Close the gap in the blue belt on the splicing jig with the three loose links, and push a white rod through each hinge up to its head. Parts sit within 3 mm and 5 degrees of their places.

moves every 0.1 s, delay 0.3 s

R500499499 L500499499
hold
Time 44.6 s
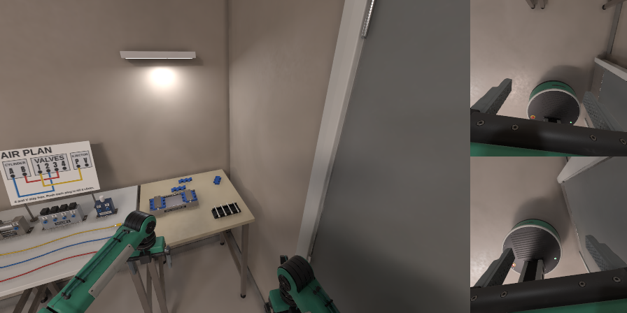C527 R538688335500600499598500521110e586667264 L423679371500600500598500522110e395636283 E488526

R500498499 L500498499
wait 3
B502502502
B508506509
B518513518
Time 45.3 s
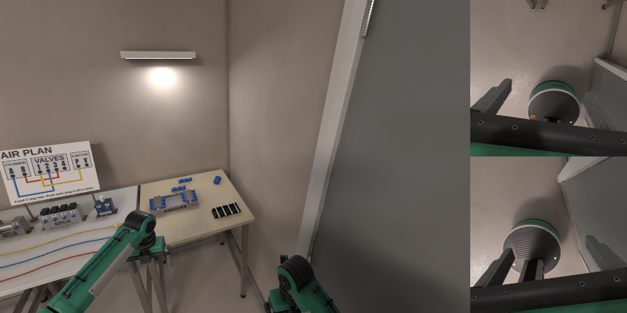C527 R538687335500600499598500521110e586667264 L423679371500600500598500522110e395636283 E488526

B527521527
B535528536
L496501500 B541533543
B546538549
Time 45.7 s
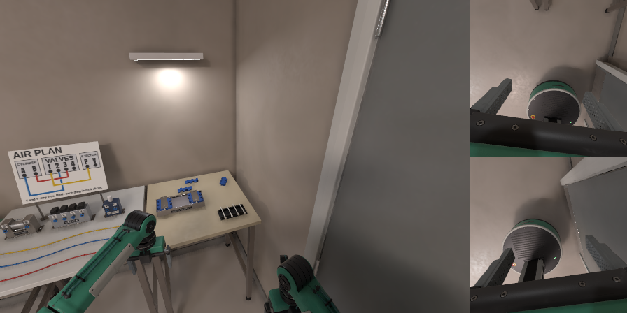C527 R537688336499600500598501521110e583667266 L422678372499600500598501522110e393636285 E488526

B550541552
B552543554
B551542555
B549541553
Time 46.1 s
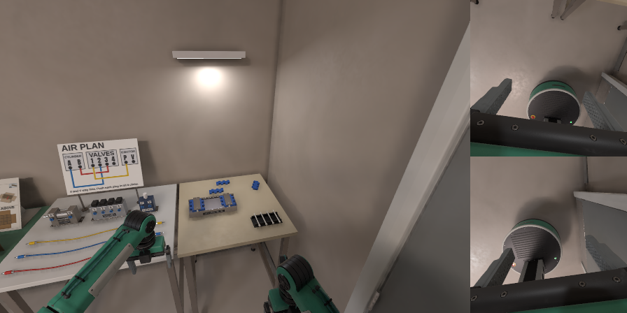C527 R537688336500600499598500521110e585667264 L423678371499600500598501522110e394636283 E488526

B547538549
B542534544
B535528537
B527522529
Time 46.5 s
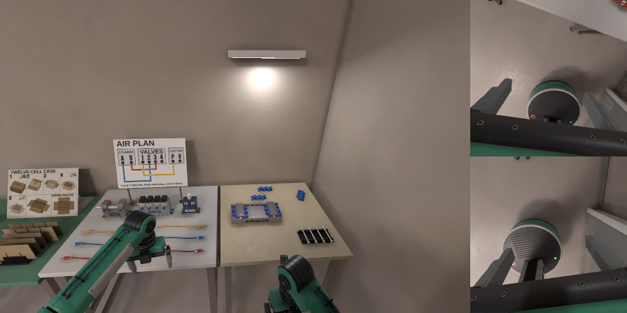C527 R538688335500600499598500521110e586667263 L424679370500600500598500522110e395636282 E488526

B519515520
B510507510
B505499505
B506492508
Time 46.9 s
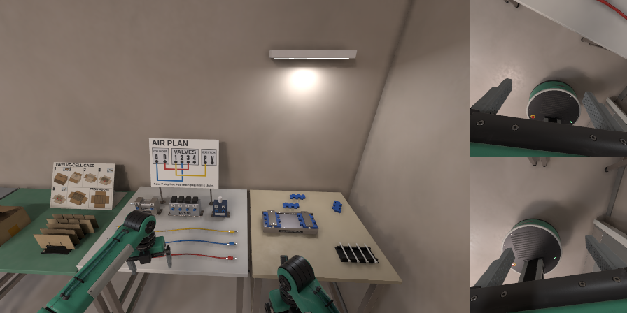C527 R539687335500600499598500521110e588667263 L424679370500600500598500522110e396636281 E488526

B511484516
B518477524
B524470531
B529464538
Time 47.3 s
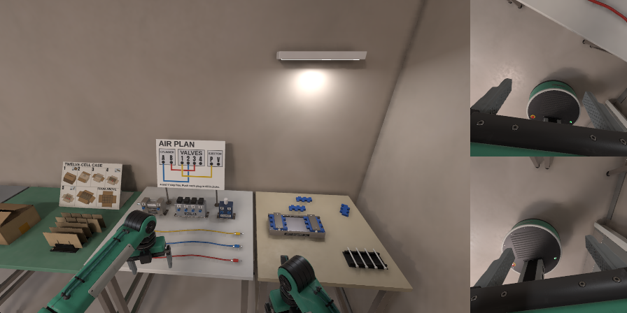C527 R538687336500600500598500521110e586667265 L424678371500600500598500522110e395636285 E488526

B534458544
B538454549
B541450553
B543448556
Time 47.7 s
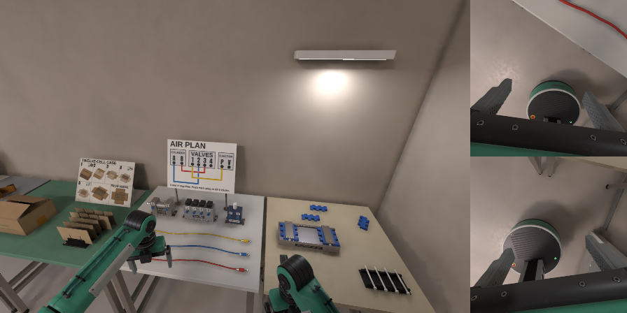C527 R538687336500600499598500521110e586667264 L424679371500600500598500522110e395636283 E488526

B545446558
B546445559
B546446558
B544448556
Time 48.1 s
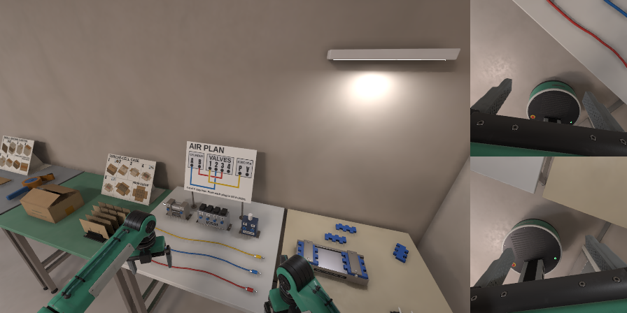C527 R538688336500600499598500521110e585667264 L423678371500600500598500522110e395636283 E488526

B542450554
B538453551
B535458545
B530463539
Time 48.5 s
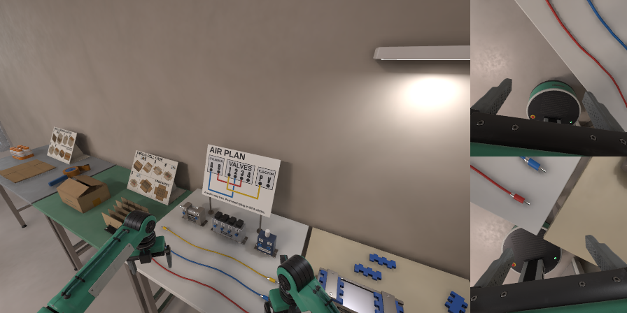C527 R538688335500600499598500521110e585667264 L423678370500600500598501522110e394636282 E488526

B525469533
B519475526
B514482518
B508490511
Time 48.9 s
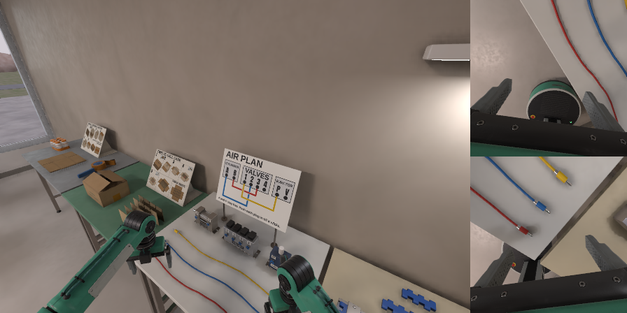C527 R538688335500600499598500521110e584667260 L423678370499600500598501522110e394636282 E488526

hold
hold
hold
hold
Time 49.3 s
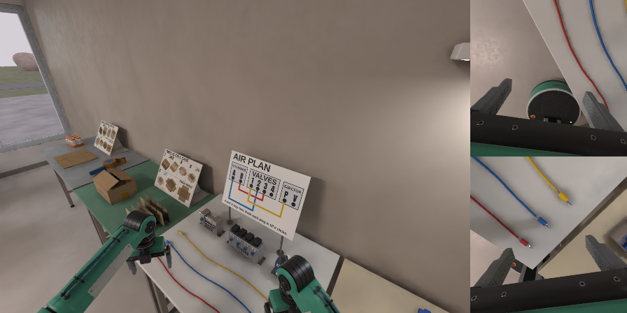C527 R537688335500600499598500521110e585667263 L423678370499600500598501522110e394636282 E488526

hold
E499501
E485506
E458517
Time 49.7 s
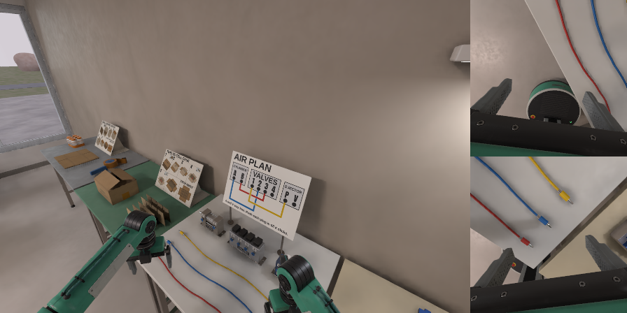C527 R538688335500600499598500521110e586667264 L423678371500600500598500522110e395636283 E488526

E423532
E392545
E373553
E368554
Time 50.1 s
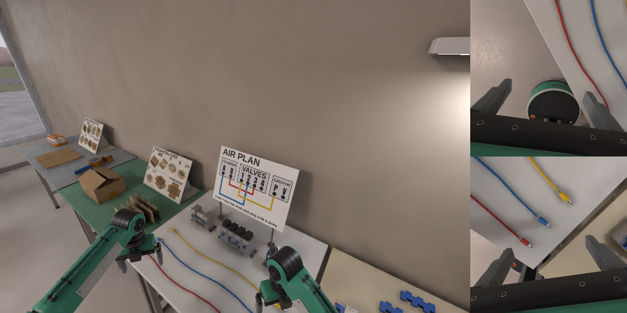C529 R528687338500600499595500530110e582666272 L411678363500600500595500531110e390635273 E483528

E380549
E406539
E442524
hold
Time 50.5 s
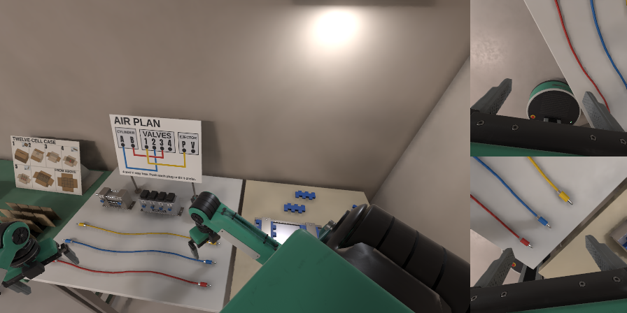C543 R463682336500600499563500578110e545661310 L352673291500600500562500578110e385630205 E450542

L501499499
hold
hold
hold
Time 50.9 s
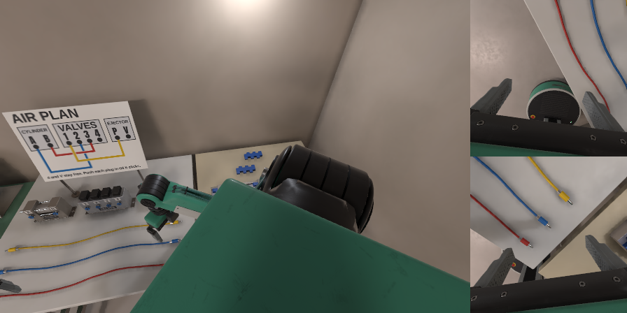C548 R443680327501600500546500589110e528659318 L343671261500600500545500589110e392629183 E438547

hold
R510500512500504500500
R520501525500508500500
R529502536500510500500e527492516
R533502542500512500500e535483532
R534503545500513500500e541475543
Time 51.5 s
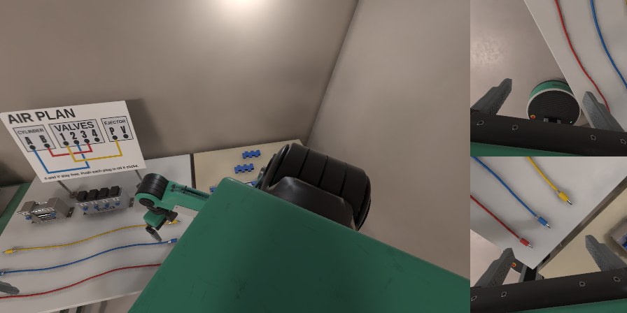C548 R445680330501600500549500587110e532659320 L343671261500600500545500589110e392629183 E438547

R534503545500513501500e542469546
R534502545500513501500e539470536
R535502545500514500500e531478519
R534502544501514500500
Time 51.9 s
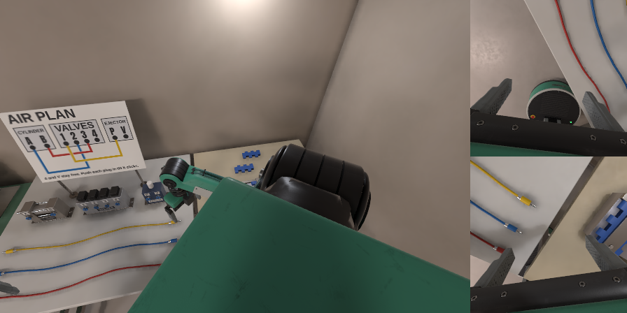C548 R458682348500600499564500577110e548649335 L343671261500600500545500589110e392629183 E438547

R534502544501513500500
R534502544500513500500
R534503545500514500500
R534504544501514500500
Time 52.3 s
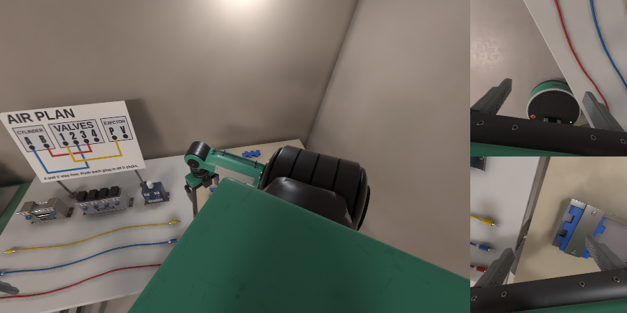C548 R472683368500600499578501563110e561641340 L342671261500600499545500589110e392629183 E438547

R534504544501513499500
R534505544501513499500
R534507544501513500500
R534511543501513500500
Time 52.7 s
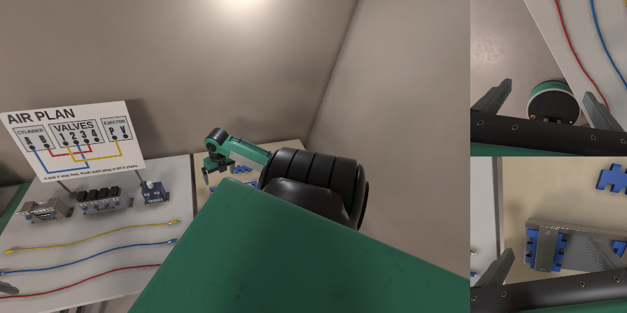C548 R486685387500600499589501546110e567638341 L342671261500600499545501589110e392629183 E438547

R532514542501513500500
R529518538501513500500
R525523532501512500500
R517527521501509500500
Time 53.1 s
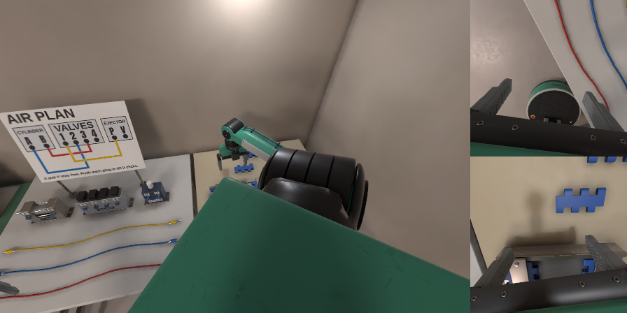C548 R500690406500600499596500528110e568636343 L342671261500600499545501589110e392629183 E438547

R509526511501507499500
R503516503
hold
hold
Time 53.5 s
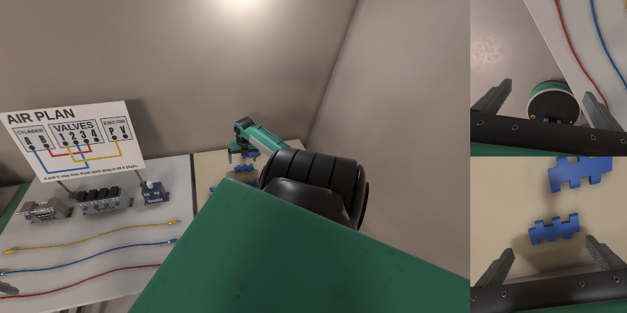C548 R509700419499600500599501513110e564637344 L342671260500600499545501589110e392629182 E438547

hold
hold
hold
hold
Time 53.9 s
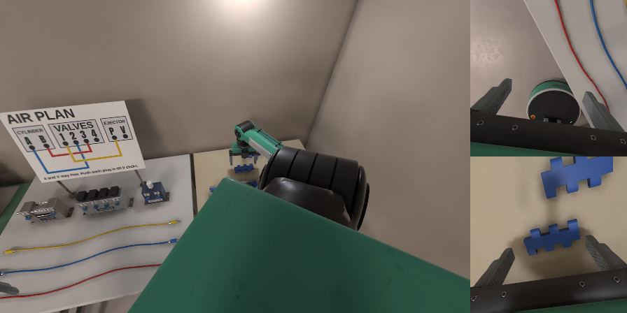C548 R509703419500600500599500511110e563637344 L342671261500600499545501589110e392629183 E438547

R500497498
hold
hold
hold
R503509499500497501500
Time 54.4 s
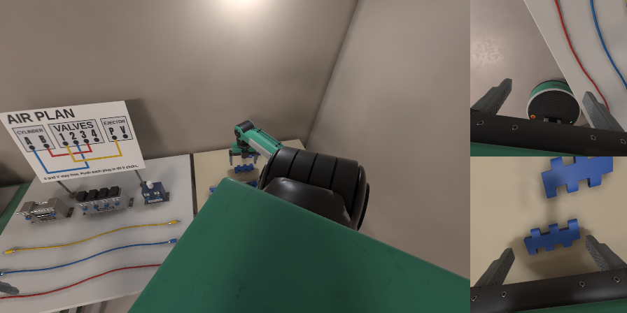C548 R509703419500600500599500511110e564637344 L342671261500600499545501589110e392629182 E438547

R506519498500495501500
R505522498500495500500
R502517498500497500500
R500509498
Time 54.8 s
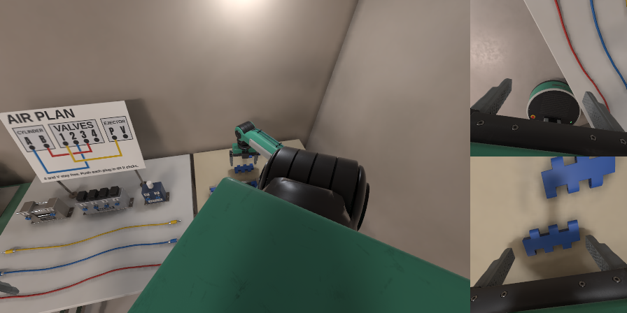C548 R510707419499600500599501514110e563637344 L342671261500600499545501589110e392629183 E438547

hold
R501499499
hold
R501499499500500500480
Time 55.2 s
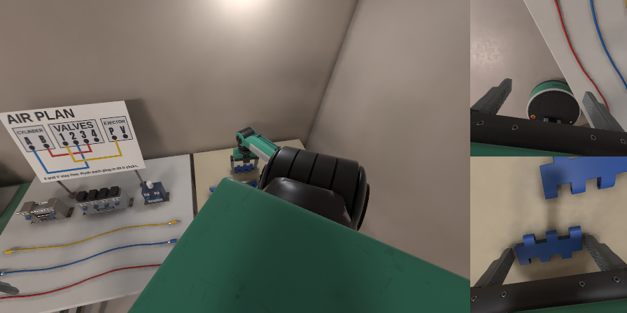C548 R511712419499600500599501517110e562638343 L342671261500600499545501589110e392629182 E438547

hold
hold
hold
R500496499500499500500
R500486498500495500500
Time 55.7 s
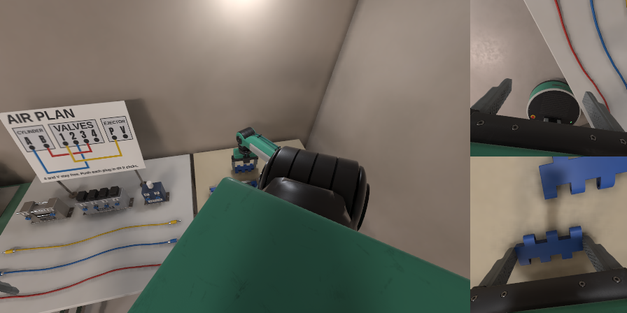C548 R511712419499600500599501517100e562638343 L342671261500600499545501589110e392629182 E438547

R501476498500491500500
R501472497500486500500
R501473496500483500500
R500474494500481500500
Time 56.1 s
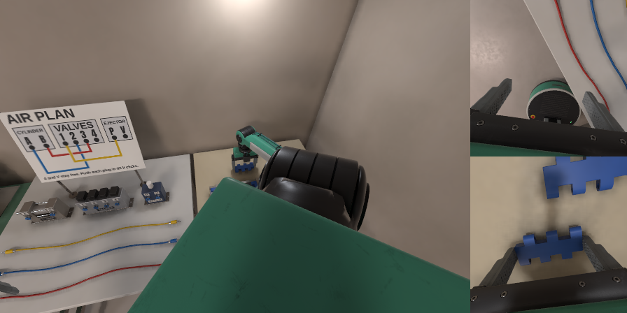C548 R511707419500600500597501524100e564637344 L342671260500600499545501589110e392629182 E438547

R501474493500481500500
R501476490500481500500
R501477486500481500500
R501481482500481500500
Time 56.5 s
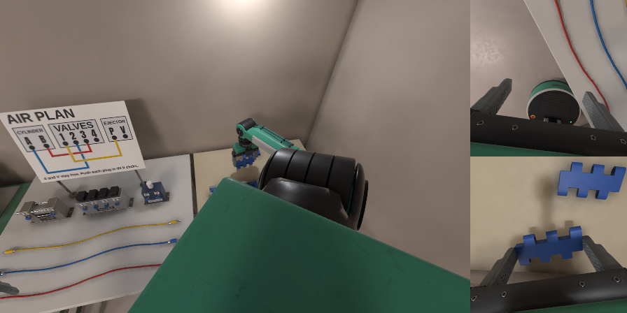C548 R511696417500600500587500549100e571631346 L342671260500600499545501589110e392629182 E438547

R502484479500481500500
R502489477500481500500
R502493475500481500500
R502497474500481500500
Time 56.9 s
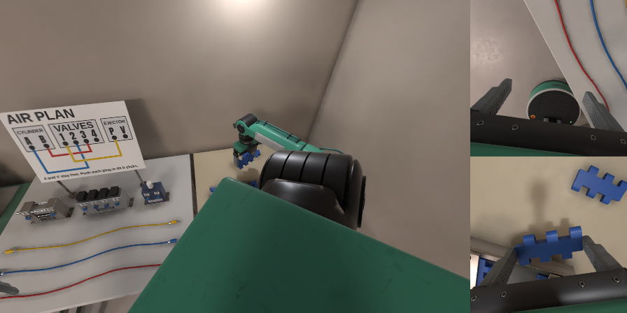C548 R511688411500600500570500571100e578626346 L342671261500600499545501589110e392629182 E438547

R502499473500481500500
R502499473500481500500
R502499473500480500500
R502499474500481500500
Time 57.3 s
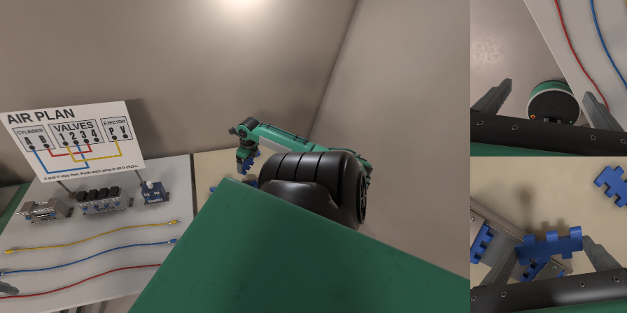C548 R512687400500600500547500588100e585622342 L342671261500600499545501589110e392629183 E438547

R501499474500481500500
R501500473500481499500
R502501473500481499500
R502504475500481500500
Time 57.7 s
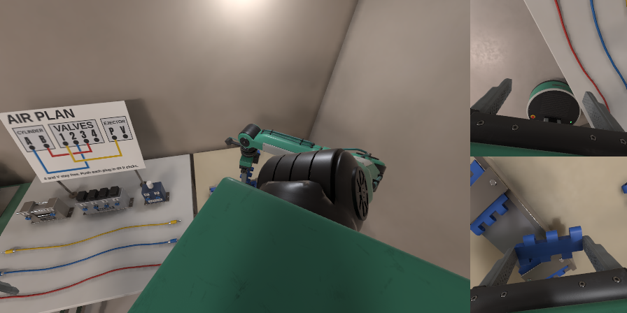C548 R513687390500600500521500598100e590619340 L342671261500600499545501589110e391629183 E438547

R502507476499481500500
R502513480499484500500
R501516486500487500500
R501511492
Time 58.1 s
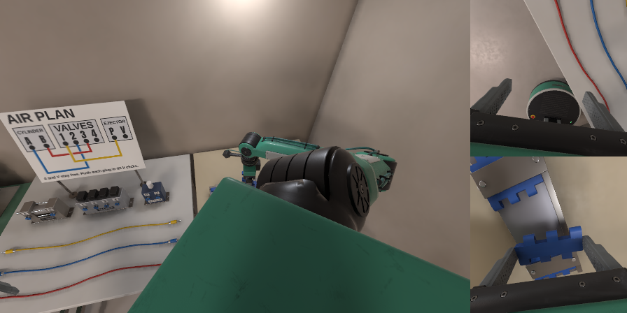C548 R513689379500600500492500600100e594615338 L342671261500600499545501589110e391629183 E438547

R500503497500497500500
hold
hold
R501499498
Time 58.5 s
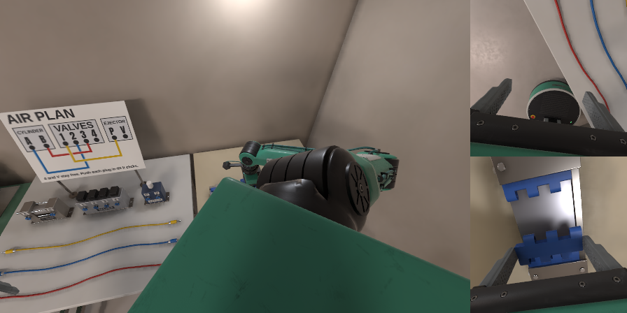C548 R514694376500600499480501598100e595615338 L342671261500600499545501589110e391629183 E438547

R502501499
R504502499
R505503499
R505503500
R504503500
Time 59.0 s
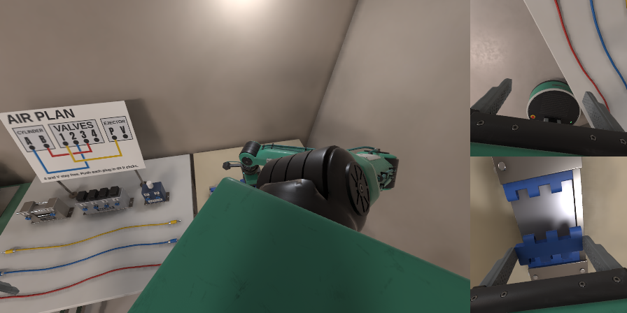C548 R514695376501600499480501598100e595614338 L342671261500600499545501589110e391629183 E438547

R504503500
R504503499
R504503499
R504503499
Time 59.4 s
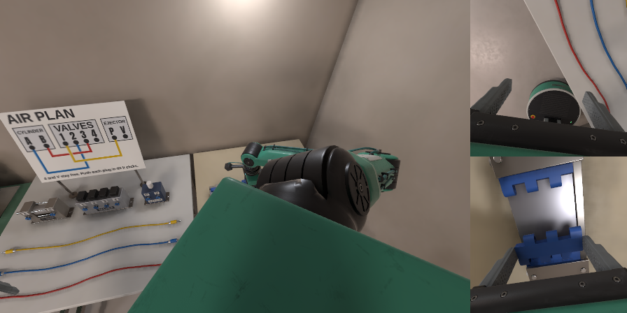C548 R516696376501600499480501598100e595614337 L342671261500600499545501589110e391629183 E438547

R503504499
R501504499501501501500
R500504499
R500504499500500500500
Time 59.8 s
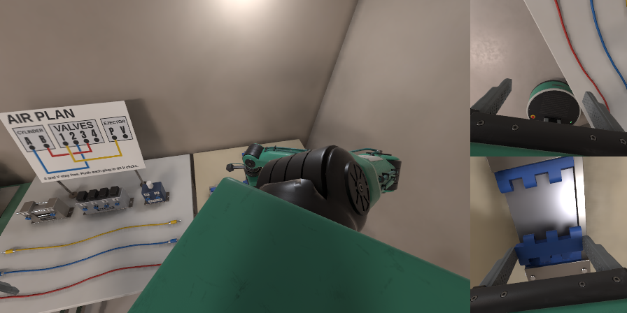C548 R517698376501600499480501598100e596615337 L342671261500600499545501589110e391629183 E438547

R501505499
R501504499
hold
hold
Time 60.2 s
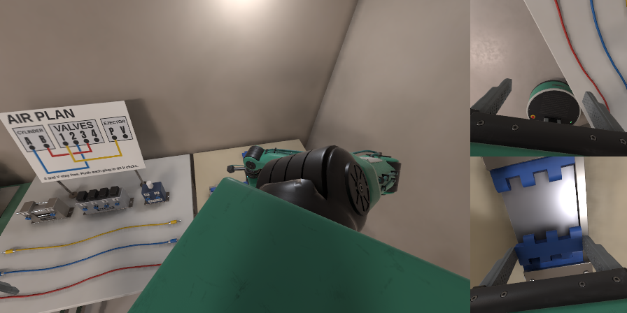C548 R517701377500600500480500598100e595616336 L342671261500600499545501589110e391629183 E438547

hold
hold
R501500498
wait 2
R501499499
hold
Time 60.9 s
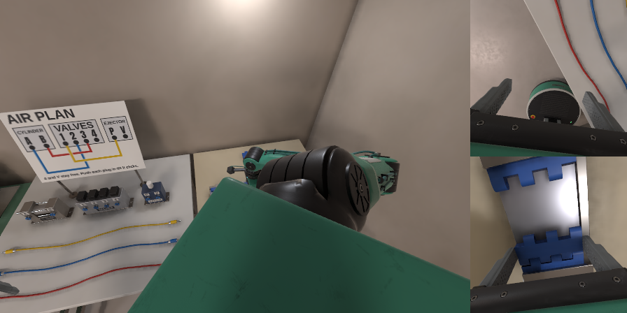C548 R517702376500600500480500598100e595616336 L342671261500600499545501589110e392629183 E438547

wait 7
R501499499500500500514
hold
hold
hold
hold
R500499498
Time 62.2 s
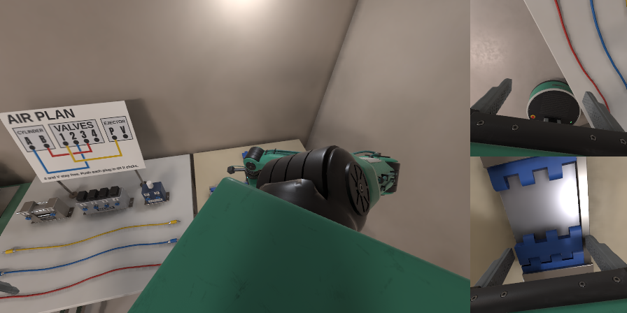C548 R518702377500600500480500598110e596616336 L342671261500600499545501589110e391629183 E438547

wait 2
R500495499500502500500
R500483502500506500500
R501474507500510500500
R502475515500515500500
R502483523500518500500
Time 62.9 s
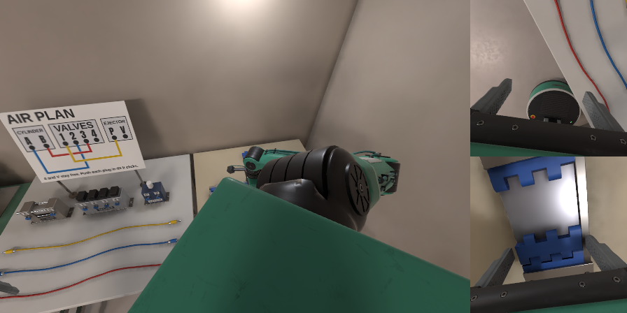C548 R517699377500600500484500599110e596616336 L342671261500600499545501589110e391629183 E438547

R502490529500519500500
R502494531500519500500
R502497531500519500500
R502498531500519500500
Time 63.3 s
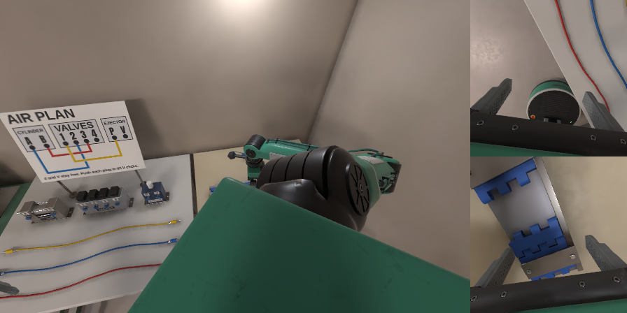C548 R518691386500600500508500600110e594616338 L342671261500600499545501589110e391629183 E438547

R502498531501519500500
R502498531501520500500
R502499531501520500500
R502499531500519500500
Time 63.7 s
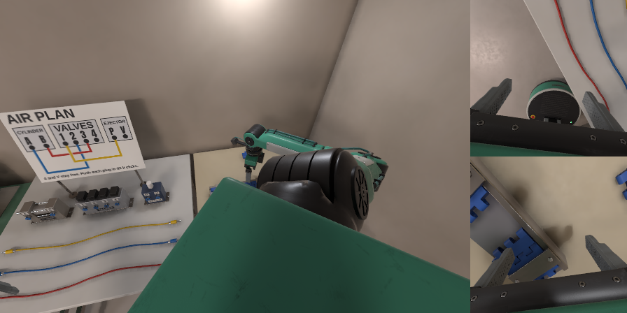C548 R518691398500600499533501594110e590619340 L342671261500600499545501589110e391629183 E438547

R503498531500519500500
R503498532501519500500
R502499531501519500500
R502498531500519500500
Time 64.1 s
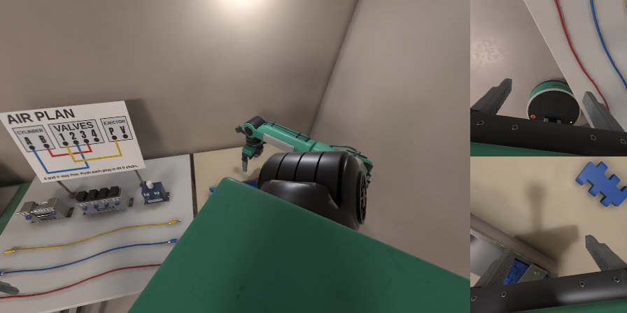C548 R519691414500600499561501579110e581622346 L342671261500600499545501589110e392629183 E438547

R502498531500519500500
R502499531501520500500
R502501530501520500500
R502506529501519500500
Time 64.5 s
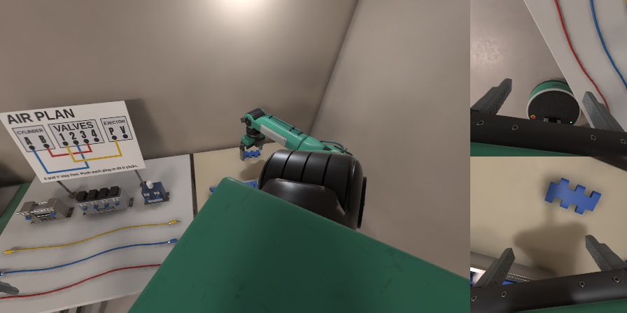C548 R520691428500600499581501559110e573623352 L342671261500600499545501589110e392629182 E438547

R502512526501519500500
R502519520500518500500
R502524513500516500500
R501524506501512500500
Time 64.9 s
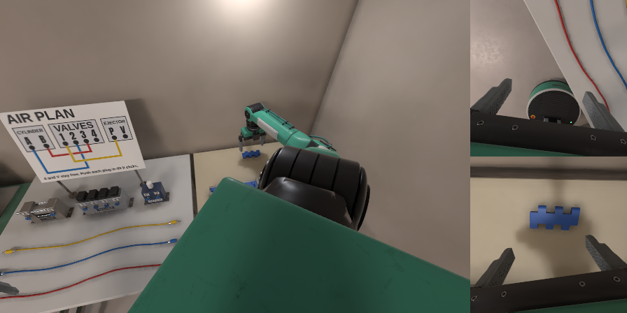C548 R520694440500600500594501533110e562624358 L342671260500600499545501589110e392629182 E438547

R500514501501506499500
hold
hold
hold
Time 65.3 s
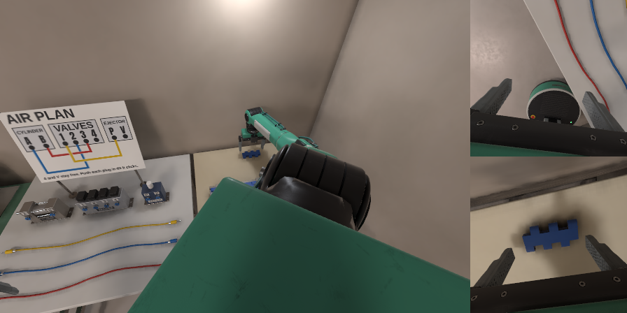C548 R520703444500600499599500515110e553626360 L342671260500600499545501589110e392629182 E438547

R503508498
R505518499500499501500
R503520499
R501515499501499500500
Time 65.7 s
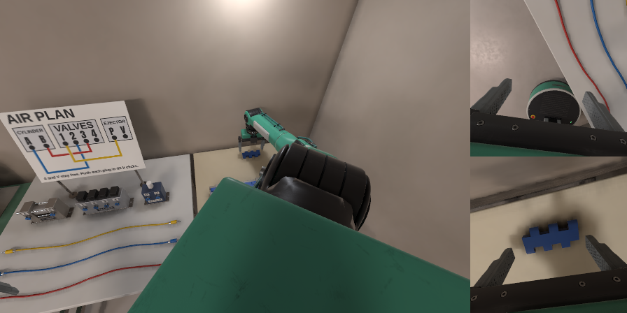C548 R521705445500600500599500516110e553627360 L342671260500600499545501589110e392629182 E438547

R501508498
hold
hold
hold
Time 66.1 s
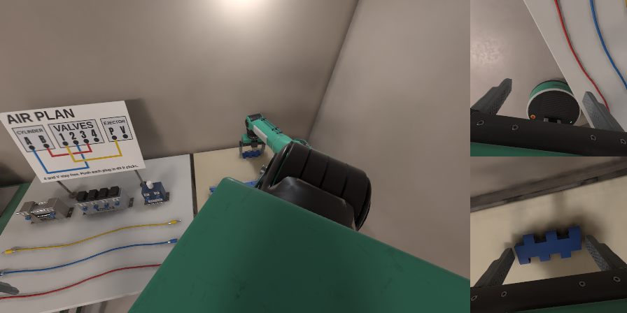C548 R522712444500600500599500517110e550628360 L342671260500600499545501589110e392629182 E438547

R500499499500500500480
hold
hold
hold
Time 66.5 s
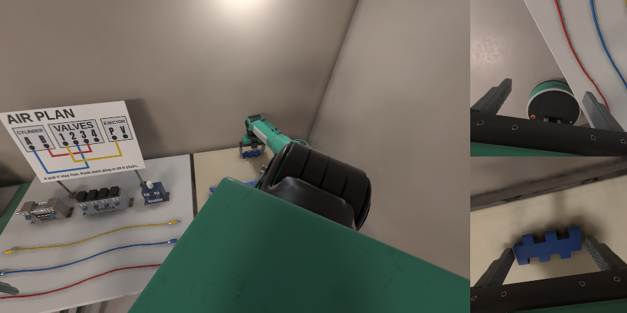C548 R522712445500600500599500517107e549628360 L342671260500600499545501589110e392629182 E438547

R501496498
R501484498500496500500
R500471497500491500500
R499464494500485500500
R499464489500482500500
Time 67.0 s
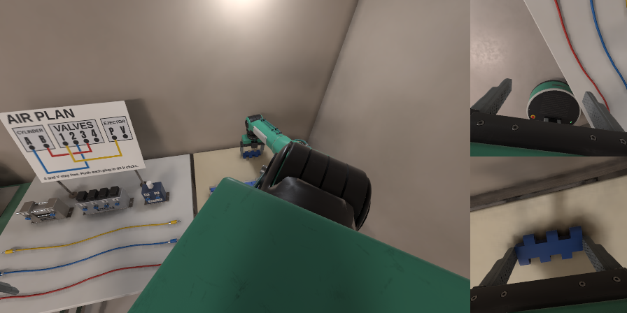C548 R522711444500600500598500517100e551628360 L342671260500600499545501589110e392629182 E438547

R497468482500481500500
R495473477500481500500
R494482470499481500500
R493489466499481500500
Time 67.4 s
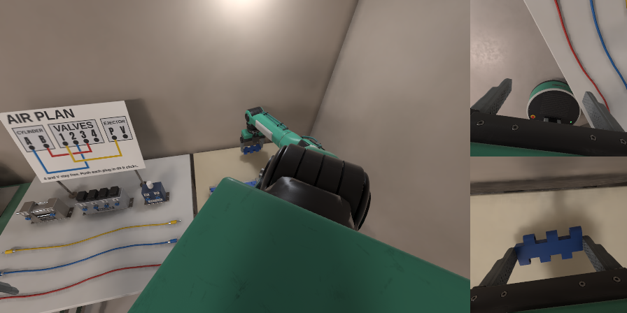C548 R521699442500600500593500536100e559625359 L342671260500600499545501589110e392629182 E438547

R493495464500480501500
R492498464500480501500
R492499463500481500500
R492499463500481500500
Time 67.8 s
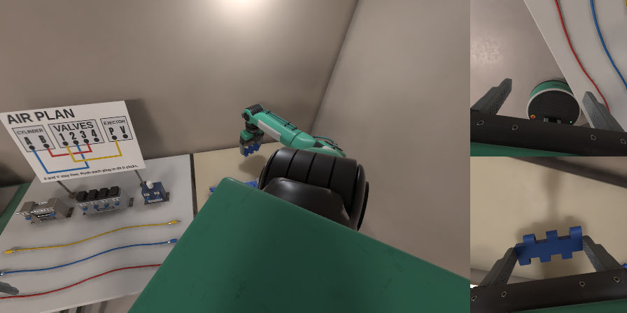C548 R518691429500600500577500563100e573623353 L342671260500600499545501589110e392629182 E438547

R493499464499481500500
R492499464499481500500
R492499464500481500500
R492500463500481500500
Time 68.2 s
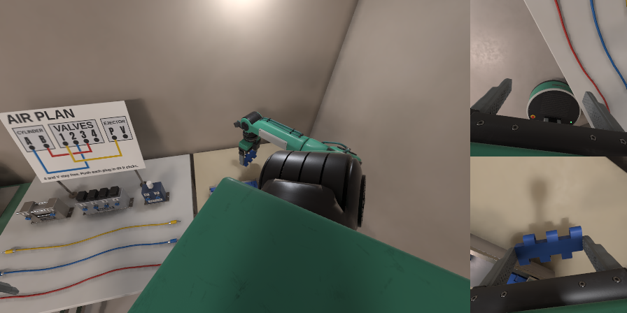C548 R515691414500600501556500583100e580622347 L342671260500600499545501589110e392629183 E438547

R493499463500481500500
R493499464500481500500
R492499464500481500500
R492500464499481500500
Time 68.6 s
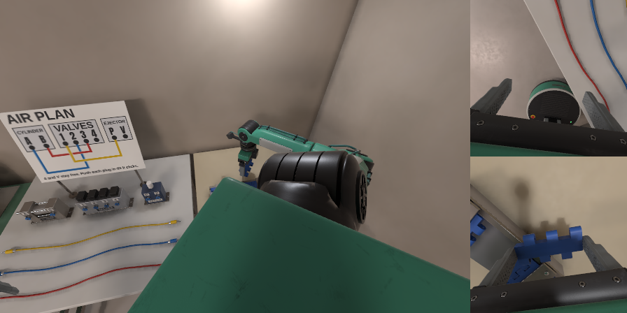C548 R511691399500600500531500595100e586620344 L342671261500600499545501589110e392629183 E438547

R492502464499481500500
R493505465500481500500
R495512471500484500500
R496516479500487500500
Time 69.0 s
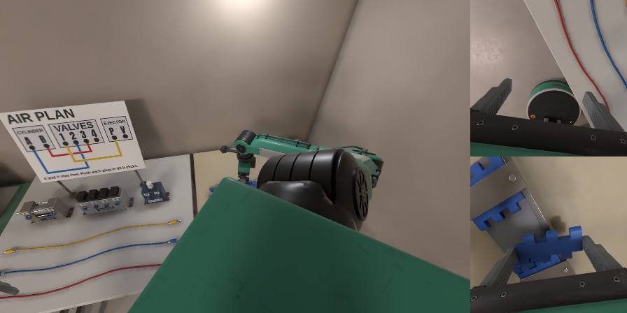C548 R508691385500600500503500600100e589618342 L342671261500600499545501589110e392629183 E438547

R498512489
hold
hold
R501498498500500500500
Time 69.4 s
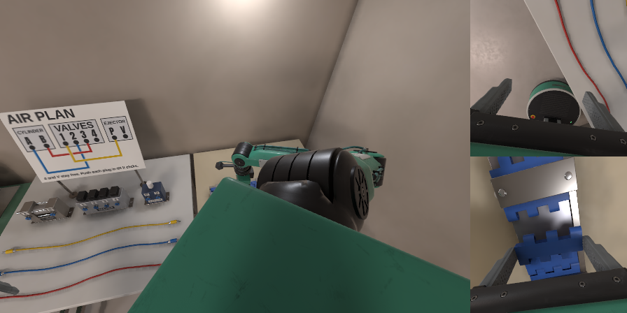C548 R506697374500600500481500598100e590618342 L342671261500600499545501589110e391629183 E438547

hold
R502500499
R504501500500499500500
R506501500
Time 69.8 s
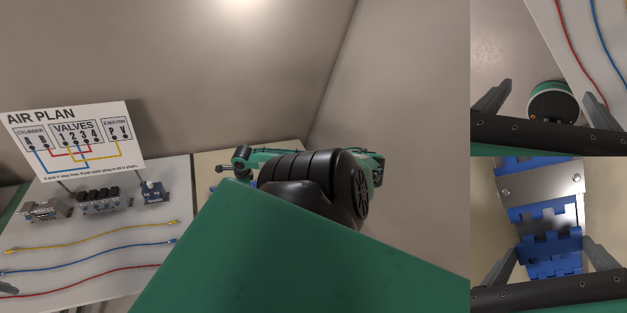C548 R506697374500600500480500598100e590618341 L342671261500600499545501589110e392629183 E438547

R506501500
R504503499
R501504499
R500504499
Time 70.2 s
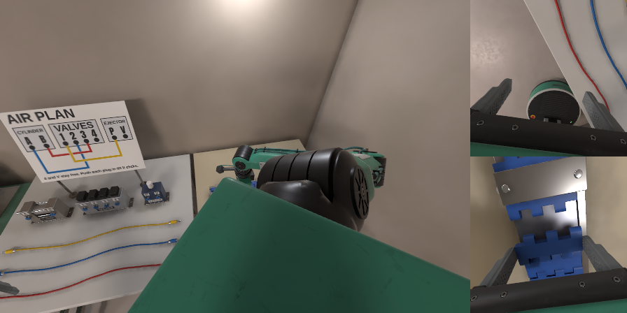C548 R508698374500600499480501598100e591617341 L342671261500600499545501589110e392629183 E438547

R500504499
R501505498
R501505498
hold
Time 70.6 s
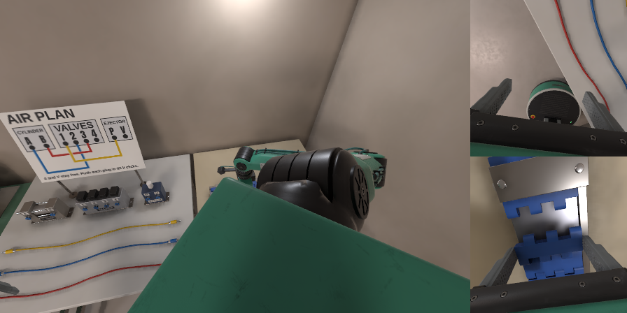C548 R508700374500600500480500598100e591618341 L342671261500600499545501589110e391629183 E438547

hold
R500500499
hold
R500500499500500500514
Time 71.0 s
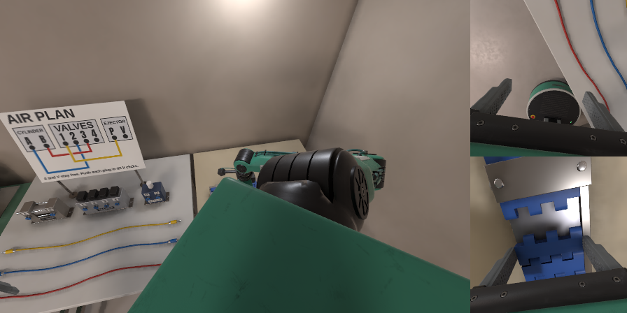C548 R508702374500600500480500598100e590618340 L342671261500600499545501589110e391629183 E438547

hold
R500499499
hold
hold
hold
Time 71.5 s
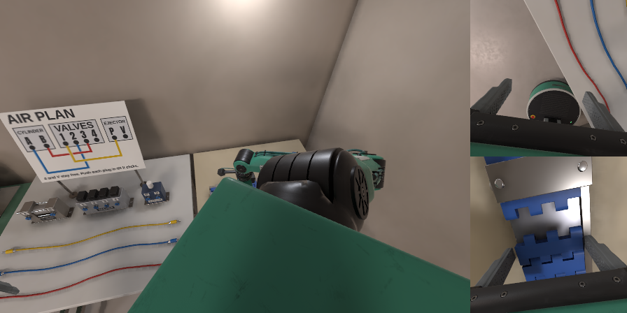C548 R508702374500600500480500598110e590619341 L342671261500600499545500589110e391629183 E438547

R501497499
R503486500500501500500
R507473503500502500500
R519472513500504500500e513486497
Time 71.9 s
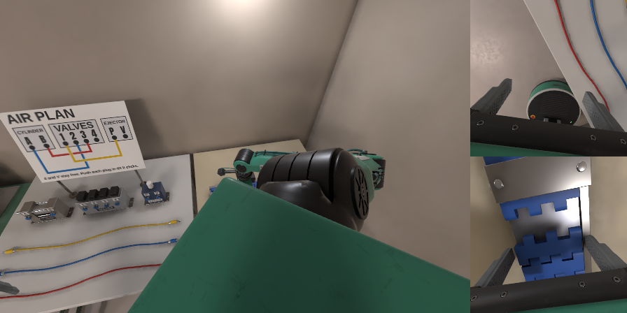C548 R508702374500600500480500598110e590619340 L342671261500600499545501589110e392629183 E438547

R532479524500506500500
R542489531499508500500
R545496533500508500500
R545499534500508500500
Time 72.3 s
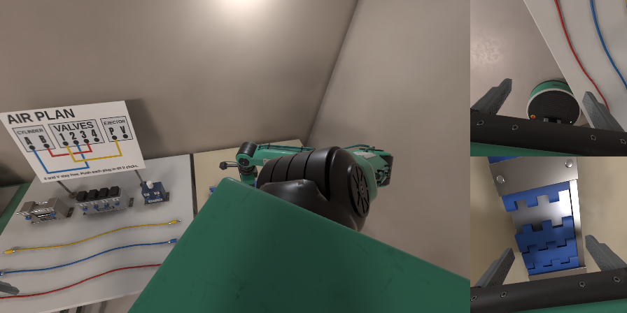C548 R512693377500600500483500599110e594614340 L342671261500600499545501589110e392629183 E438547

R545499534501508500500
R545499534501508500500
R545499534500508499500
R545499535500508499500
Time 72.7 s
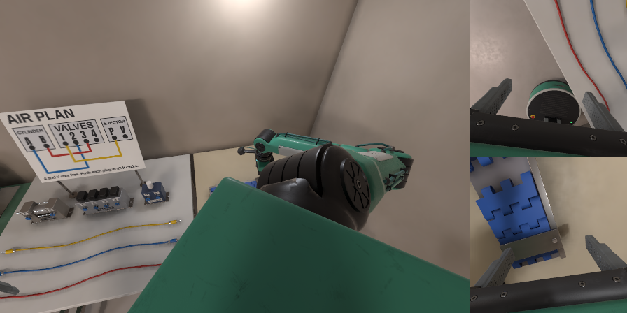C548 R530691391500600499494501600110e600610336 L342671261500600499545501589110e391629183 E438547

R545499535501508500500
R545498534501508500500
R544498534501508500500
R544499534501508499500
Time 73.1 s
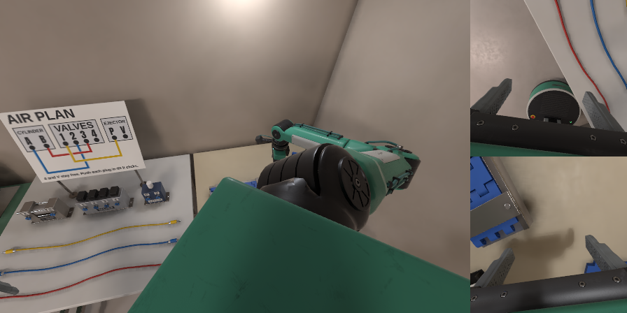C548 R551691409500600499508501600110e601608336 L342671261500600499545501589110e391629183 E438547

R545500533500508499500
R541508530500507499500
R535518526501507499500
R523525518501506499500
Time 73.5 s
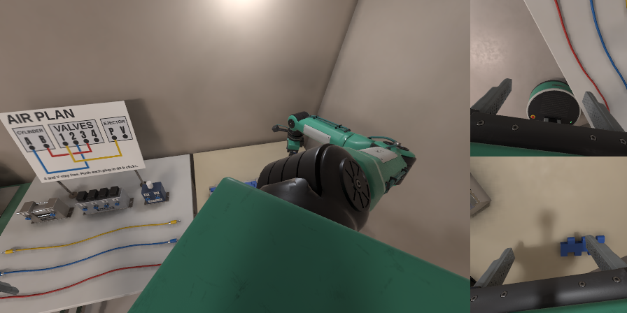C548 R570691424499600500519501598110e597607341 L342671261500600499545501589110e391629183 E438547

R512527509501504499500
R505518502
R502506499
hold
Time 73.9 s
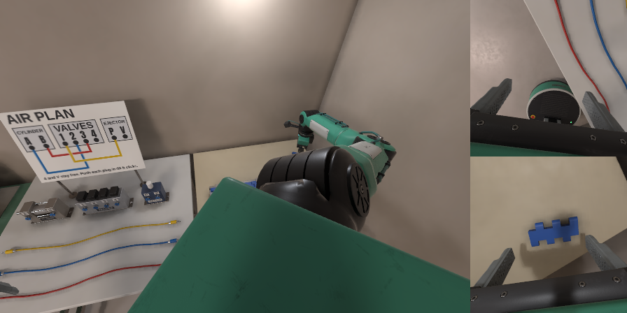C548 R582700434500600499529501596110e589611348 L342671260500600499545501589110e391629182 E438547

hold
hold
hold
hold
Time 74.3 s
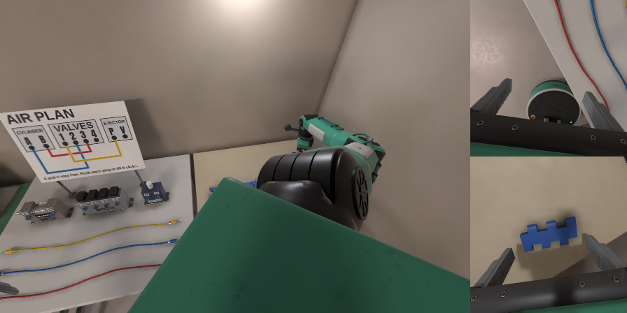C548 R583703434500600500529500596110e588612348 L342671260500600499545501589110e391629182 E438547

R499499499
hold
hold
R501498499
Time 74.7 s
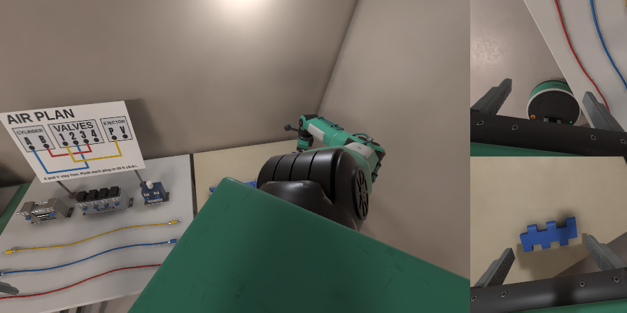C548 R583703434500600500529500596110e588612348 L342671260500600499545501589110e391629182 E438547

hold
R500502499
R498511500
R497518500
R498519500500499501500
R500514499
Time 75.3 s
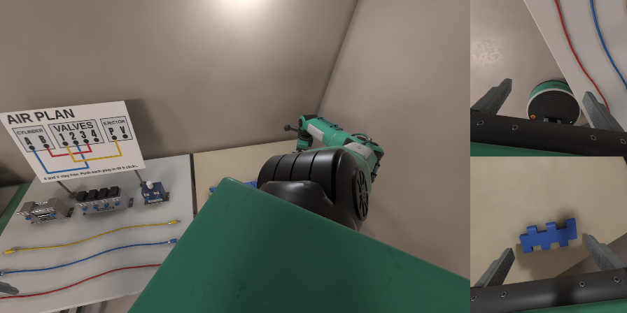C548 R582704435500600500529500596110e587612349 L342671260500600499545501589110e391629183 E438547

R500507498500500500500
hold
hold
hold
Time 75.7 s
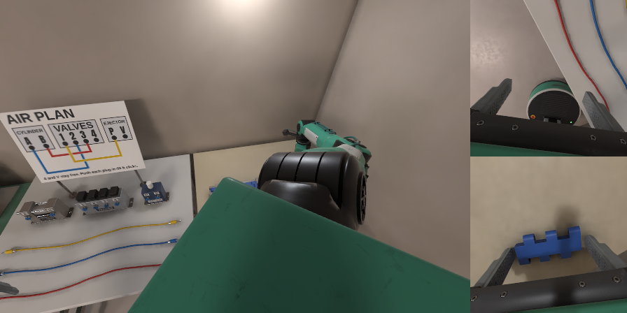C548 R582712435499600500528500596110e581617351 L342671260500600499545501589110e391629182 E438547

hold
R501498499500500500480
hold
hold
hold
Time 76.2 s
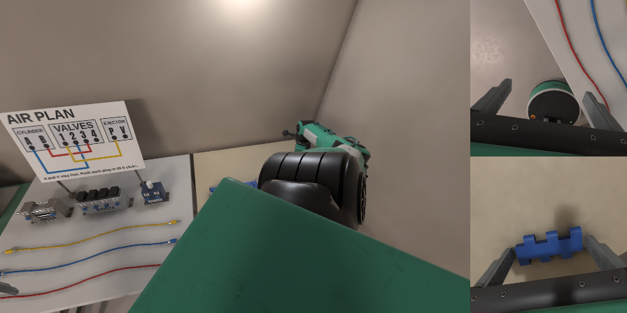C548 R582712435500600500529500596110e581617351 L342671260500600499545501589110e391629182 E438547

R500498498
R500487498500499500500
R500472498500497500500
R496458498501494500500
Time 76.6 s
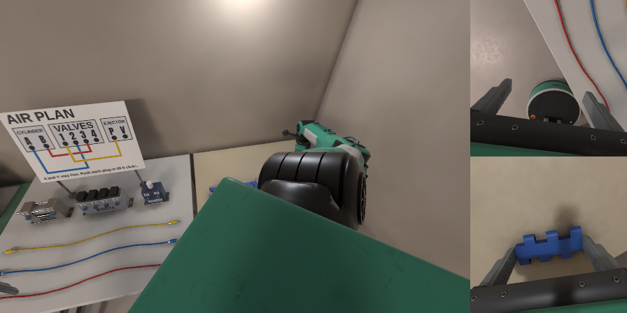C548 R582712435500600500529500596100e581617351 L342671260500600499545501589110e391629182 E438547

R491452497500492500500
R477458494500490500500
R463469491500490501500e511484500
R453483489499490501500e502492503
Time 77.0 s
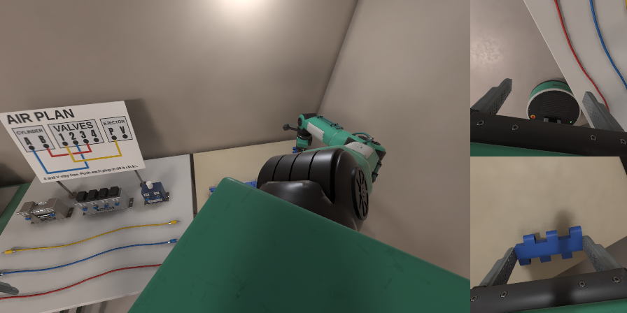C548 R580697435500600500521500598100e591609348 L342671260500600499545501589110e391629182 E438547

R448492490499490500500
R446497490500490500500
R447498489500490501500
R447498488500491501500
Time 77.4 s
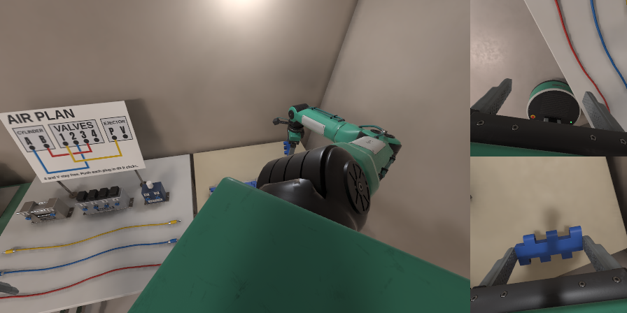C548 R562689431500600500507500600100e593605348 L342671261500600499545501589110e391629183 E438547

R447498488500491500500
R447498489500490500500
R448498489500490501500
R448498489500490501500
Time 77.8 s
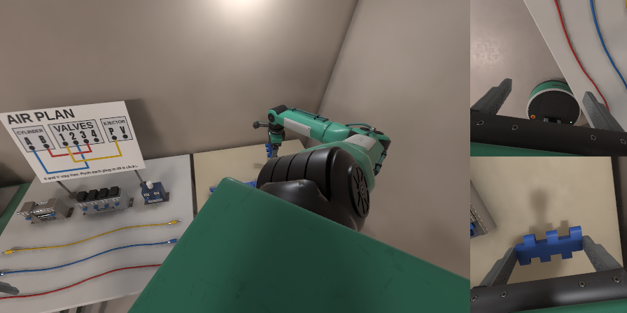C548 R539688427500600500493500600100e588606353 L342671260500600499545501589110e391629182 E438547

R448498488500490501500
R447498488500490501500
R448498489500491500500
R448498489500491500500
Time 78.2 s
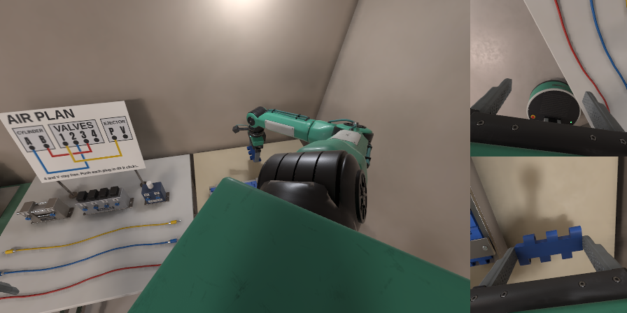C548 R516689422500600500478500597100e580607359 L342671260500600499545501589110e392629182 E438547

R447498489500490501500
R447498488500490501500
R448498488500490501500
R448498489501490501500
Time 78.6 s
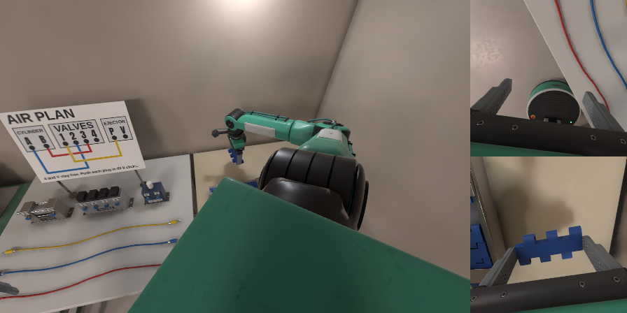C548 R494689418500600499464501593100e567612364 L342671260500600499545501589110e392629182 E438547

R448498489501490500500
R448498489500491500500
R447498489500491500500
R450498489500491501500
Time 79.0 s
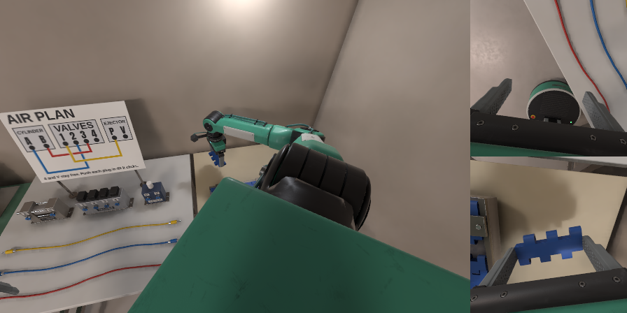C548 R474688414500600500452500588100e556618366 L342671260500600499545501589110e392629182 E438547

R454499489501491501500
R470499493501494500500
R488498496
hold
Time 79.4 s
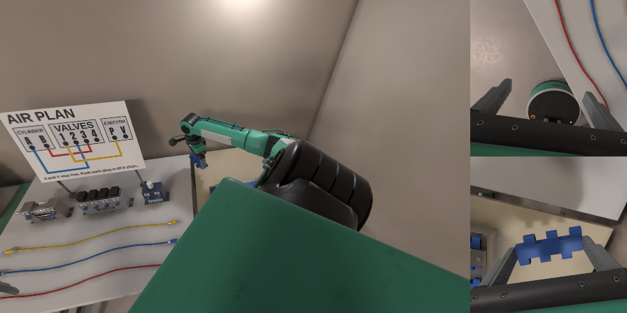C548 R450689409500600499439500579100e533625366 L343671260500600499545501589110e392629182 E438547

hold
hold
hold
hold
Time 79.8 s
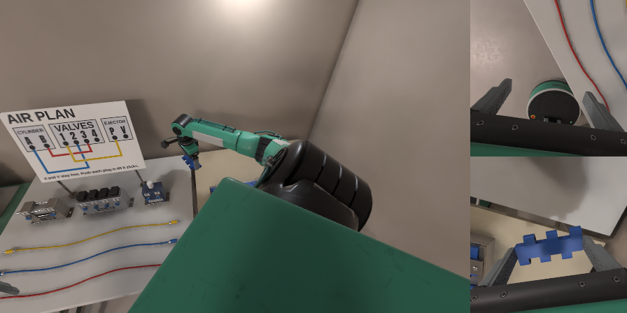C548 R447688408500600500438500578100e530625366 L343671260500600499545501589110e392629182 E438547

hold
hold
hold
B500505494
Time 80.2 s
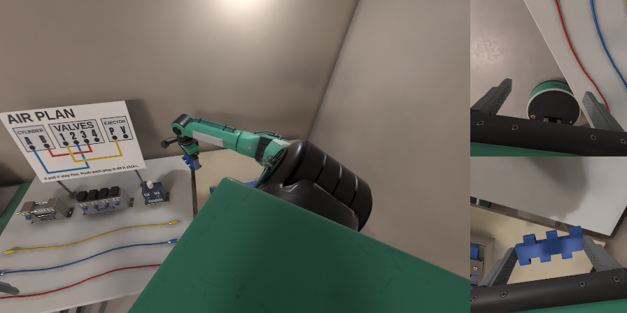C548 R447688408500600500438500578100e530625366 L343671260500600499545501589110e392629182 E438547

R501499498 B500516482
R501498497 B501530466
B502543452
B503553441
B503559434
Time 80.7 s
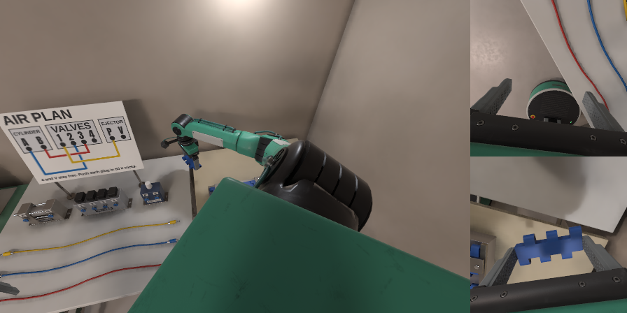C548 R447689407500600499438501578100e531625362 L342671260500600499545501589110e390629180 E438547

B504563429
B504564427
B504561430
B503555437
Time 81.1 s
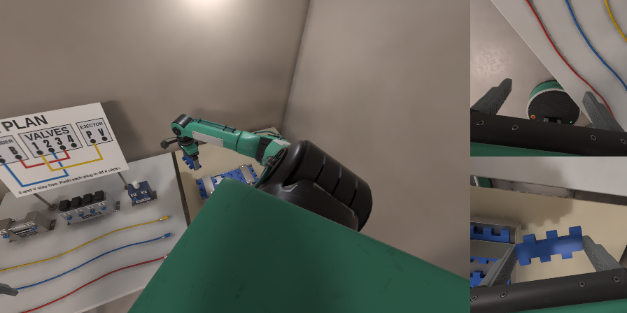C548 R447688408500600500438500578100e532625363 L342671260500600500545500589110e389629183 E438547

B503546447
B502535460
B501522475
B500509489
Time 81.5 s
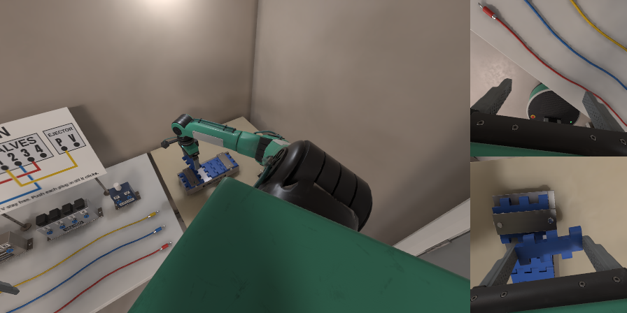C548 R447688409500600500438500578100e530625367 L343671261500600500545500589110e392629183 E438547

hold
hold
hold
hold
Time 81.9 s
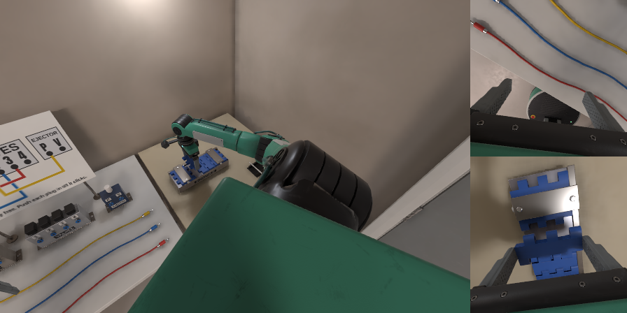C548 R447688409500600500438500578100e531625367 L343671261500600500545500589110e393629183 E438547

hold
hold
hold
hold
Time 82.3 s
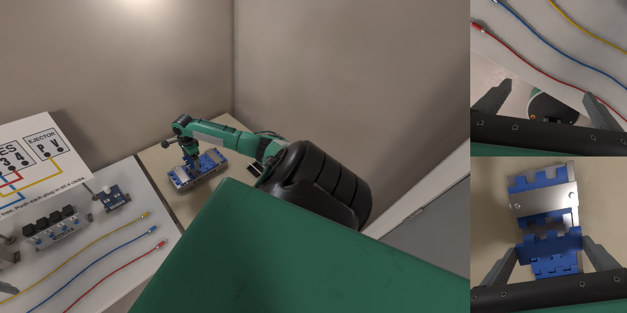C548 R447688408500600500438500578100e530625366 L343671260500600499545501589110e392629182 E438547

hold
R500500498
R499506496
R499514495
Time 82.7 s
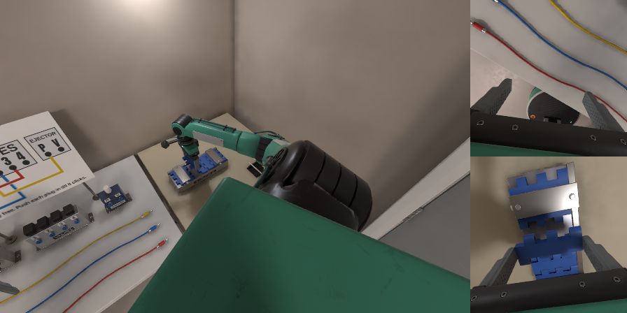C548 R447689408500600500438500578100e530625366 L343671260500600499545501589110e392629182 E438547

R499517496
R499516498
R500509499
R501502499
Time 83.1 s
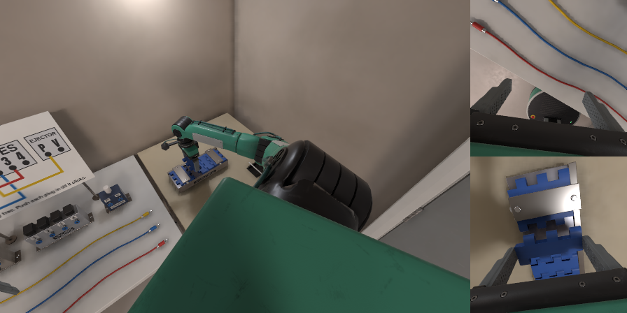C548 R447693407500600500438500578100e529627365 L343671260500600499545501589110e392629182 E438547

hold
hold
hold
hold
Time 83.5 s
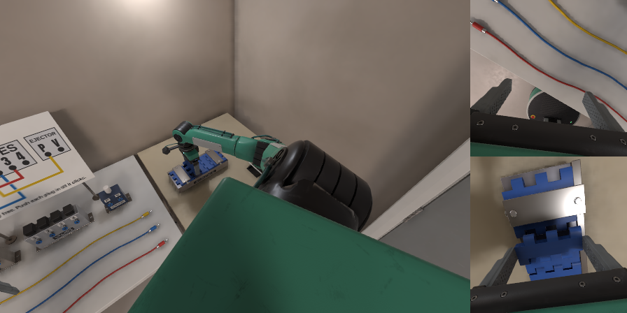C548 R447697407500600500438500578100e529628364 L343671260500600499545501589110e392629182 E438547

R500500498
R499502498501499500500
R499503498
R500504498
R500504498
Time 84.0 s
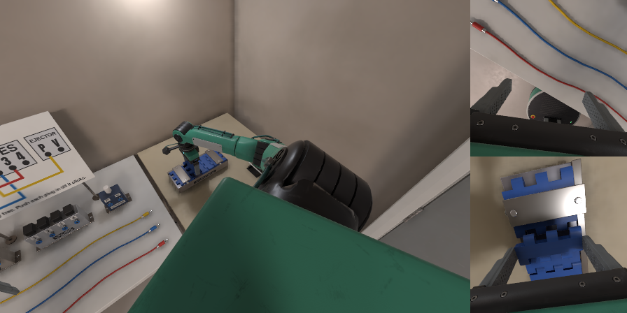C548 R447697407500600500437500578100e528628364 L343671260500600499545501589110e392629182 E438547

R500505498
R500504498
R500504498
R501504498
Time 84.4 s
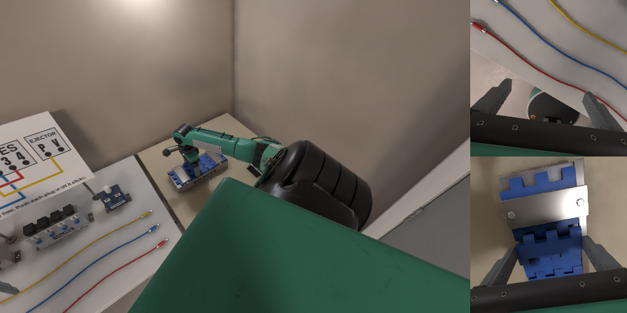C548 R446700407500600500437500578100e528629363 L343671260500600499545501589110e392629182 E438547

R501503499
R501501499
hold
hold
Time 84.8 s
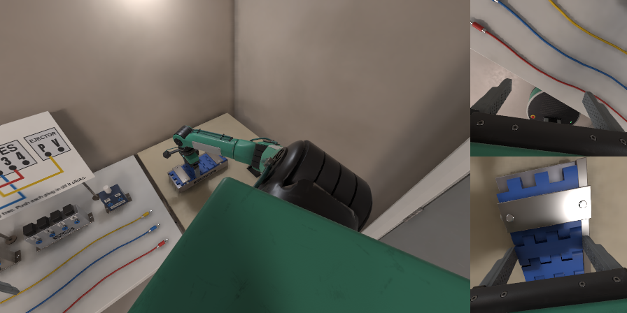C548 R446702407500600500437500578100e527629363 L343671260500600499545501589110e392629182 E438547

R500499499500500501514
hold
hold
hold
R502494498500502500500
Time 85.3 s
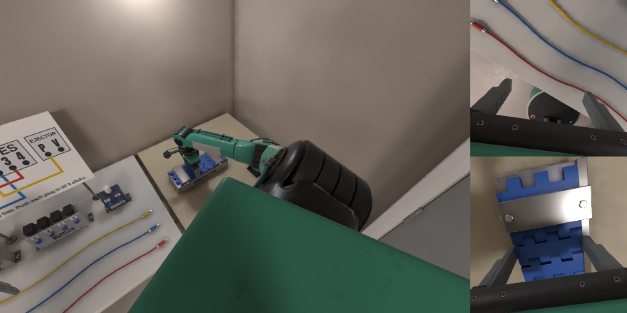C548 R446702407499600500437500578110e527630363 L343671261500600499545501589110e392629182 E438547

R505481498500505500500
R512471498500510500500
R524473497500515500500
R535482496500518500500
R540491496500519500500
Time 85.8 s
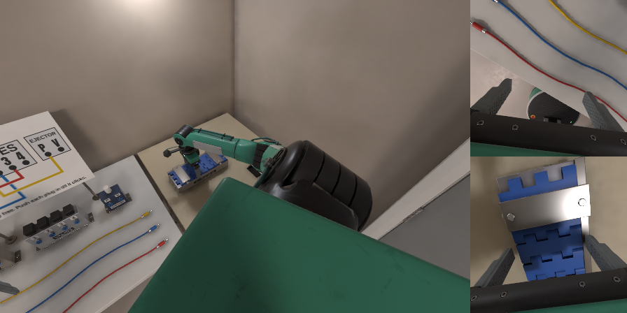C548 R448697407499600500441499581110e531628364 L343671260500600499545501589110e392629182 E438547

R541496496500519500500
R540499495499519500500
R540499495499519500500
R541499495500519499500
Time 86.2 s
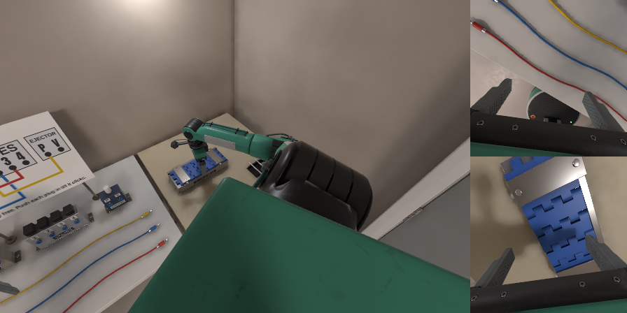C548 R462691406499600501464499593110e547625364 L343671260500600499545501589110e392629182 E438547

R542499495500519499500
R542499496500519500500e531494489
R541499496500519500500
R541499495500520500500
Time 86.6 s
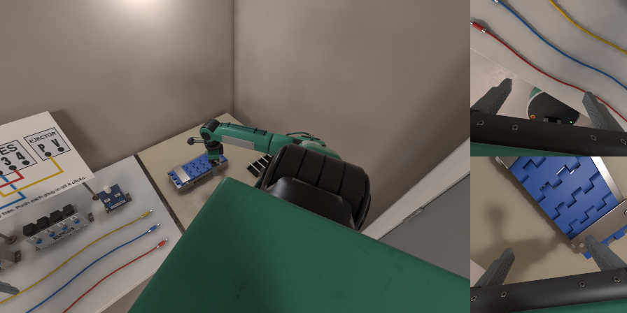C548 R479691405500600501492499600110e563621361 L342671260500600499545500589110e392629182 E438547

R541499495500519500500
R541500495499519500500
R541499496499519500500
R541499496500519499500
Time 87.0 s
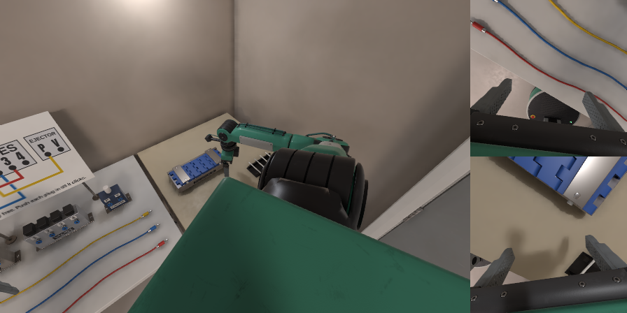C548 R496691404500600501521499598110e576618354 L342671260500600499545500589110e392629182 E438547

R541499496500519499500
R541500495500519500500
R541501495500519500500
R541503495500519499500
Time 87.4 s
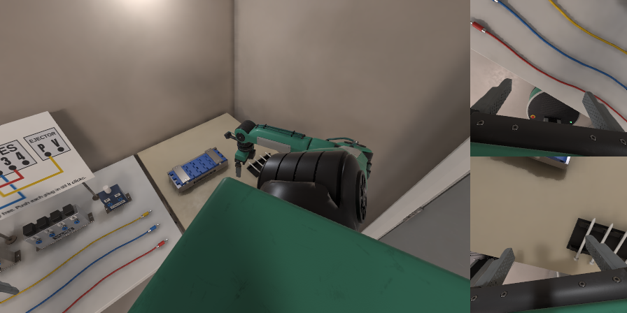C548 R514691402500600500548500588110e587617345 L342671261500600499545500589110e392629183 E438547

R537508496500518499500
R528515497500514500500
R518517498500510500500
R508510499
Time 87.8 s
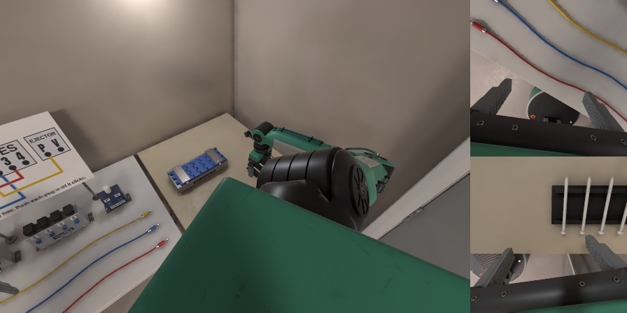C548 R531692401500600500570500571110e594618335 L342671261500600500545500589110e391629183 E438547

hold
hold
hold
hold
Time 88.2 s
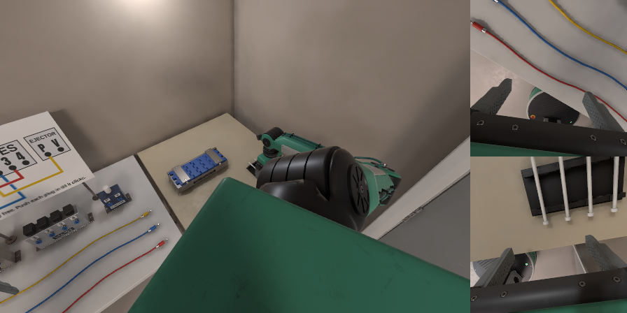C548 R537698401500600500579500562110e595621332 L342671261500600499545501589110e391629183 E438547

R499505500501500500460
R498512502501500500460
R497516503500499500460
R497515503500499500460
R498514502500499500460
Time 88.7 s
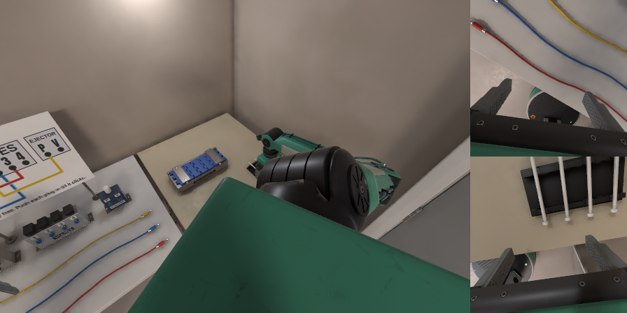C548 R537700401501600500578499562091e594622332 L342671261500600499545501589110e391629183 E438547

R498513502
R497511504
R496507505
R497503503
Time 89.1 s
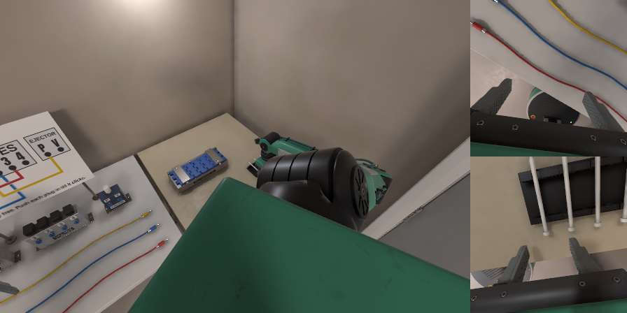C548 R536706403501600500578500563051e591623333 L342671261500600499545501589110e391629183 E438547

hold
hold
hold
R500499498500501501470
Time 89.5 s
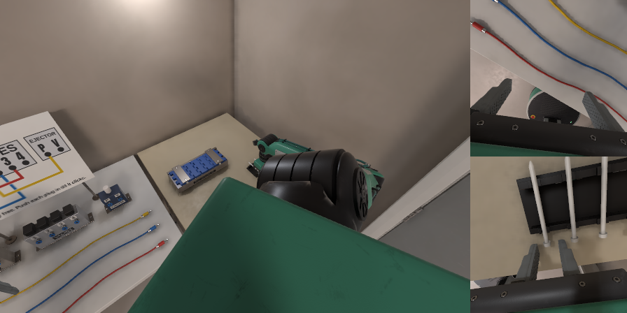C548 R534710405501600500577500563030e588625335 L342671261500600499545501589110e392629183 E438547

R500499499
R501499499501500500500
hold
hold
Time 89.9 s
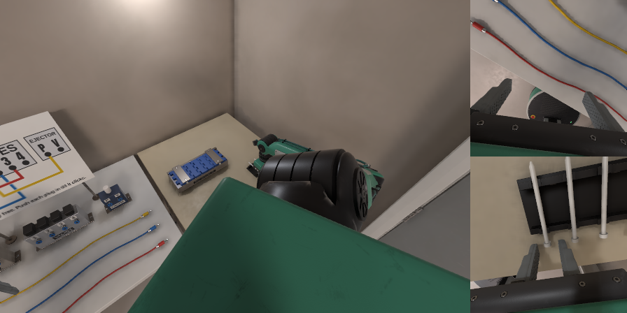C548 R534710405500600500578500563018e588626335 L342671261500600499545501589110e391629183 E438547

hold
R499490498
R498476497
R489465493
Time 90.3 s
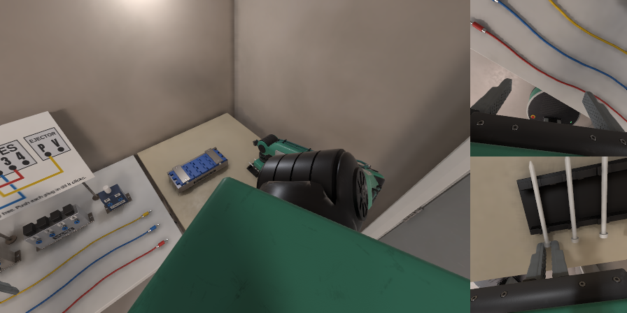C548 R534710405500600501578499563009e588625335 L342671261500600499545501589110e391629183 E438547

R477463486
R465467481499500500500
R457474477
R452480475
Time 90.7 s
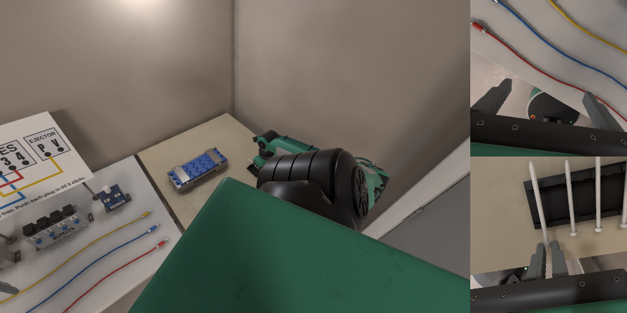C548 R531699403500600501578499563009e591622335 L342671261500600499545501589110e391629183 E438547

R451484474
R451487474
R451490473
R451491473
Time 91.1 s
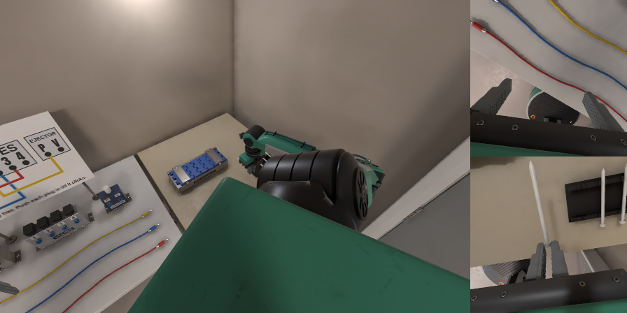C548 R512689393500600500578499563009e586625339 L342671261500600499545501589110e392629183 E438547

R450491473
R451491474
R454492476
R460492479
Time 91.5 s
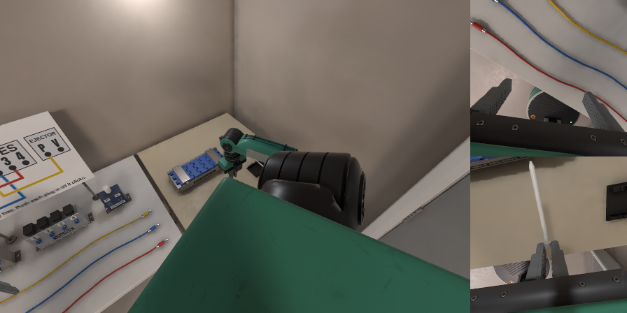C548 R491685382500600500578499563009e574631344 L342671261500600499545501589110e392629183 E438547

R467493481
R478495487
R490497493
hold
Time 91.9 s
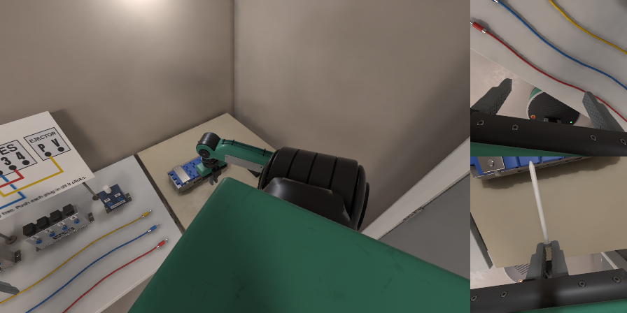C548 R475683374501600500578500563009e563636346 L342671261500600499545501589110e392629183 E438547

hold
hold
R502511499
R502523498
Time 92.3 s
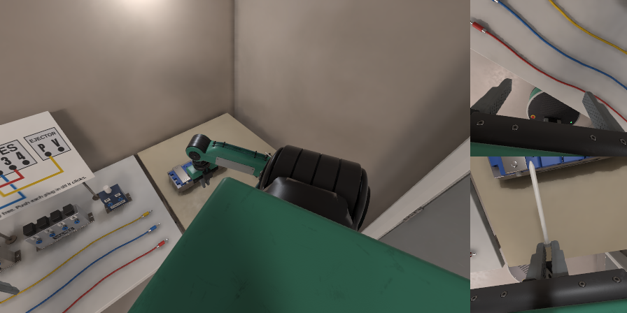C548 R469682371500600500578500563009e558638347 L343671261500600499545501589110e392629183 E438547

R503530497
R503530498
R502529498
R501525499
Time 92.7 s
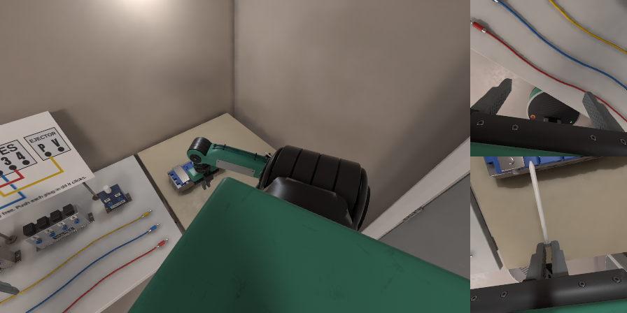C548 R469688371500600500578500563009e559639344 L342671261500600499545501589110e392629183 E438547

R500520500
R499516501
R497508503
R496502505
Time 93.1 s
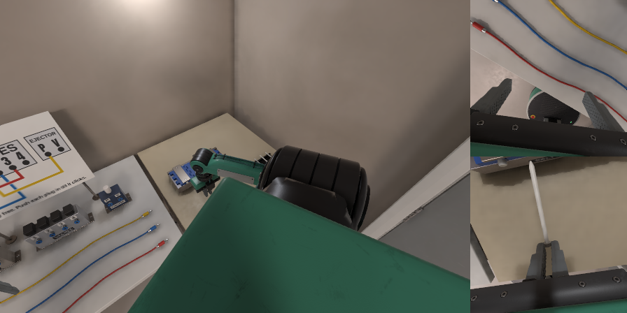C548 R470699370500600500578500563009e558641342 L342671261500600499545501589110e392629183 E438547

R495499506
R495498505
R497498503
hold
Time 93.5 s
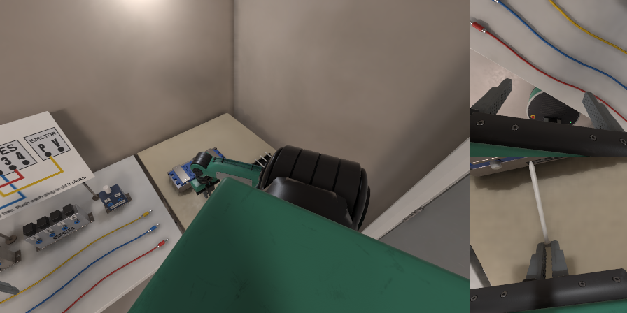C548 R468704372500600500578500563009e556642342 L342671261500600499545501589110e392629183 E438547

hold
hold
R496499504
R492499510
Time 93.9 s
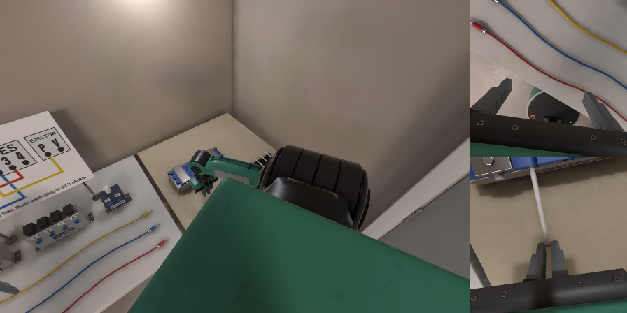C548 R467704374500600500578500563009e555642342 L343671261500600499545501589110e392629183 E438547

R488499514
R486499517
R485498519
R484498520
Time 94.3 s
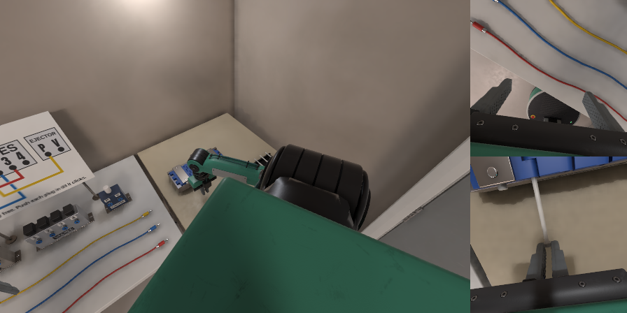C548 R464704378500600500578500563009e550643344 L342671261500600499545501589110e392629183 E438547

R484498519
R485498518
R488498515
R491499511
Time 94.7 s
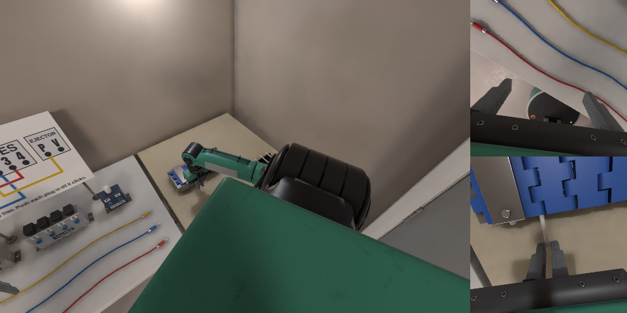C548 R457704386500600500578500563009e541642348 L343671261500600499545501589110e392629183 E438547

R494499507
R496499505
R498499502
hold
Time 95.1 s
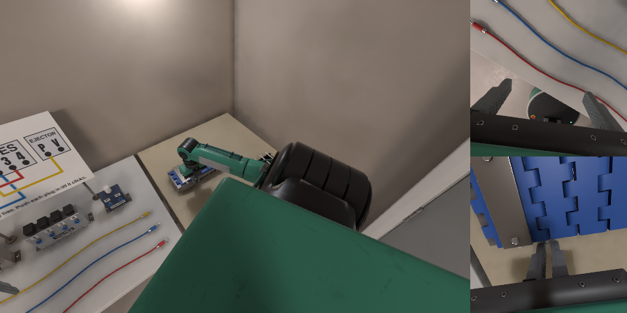C548 R453704392500600500578500563009e536642350 L343671261500600499545501589110e392629182 E438547

hold
hold
R499499500500500500521
R500499499
hold
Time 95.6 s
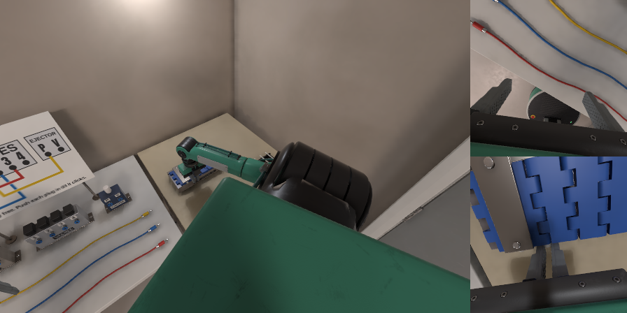C548 R452704392501600500578500563009e534642350 L342671261500600499545501589110e392629183 E438547

hold
R501499497
R503498495
R513495490
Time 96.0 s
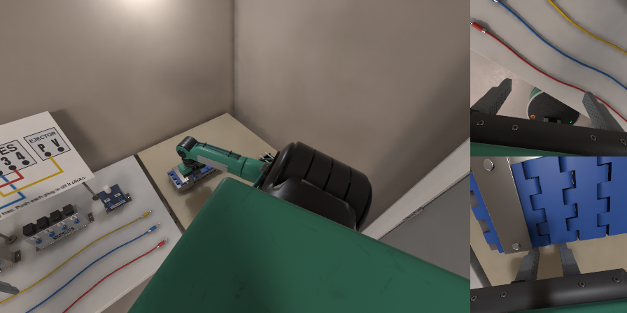C548 R452704392501600500578500563030e534641350 L343671261500600499545501589110e392629182 E438547

R526492487
R541493494
R551495505
R555497512
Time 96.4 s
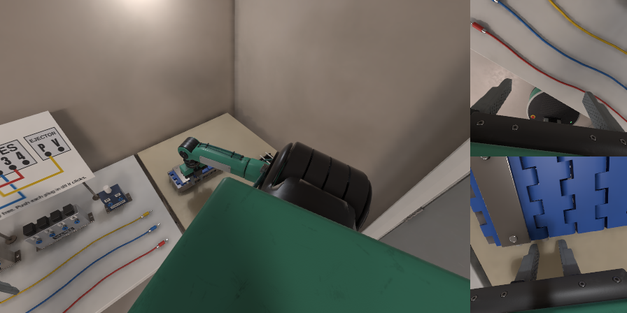C548 R458703389501600500578500563030e542641349 L343671261500600499545500589110e392629182 E438547

R555498514
R555498514
R555498513e537484493
R555498513501500500500
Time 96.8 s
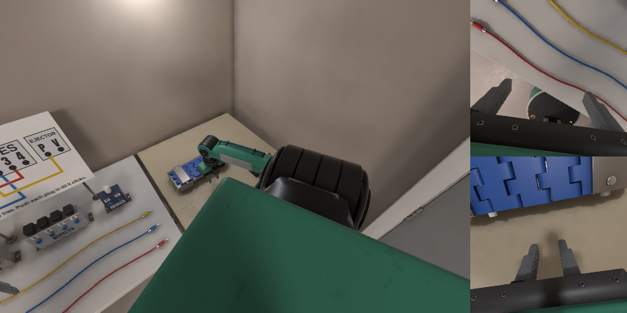C548 R479701394500600500578500563030e560635349 L342671261500600499545501589110e392629183 E438547

R556498513
R556497514
R555498514
R555498513
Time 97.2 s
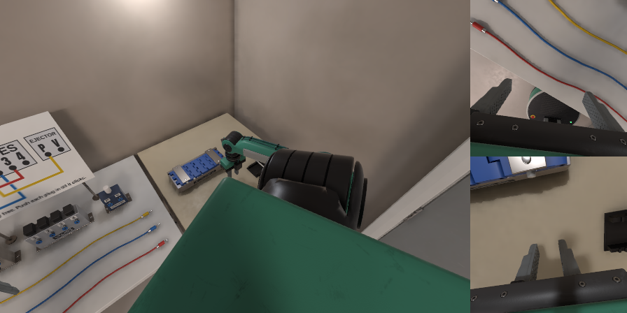C548 R500701399500600500578500563030e572630346 L342671261500600499545500589110e392629183 E438547

R555499513
R551501512
R545504511
R534509508
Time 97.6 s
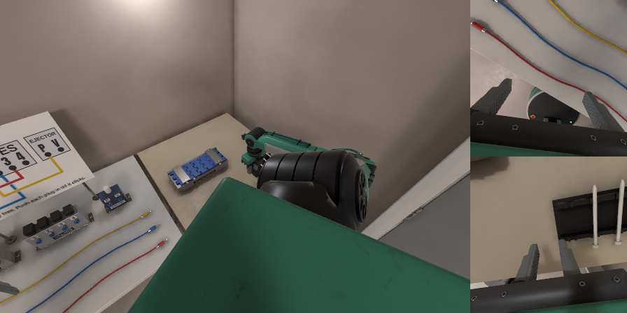C548 R526701407500600500578500563030e588620341 L342671261500600499545500589110e392629183 E438547

R523515505
R511518502
R504517500
R501509499
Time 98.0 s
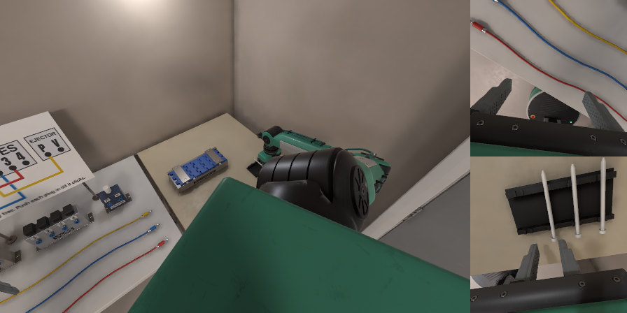C548 R541705411500600500578500563030e591619339 L342671261500600499545501589110e391629183 E438547

hold
hold
hold
R500499499500500500470
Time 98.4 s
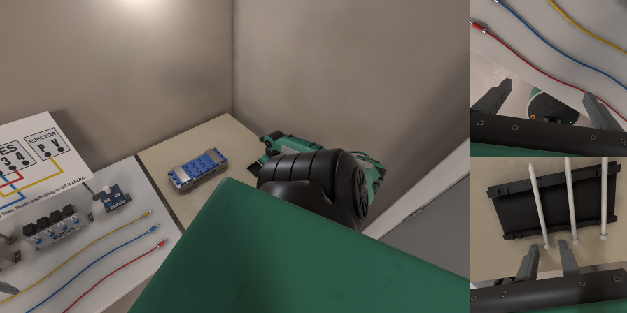C548 R542710411500600500578500563030e589621339 L342671261500600499545501589110e391629183 E438547

hold
hold
hold
R500497498
R498489497
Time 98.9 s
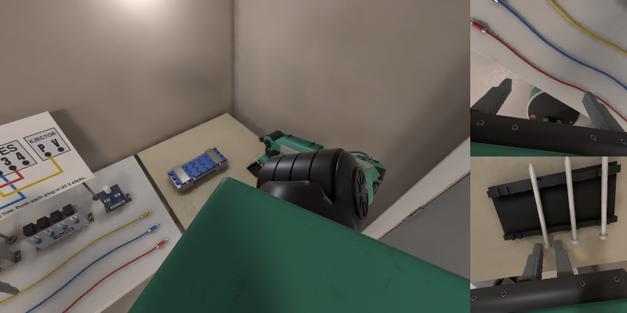C548 R542710411500600500578500563010e589621339 L342671261500600499545501589110e391629183 E438547

R494481494
R482482488
R471489481
R462495476
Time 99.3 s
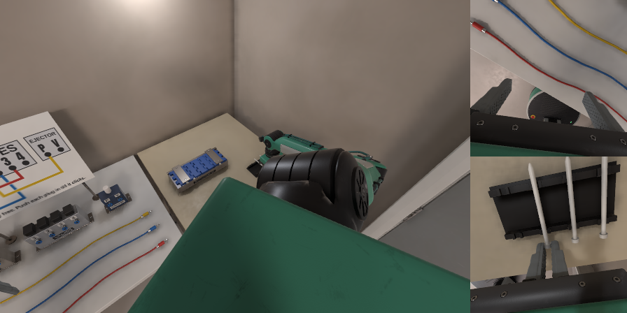C548 R541707411500600500578500563009e591620338 L342671261500600499545501589110e391629182 E438547

R458498474
R456499473
R456499472
R456499472
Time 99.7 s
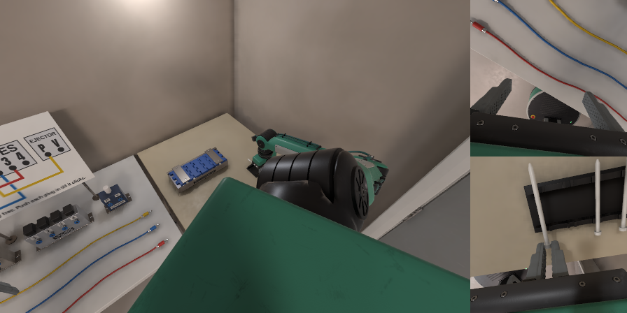C548 R528703403501600500578499563009e589622338 L342671261500600499545501589110e391629183 E438547

R456500473
R456500473
R456499473
R458499474
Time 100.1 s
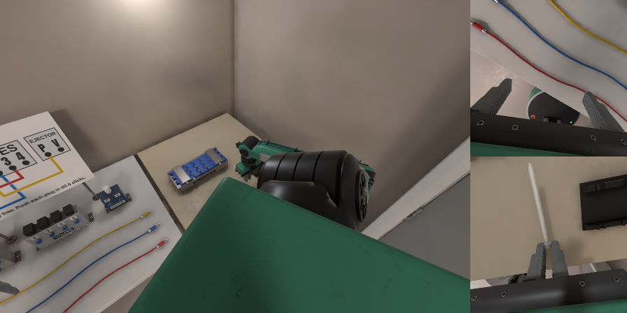C548 R509704392501600500578499563009e582628339 L342671261500600499545501589110e392629183 E438547

R461499477
R465499482
R470499487
R476499493
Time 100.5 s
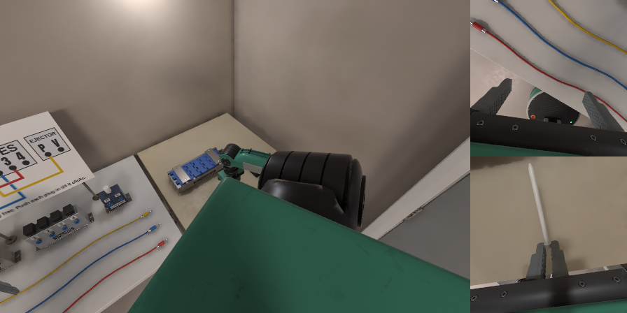C548 R491704381501600500578499563009e572635340 L342671261500600499545501589110e392629183 E438547

R481499499
R487499503
R492498506
R494498506
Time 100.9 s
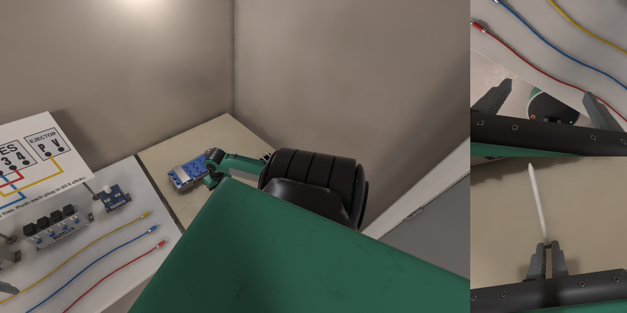C548 R479704376501600500578500563009e563640341 L342671261500600499545501589110e392629183 E438547

R495498506
R497499504
hold
hold
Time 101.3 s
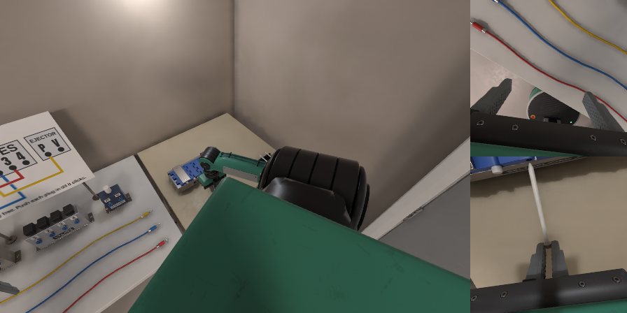C548 R475704379500600500578500563009e560640342 L342671261500600499545501589110e392629183 E438547

hold
R496499504
R492499510
R488499514
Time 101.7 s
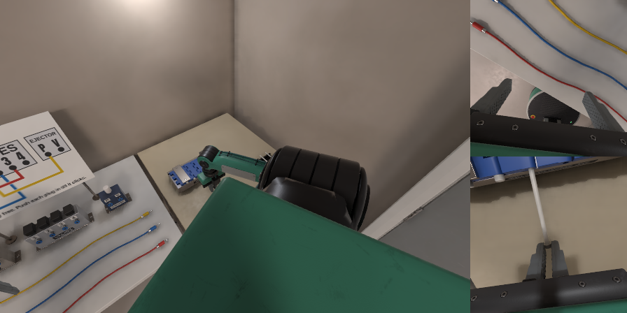C548 R474704380500600500578500563009e559640343 L342671261500600499545501589110e392629183 E438547

R486498516
R484498518
R484498520
R484499520
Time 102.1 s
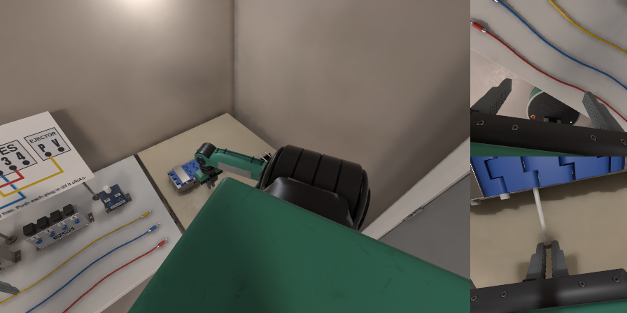C548 R470704385500600500578500563009e555641345 L342671261500600499545501589110e392629183 E438547

R485499518
R488498514
R491498511
R493498507
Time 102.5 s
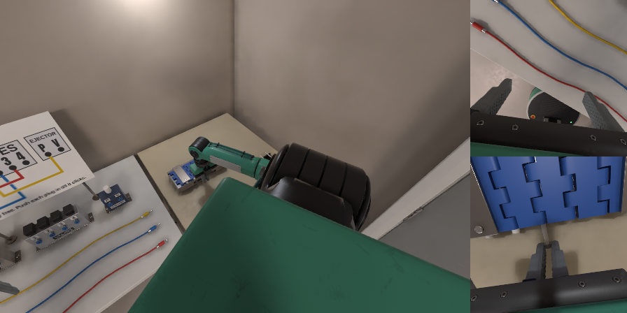C548 R463704393500600500578500563009e546641348 L343671261500600499545501589110e392629183 E438547

R495498505
hold
hold
R500499500501500501500
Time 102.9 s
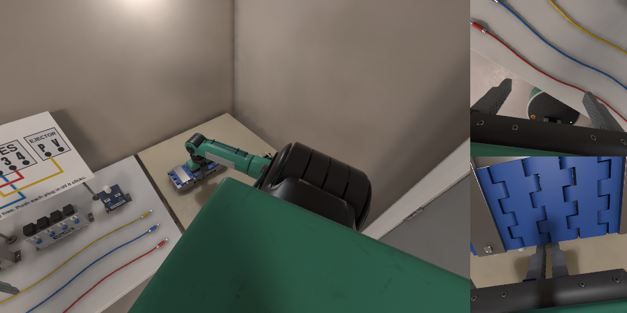C548 R459704398501600500578500563009e539640351 L343671261500600499545501589110e392629182 E438547

hold
hold
R500498500500500500520
R501499499
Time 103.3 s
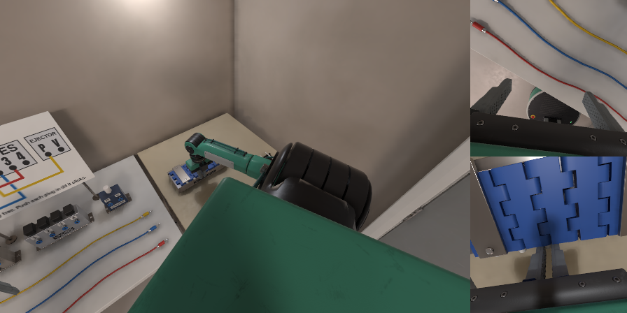C548 R459704399500600500578500563009e539640351 L342671261500600499545501589110e392629183 E438547

hold
R502499500
R501499499
R503498497
R513495491
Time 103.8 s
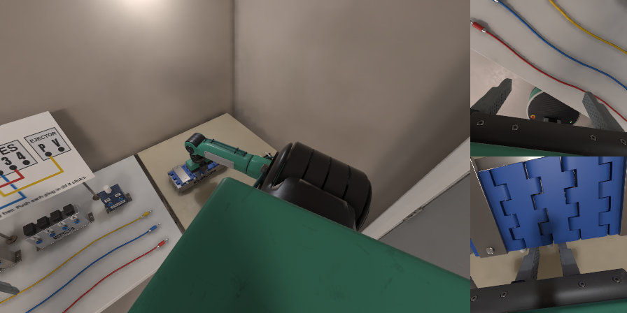C548 R459704399500600499578500563029e539640351 L343671261500600499545500589110e392629183 E438547

R527492487
R541493494
R551495505
R555497511
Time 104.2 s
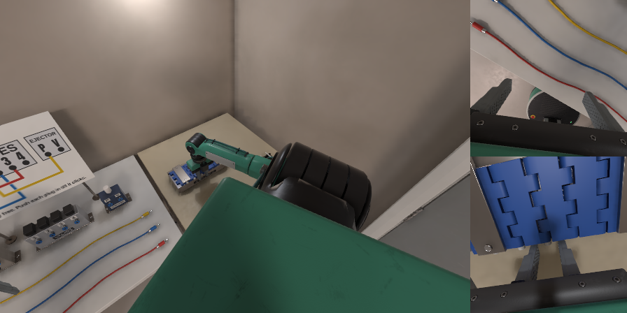C548 R462704397500600500578500563029e542640350 L343671261500600499545501589110e392629182 E438547

R555498513
R555498513
R556498513
R556498513501500500500
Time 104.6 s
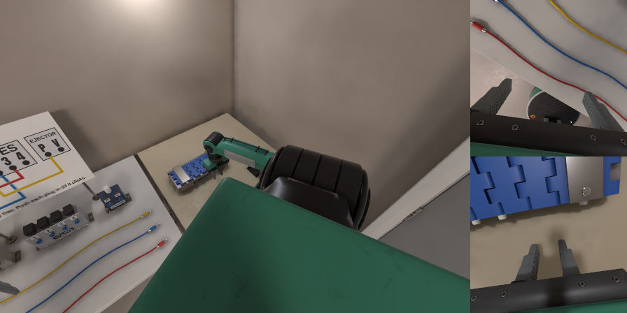C548 R484702399500600500578500563029e563633349 L342671261500600499545501589110e392629183 E438547

R556498514
R556498514
R555498514
R555497513
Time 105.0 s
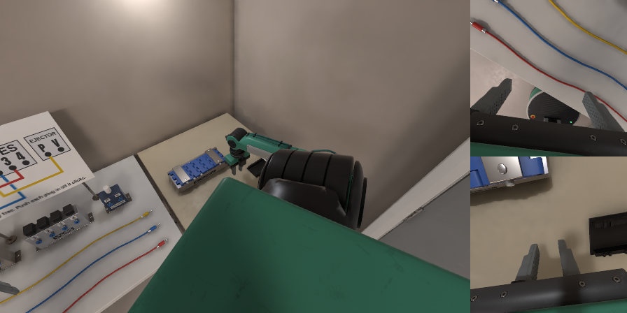C548 R507701405500600500578500563029e578625346 L342671261500600499545500589110e392629183 E438547

R555498513
R551500512
R545504510
R534510508
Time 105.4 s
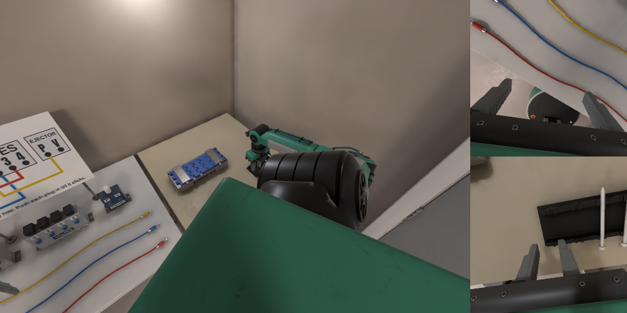C548 R531701412500600500578500563029e588619342 L342671261500600499545500589110e392629183 E438547

R524515505
R512517502
R504517500
R500510499
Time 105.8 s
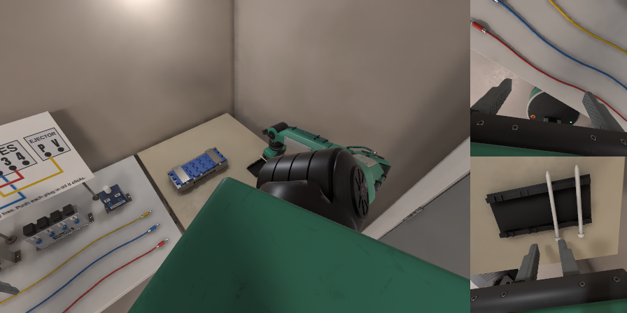C548 R548704417500600500578500563029e590618340 L342671261500600499545501589110e391629183 E438547

hold
hold
R501499498
hold
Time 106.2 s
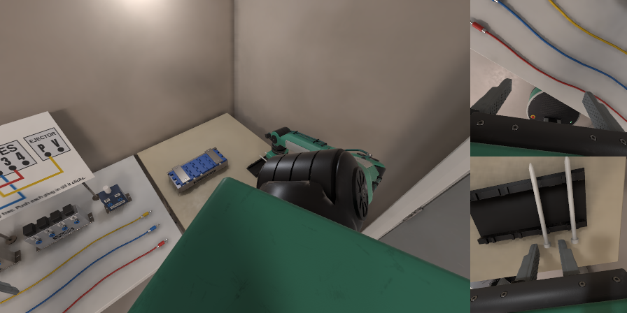C548 R550710418500600500578500563029e589620340 L342671261500600499545501589110e391629183 E438547

R500499498500500500470
hold
hold
hold
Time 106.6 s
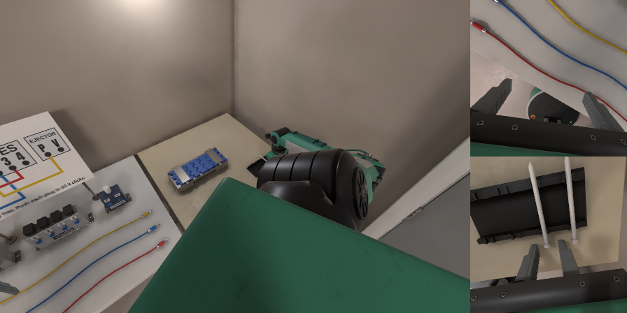C548 R550710417500600500578500563029e589620340 L342671261500600499545501589110e391629183 E438547

R500493498
R497484497
R488480492
R476485485
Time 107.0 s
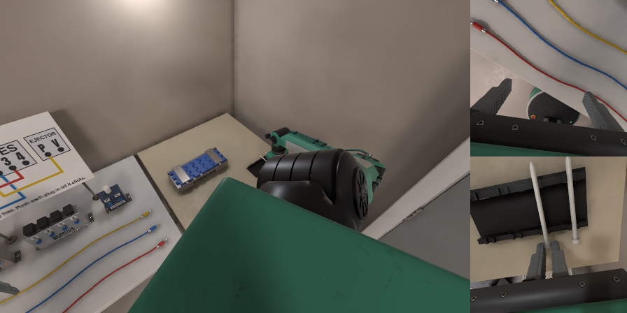C548 R550710417500600500578500563009e589620340 L342671261500600499545501589110e391629183 E438547

R466493478
R459497474
R456499473
R455499473
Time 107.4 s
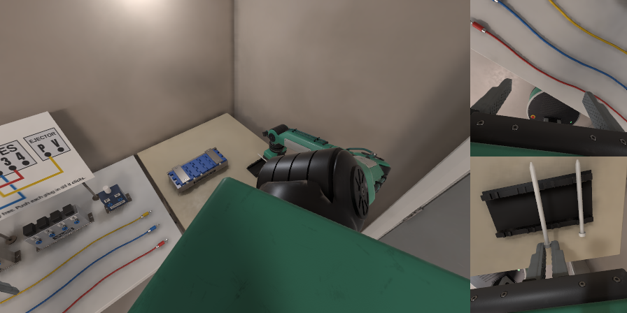C548 R542704413500600500578500563009e590619339 L342671261500600499545501589110e391629183 E438547

R455499473
R456499472
R456499472
R456499472
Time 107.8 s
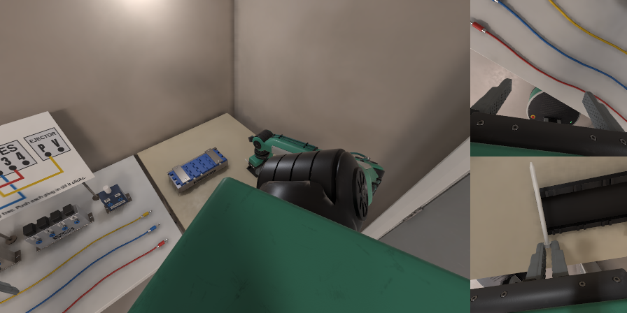C548 R524704402500600500578499563009e587624339 L342671261500600499545501589110e392629183 E438547

R457499473
R459500475
R462499479
R467499484
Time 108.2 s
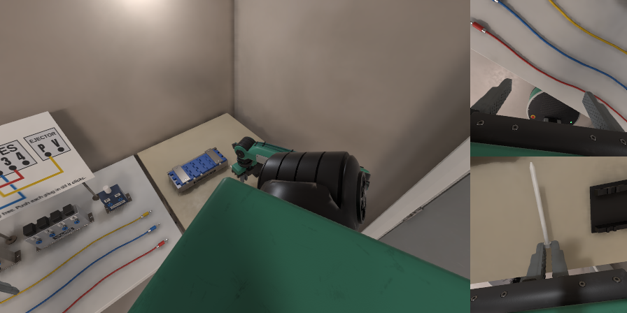C548 R505704390500600501578499563009e579630339 L342671261500600499545501589110e392629183 E438547

R473499490
R478499496
R483498502
R489498505
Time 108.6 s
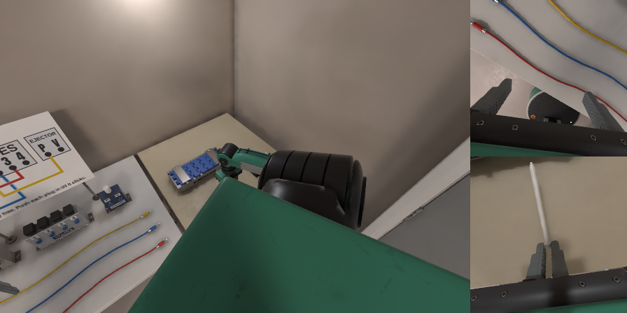C548 R490704383500600500578500563009e571636340 L342671261500600499545501589110e392629183 E438547

R494499506
R495499506
R496499505
R498498502
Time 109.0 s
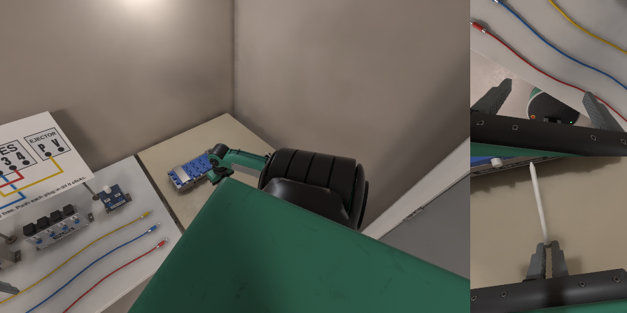C548 R483704384500600500578500563009e565638342 L342671261500600499545501589110e392629183 E438547

hold
hold
hold
R496499504
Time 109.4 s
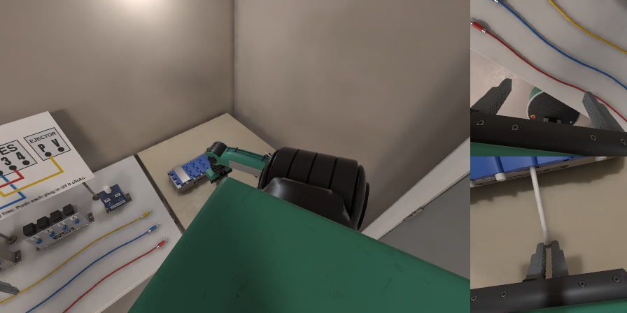C548 R482704386500600500578500563009e564638343 L342671261500600499545501589110e392629183 E438547

R492499510
R488499514
R486499517
R484498519
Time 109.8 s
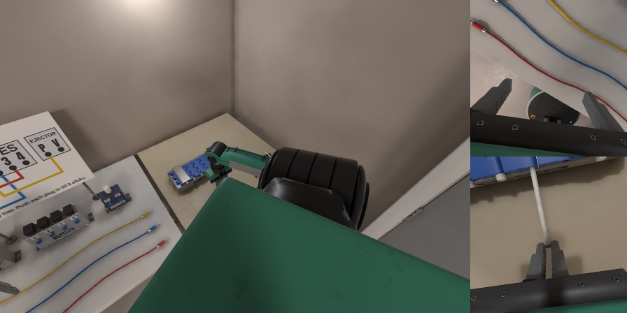C548 R480704387500600500578500563009e561638344 L342671261500600499545501589110e392629183 E438547

R484498520
R484498519
R485499518
R488498515
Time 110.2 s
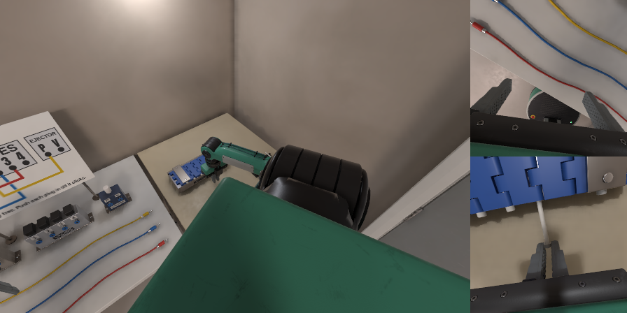C548 R474704395500600500578500563009e553638348 L342671261500600499545501589110e392629183 E438547

R491498511
R494498507
R496499505
hold
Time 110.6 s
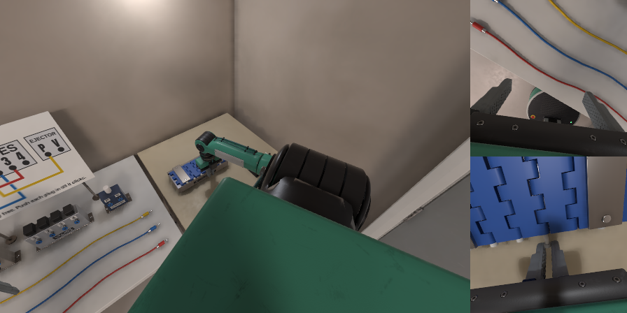C548 R468704402500600500578500563009e545638351 L343671261500600499545501589110e392629182 E438547

hold
R499498500
hold
R499498499500501501521
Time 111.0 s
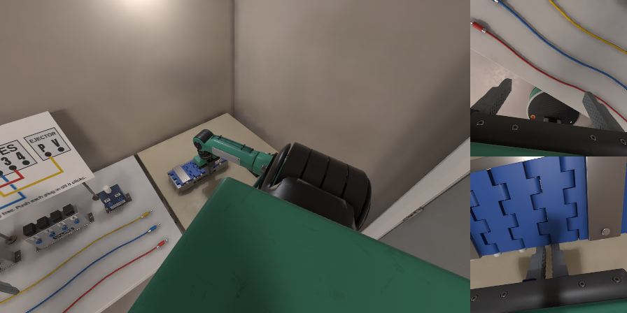C548 R467704405500600500578500563009e543638352 L343671261500600499545501589110e392629183 E438547

hold
R500499499
R500499498
R500499498501500500500
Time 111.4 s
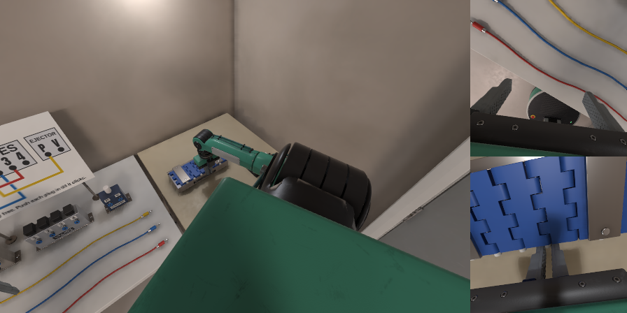C548 R467704405500600500578500563010e543638352 L342671261500600499545501589110e392629183 E438547

R501499498
R503498497
R512495491
R523492487
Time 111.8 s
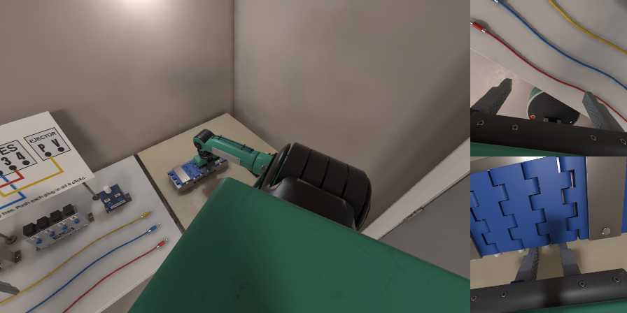C548 R467704404500600500578500563030e543638352 L342671261500600499545501589110e392629183 E438547

R537493493
R546495503
R549497509
R550498512
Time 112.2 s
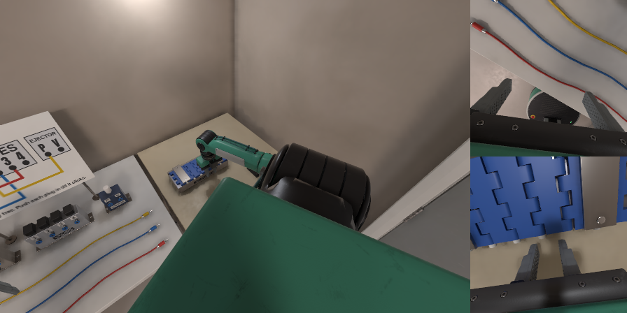C548 R473702401500600501578500563030e554637350 L343671261500600499545501589110e392629182 E438547

R550498512
R550498512
R551497512e525488493
R551498512
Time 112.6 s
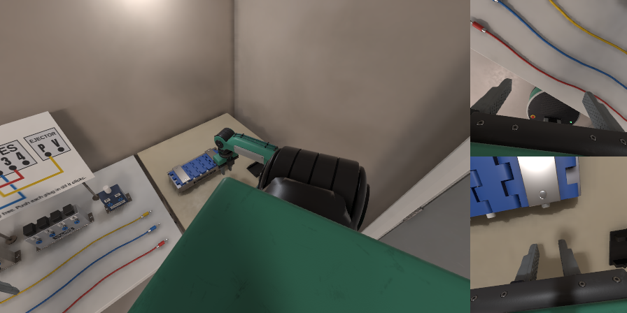C548 R494702406500600500578500562030e568630349 L342671261500600499545501589110e392629182 E438547

R551499512
R551498513
R551497512
R550498512
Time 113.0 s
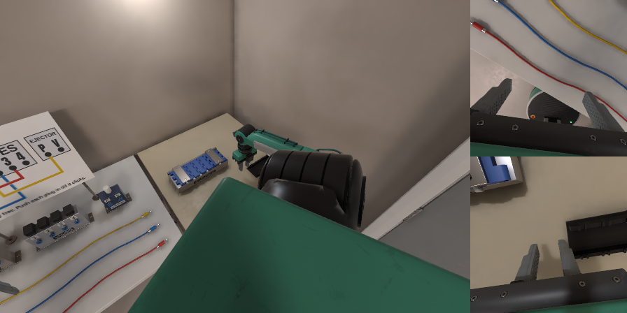C548 R515701412500600500578500562030e579625345 L342671261500600500545500589110e392629183 E438547

R550498512
R549499512
R544501511
R538505509
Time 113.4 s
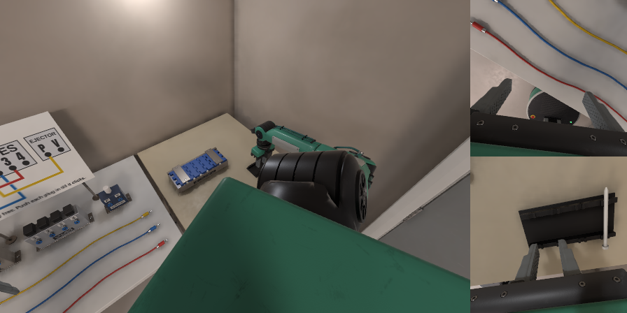C548 R537701418500600500578500562030e587620342 L342671261500600499545500589110e391629183 E438547

R528511506
R518515503
R508517501
R502515500
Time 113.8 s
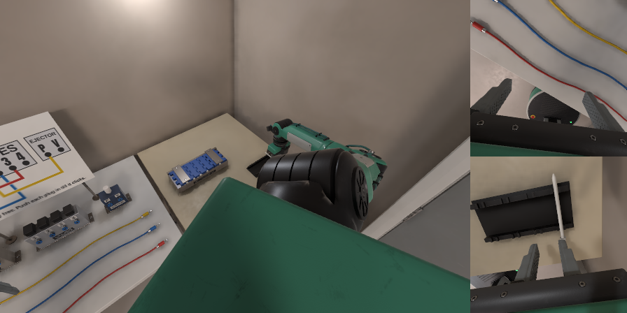C548 R554703423500600500578500562030e589618341 L342671261500600499545501589110e391629183 E438547

R500508499
hold
R500499498500499500500
R500499498
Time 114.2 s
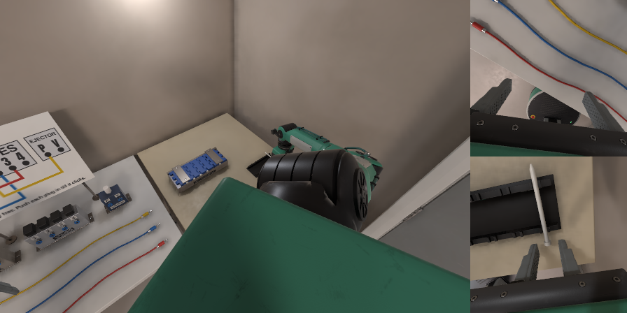C548 R557710424500600500578500562030e587621342 L342671261500600499545501589110e391629183 E438547

hold
R500498499500500500470
hold
hold
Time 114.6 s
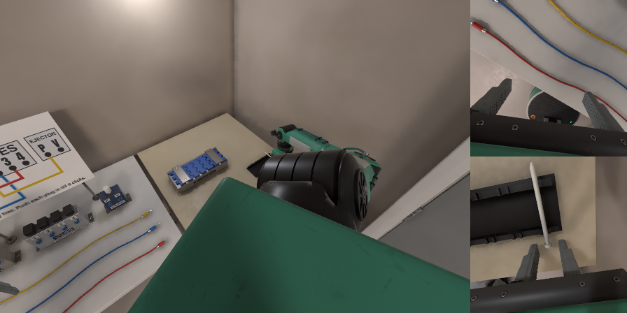C548 R557710424500600500578500563030e587621342 L342671261500600499545501589110e391629183 E438547

hold
R500497499
R498489497
R494481494
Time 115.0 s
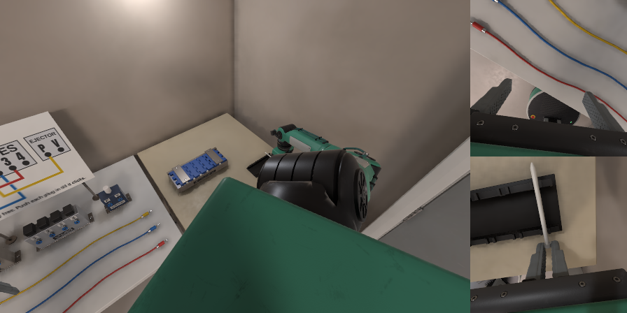C548 R557710424500600500578500563009e587621342 L342671261500600499545501589110e391629183 E438547

R483482488
R470489481
R461495475
R457499473
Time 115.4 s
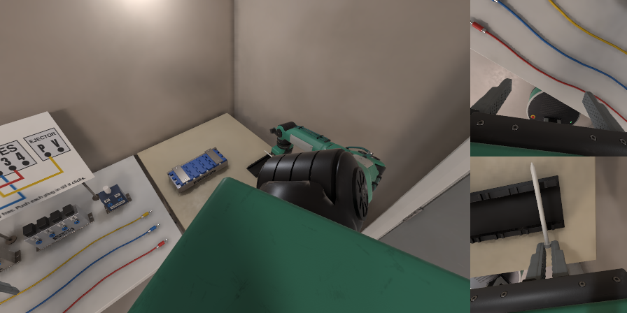C548 R553704421500600500578500563009e589619341 L342671261500600499545501589110e391629183 E438547

R456500472
R456499472
R456499472
R455499472
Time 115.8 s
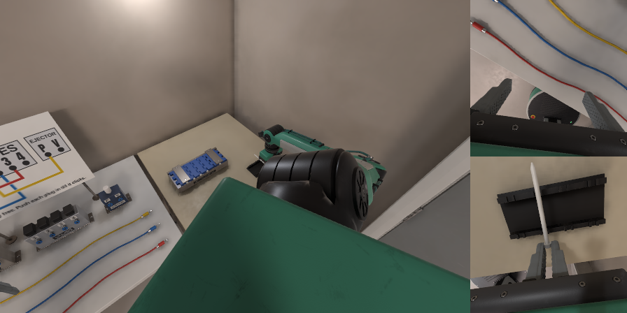C548 R536704411500600500578500563009e589622338 L342671261500600499545501589110e392629183 E438547

R455499472
R456499473
R458499474
R460499476
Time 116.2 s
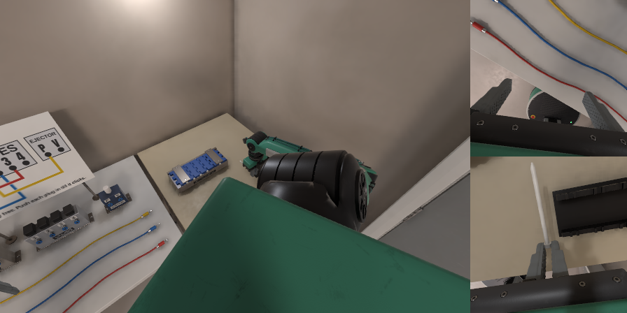C548 R517704399500600500578500563009e584627338 L342671261500600499545501589110e392629183 E438547

R464499481
R469499486
R475499493500501500500
R480499499
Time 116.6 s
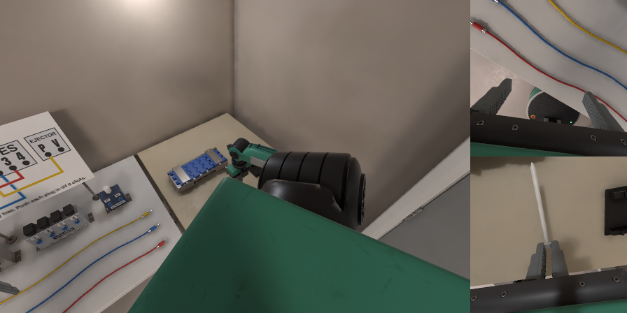C548 R500704390500600500578500563009e576633339 L342671261500600499545501589110e392629183 E438547

R487499503500500501500
R492499505
R495499506
R495498506
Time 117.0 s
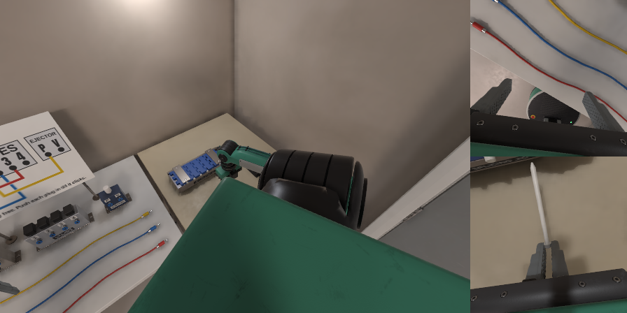C548 R491704389500600500578500563009e570636341 L342671261500600499545501589110e392629183 E438547

R497498504
hold
hold
hold
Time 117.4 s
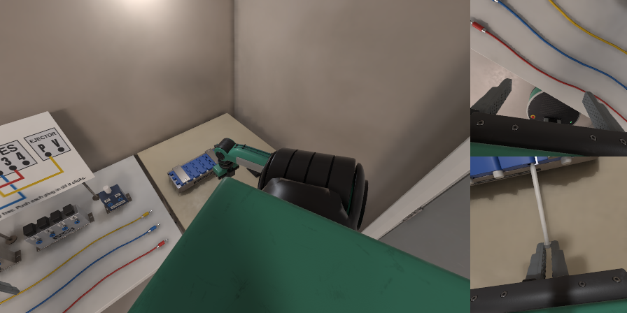C548 R489704391500600500578500563009e567636342 L342671261500600499545501589110e392629183 E438547

R496499504
R492499510
R488498515
R486499517
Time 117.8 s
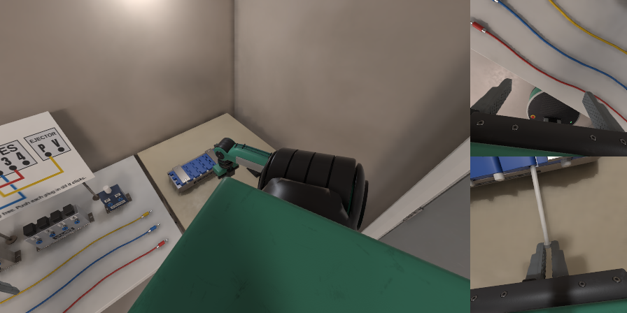C548 R488704392499600500578500563009e566636343 L342671261500600499545501589110e392629183 E438547

R485499519
R484498519
R484498519
R485498518
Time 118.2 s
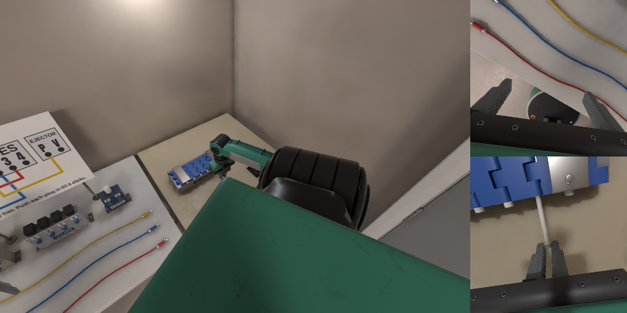C548 R483704400500600500578500563009e559637347 L342671261500600499545501589110e392629183 E438547

R488499515
R491498511
R494498507
R495498505
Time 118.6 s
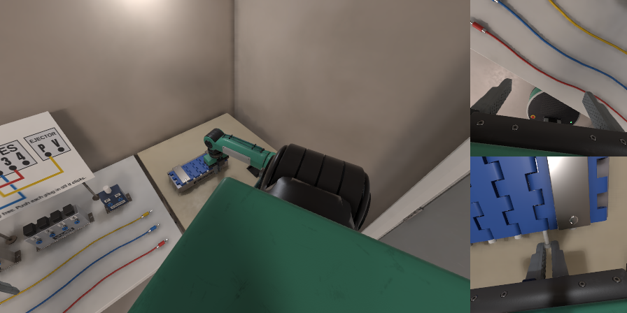C548 R476704408500600500578500563009e550637351 L342671261500600499545501589110e392629182 E438547

hold
hold
hold
R500499499501500500521
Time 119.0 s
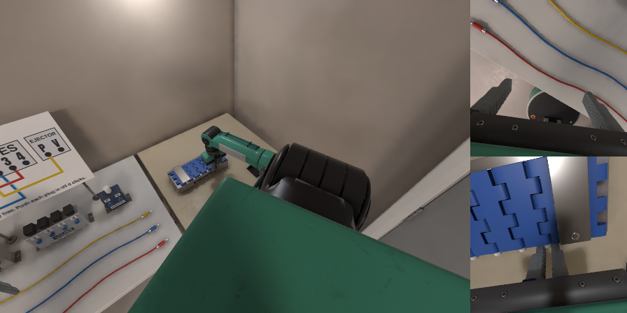C548 R474704410500600500578500563009e546637353 L343671261500600499545501589110e392629182 E438547

R501499499
R501499499500500500500
R502498499
hold
R503498497
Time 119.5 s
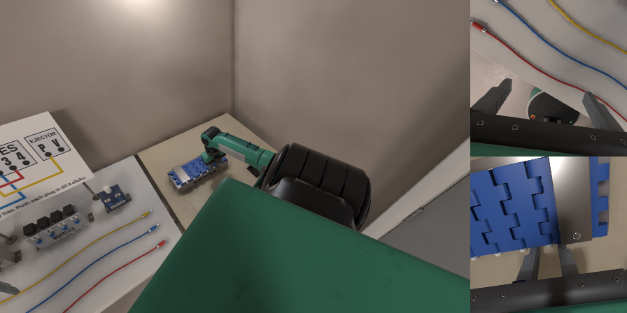C548 R474704410500600500578500563030e547637353 L342671261500600499545501589110e392629183 E438547

R511493491
R520487485
R528477487
R532469493
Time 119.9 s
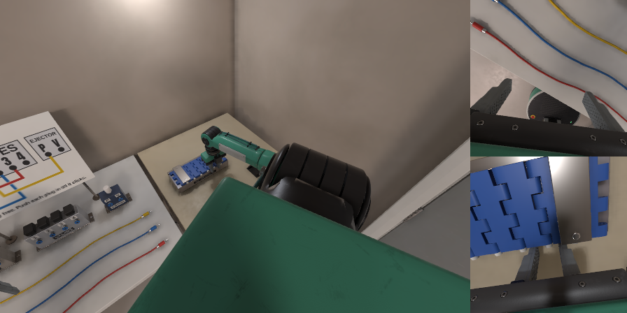C548 R475704409500600500578500563030e549637352 L343671261500600499545501589110e392629182 E438547

R532466499
R529468502
R524473503
R519478502
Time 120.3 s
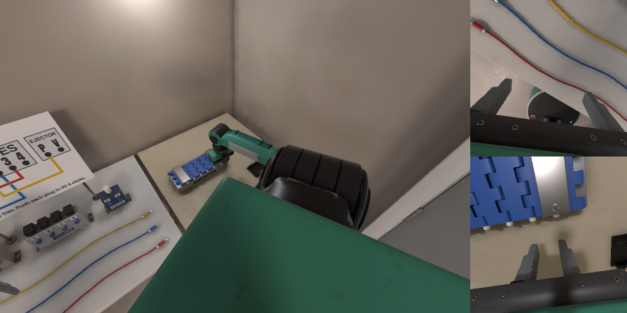C548 R486694406500600501578500563030e563631351 L342671261500600499545501589110e392629183 E438547

R511486500
hold
R501499499
hold
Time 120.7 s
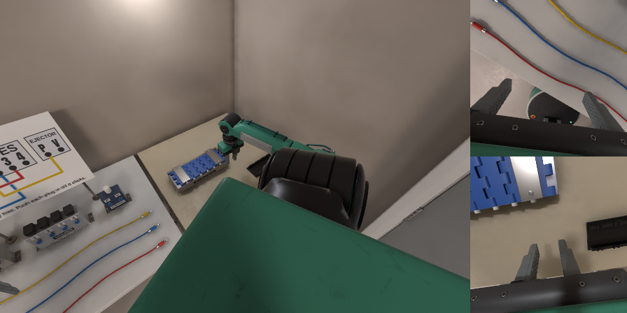C548 R495684407500600500578500563030e570627351 L342671261500600499545501589110e392629183 E438547

hold
hold
hold
hold
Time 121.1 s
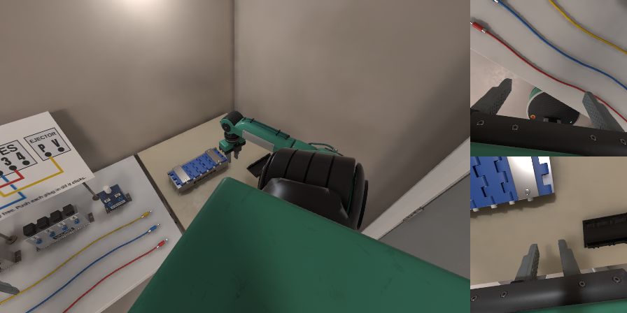C548 R496683408500600500578500563030e570626351 L342671261500600499545501589110e392629183 E438547

hold
hold
hold
hold
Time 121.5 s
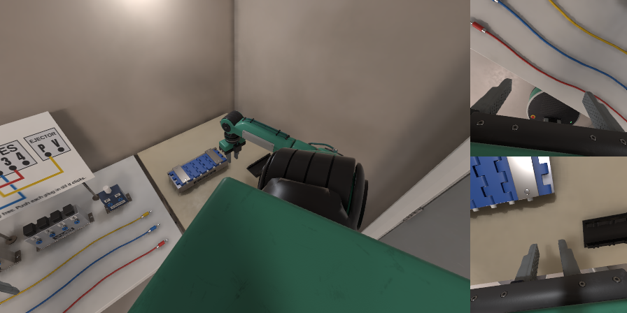C548 R496683408500600500578500563030e570626351 L342671261500600499545501589110e392629183 E438547

hold
hold
hold
hold
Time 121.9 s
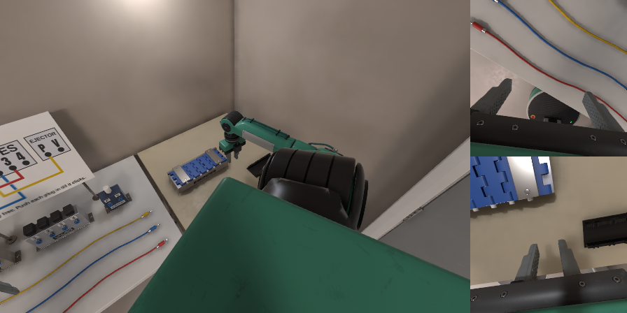C548 R496683408500600500578500563030e570626351 L342671261500600499545501589110e392629182 E438547

done
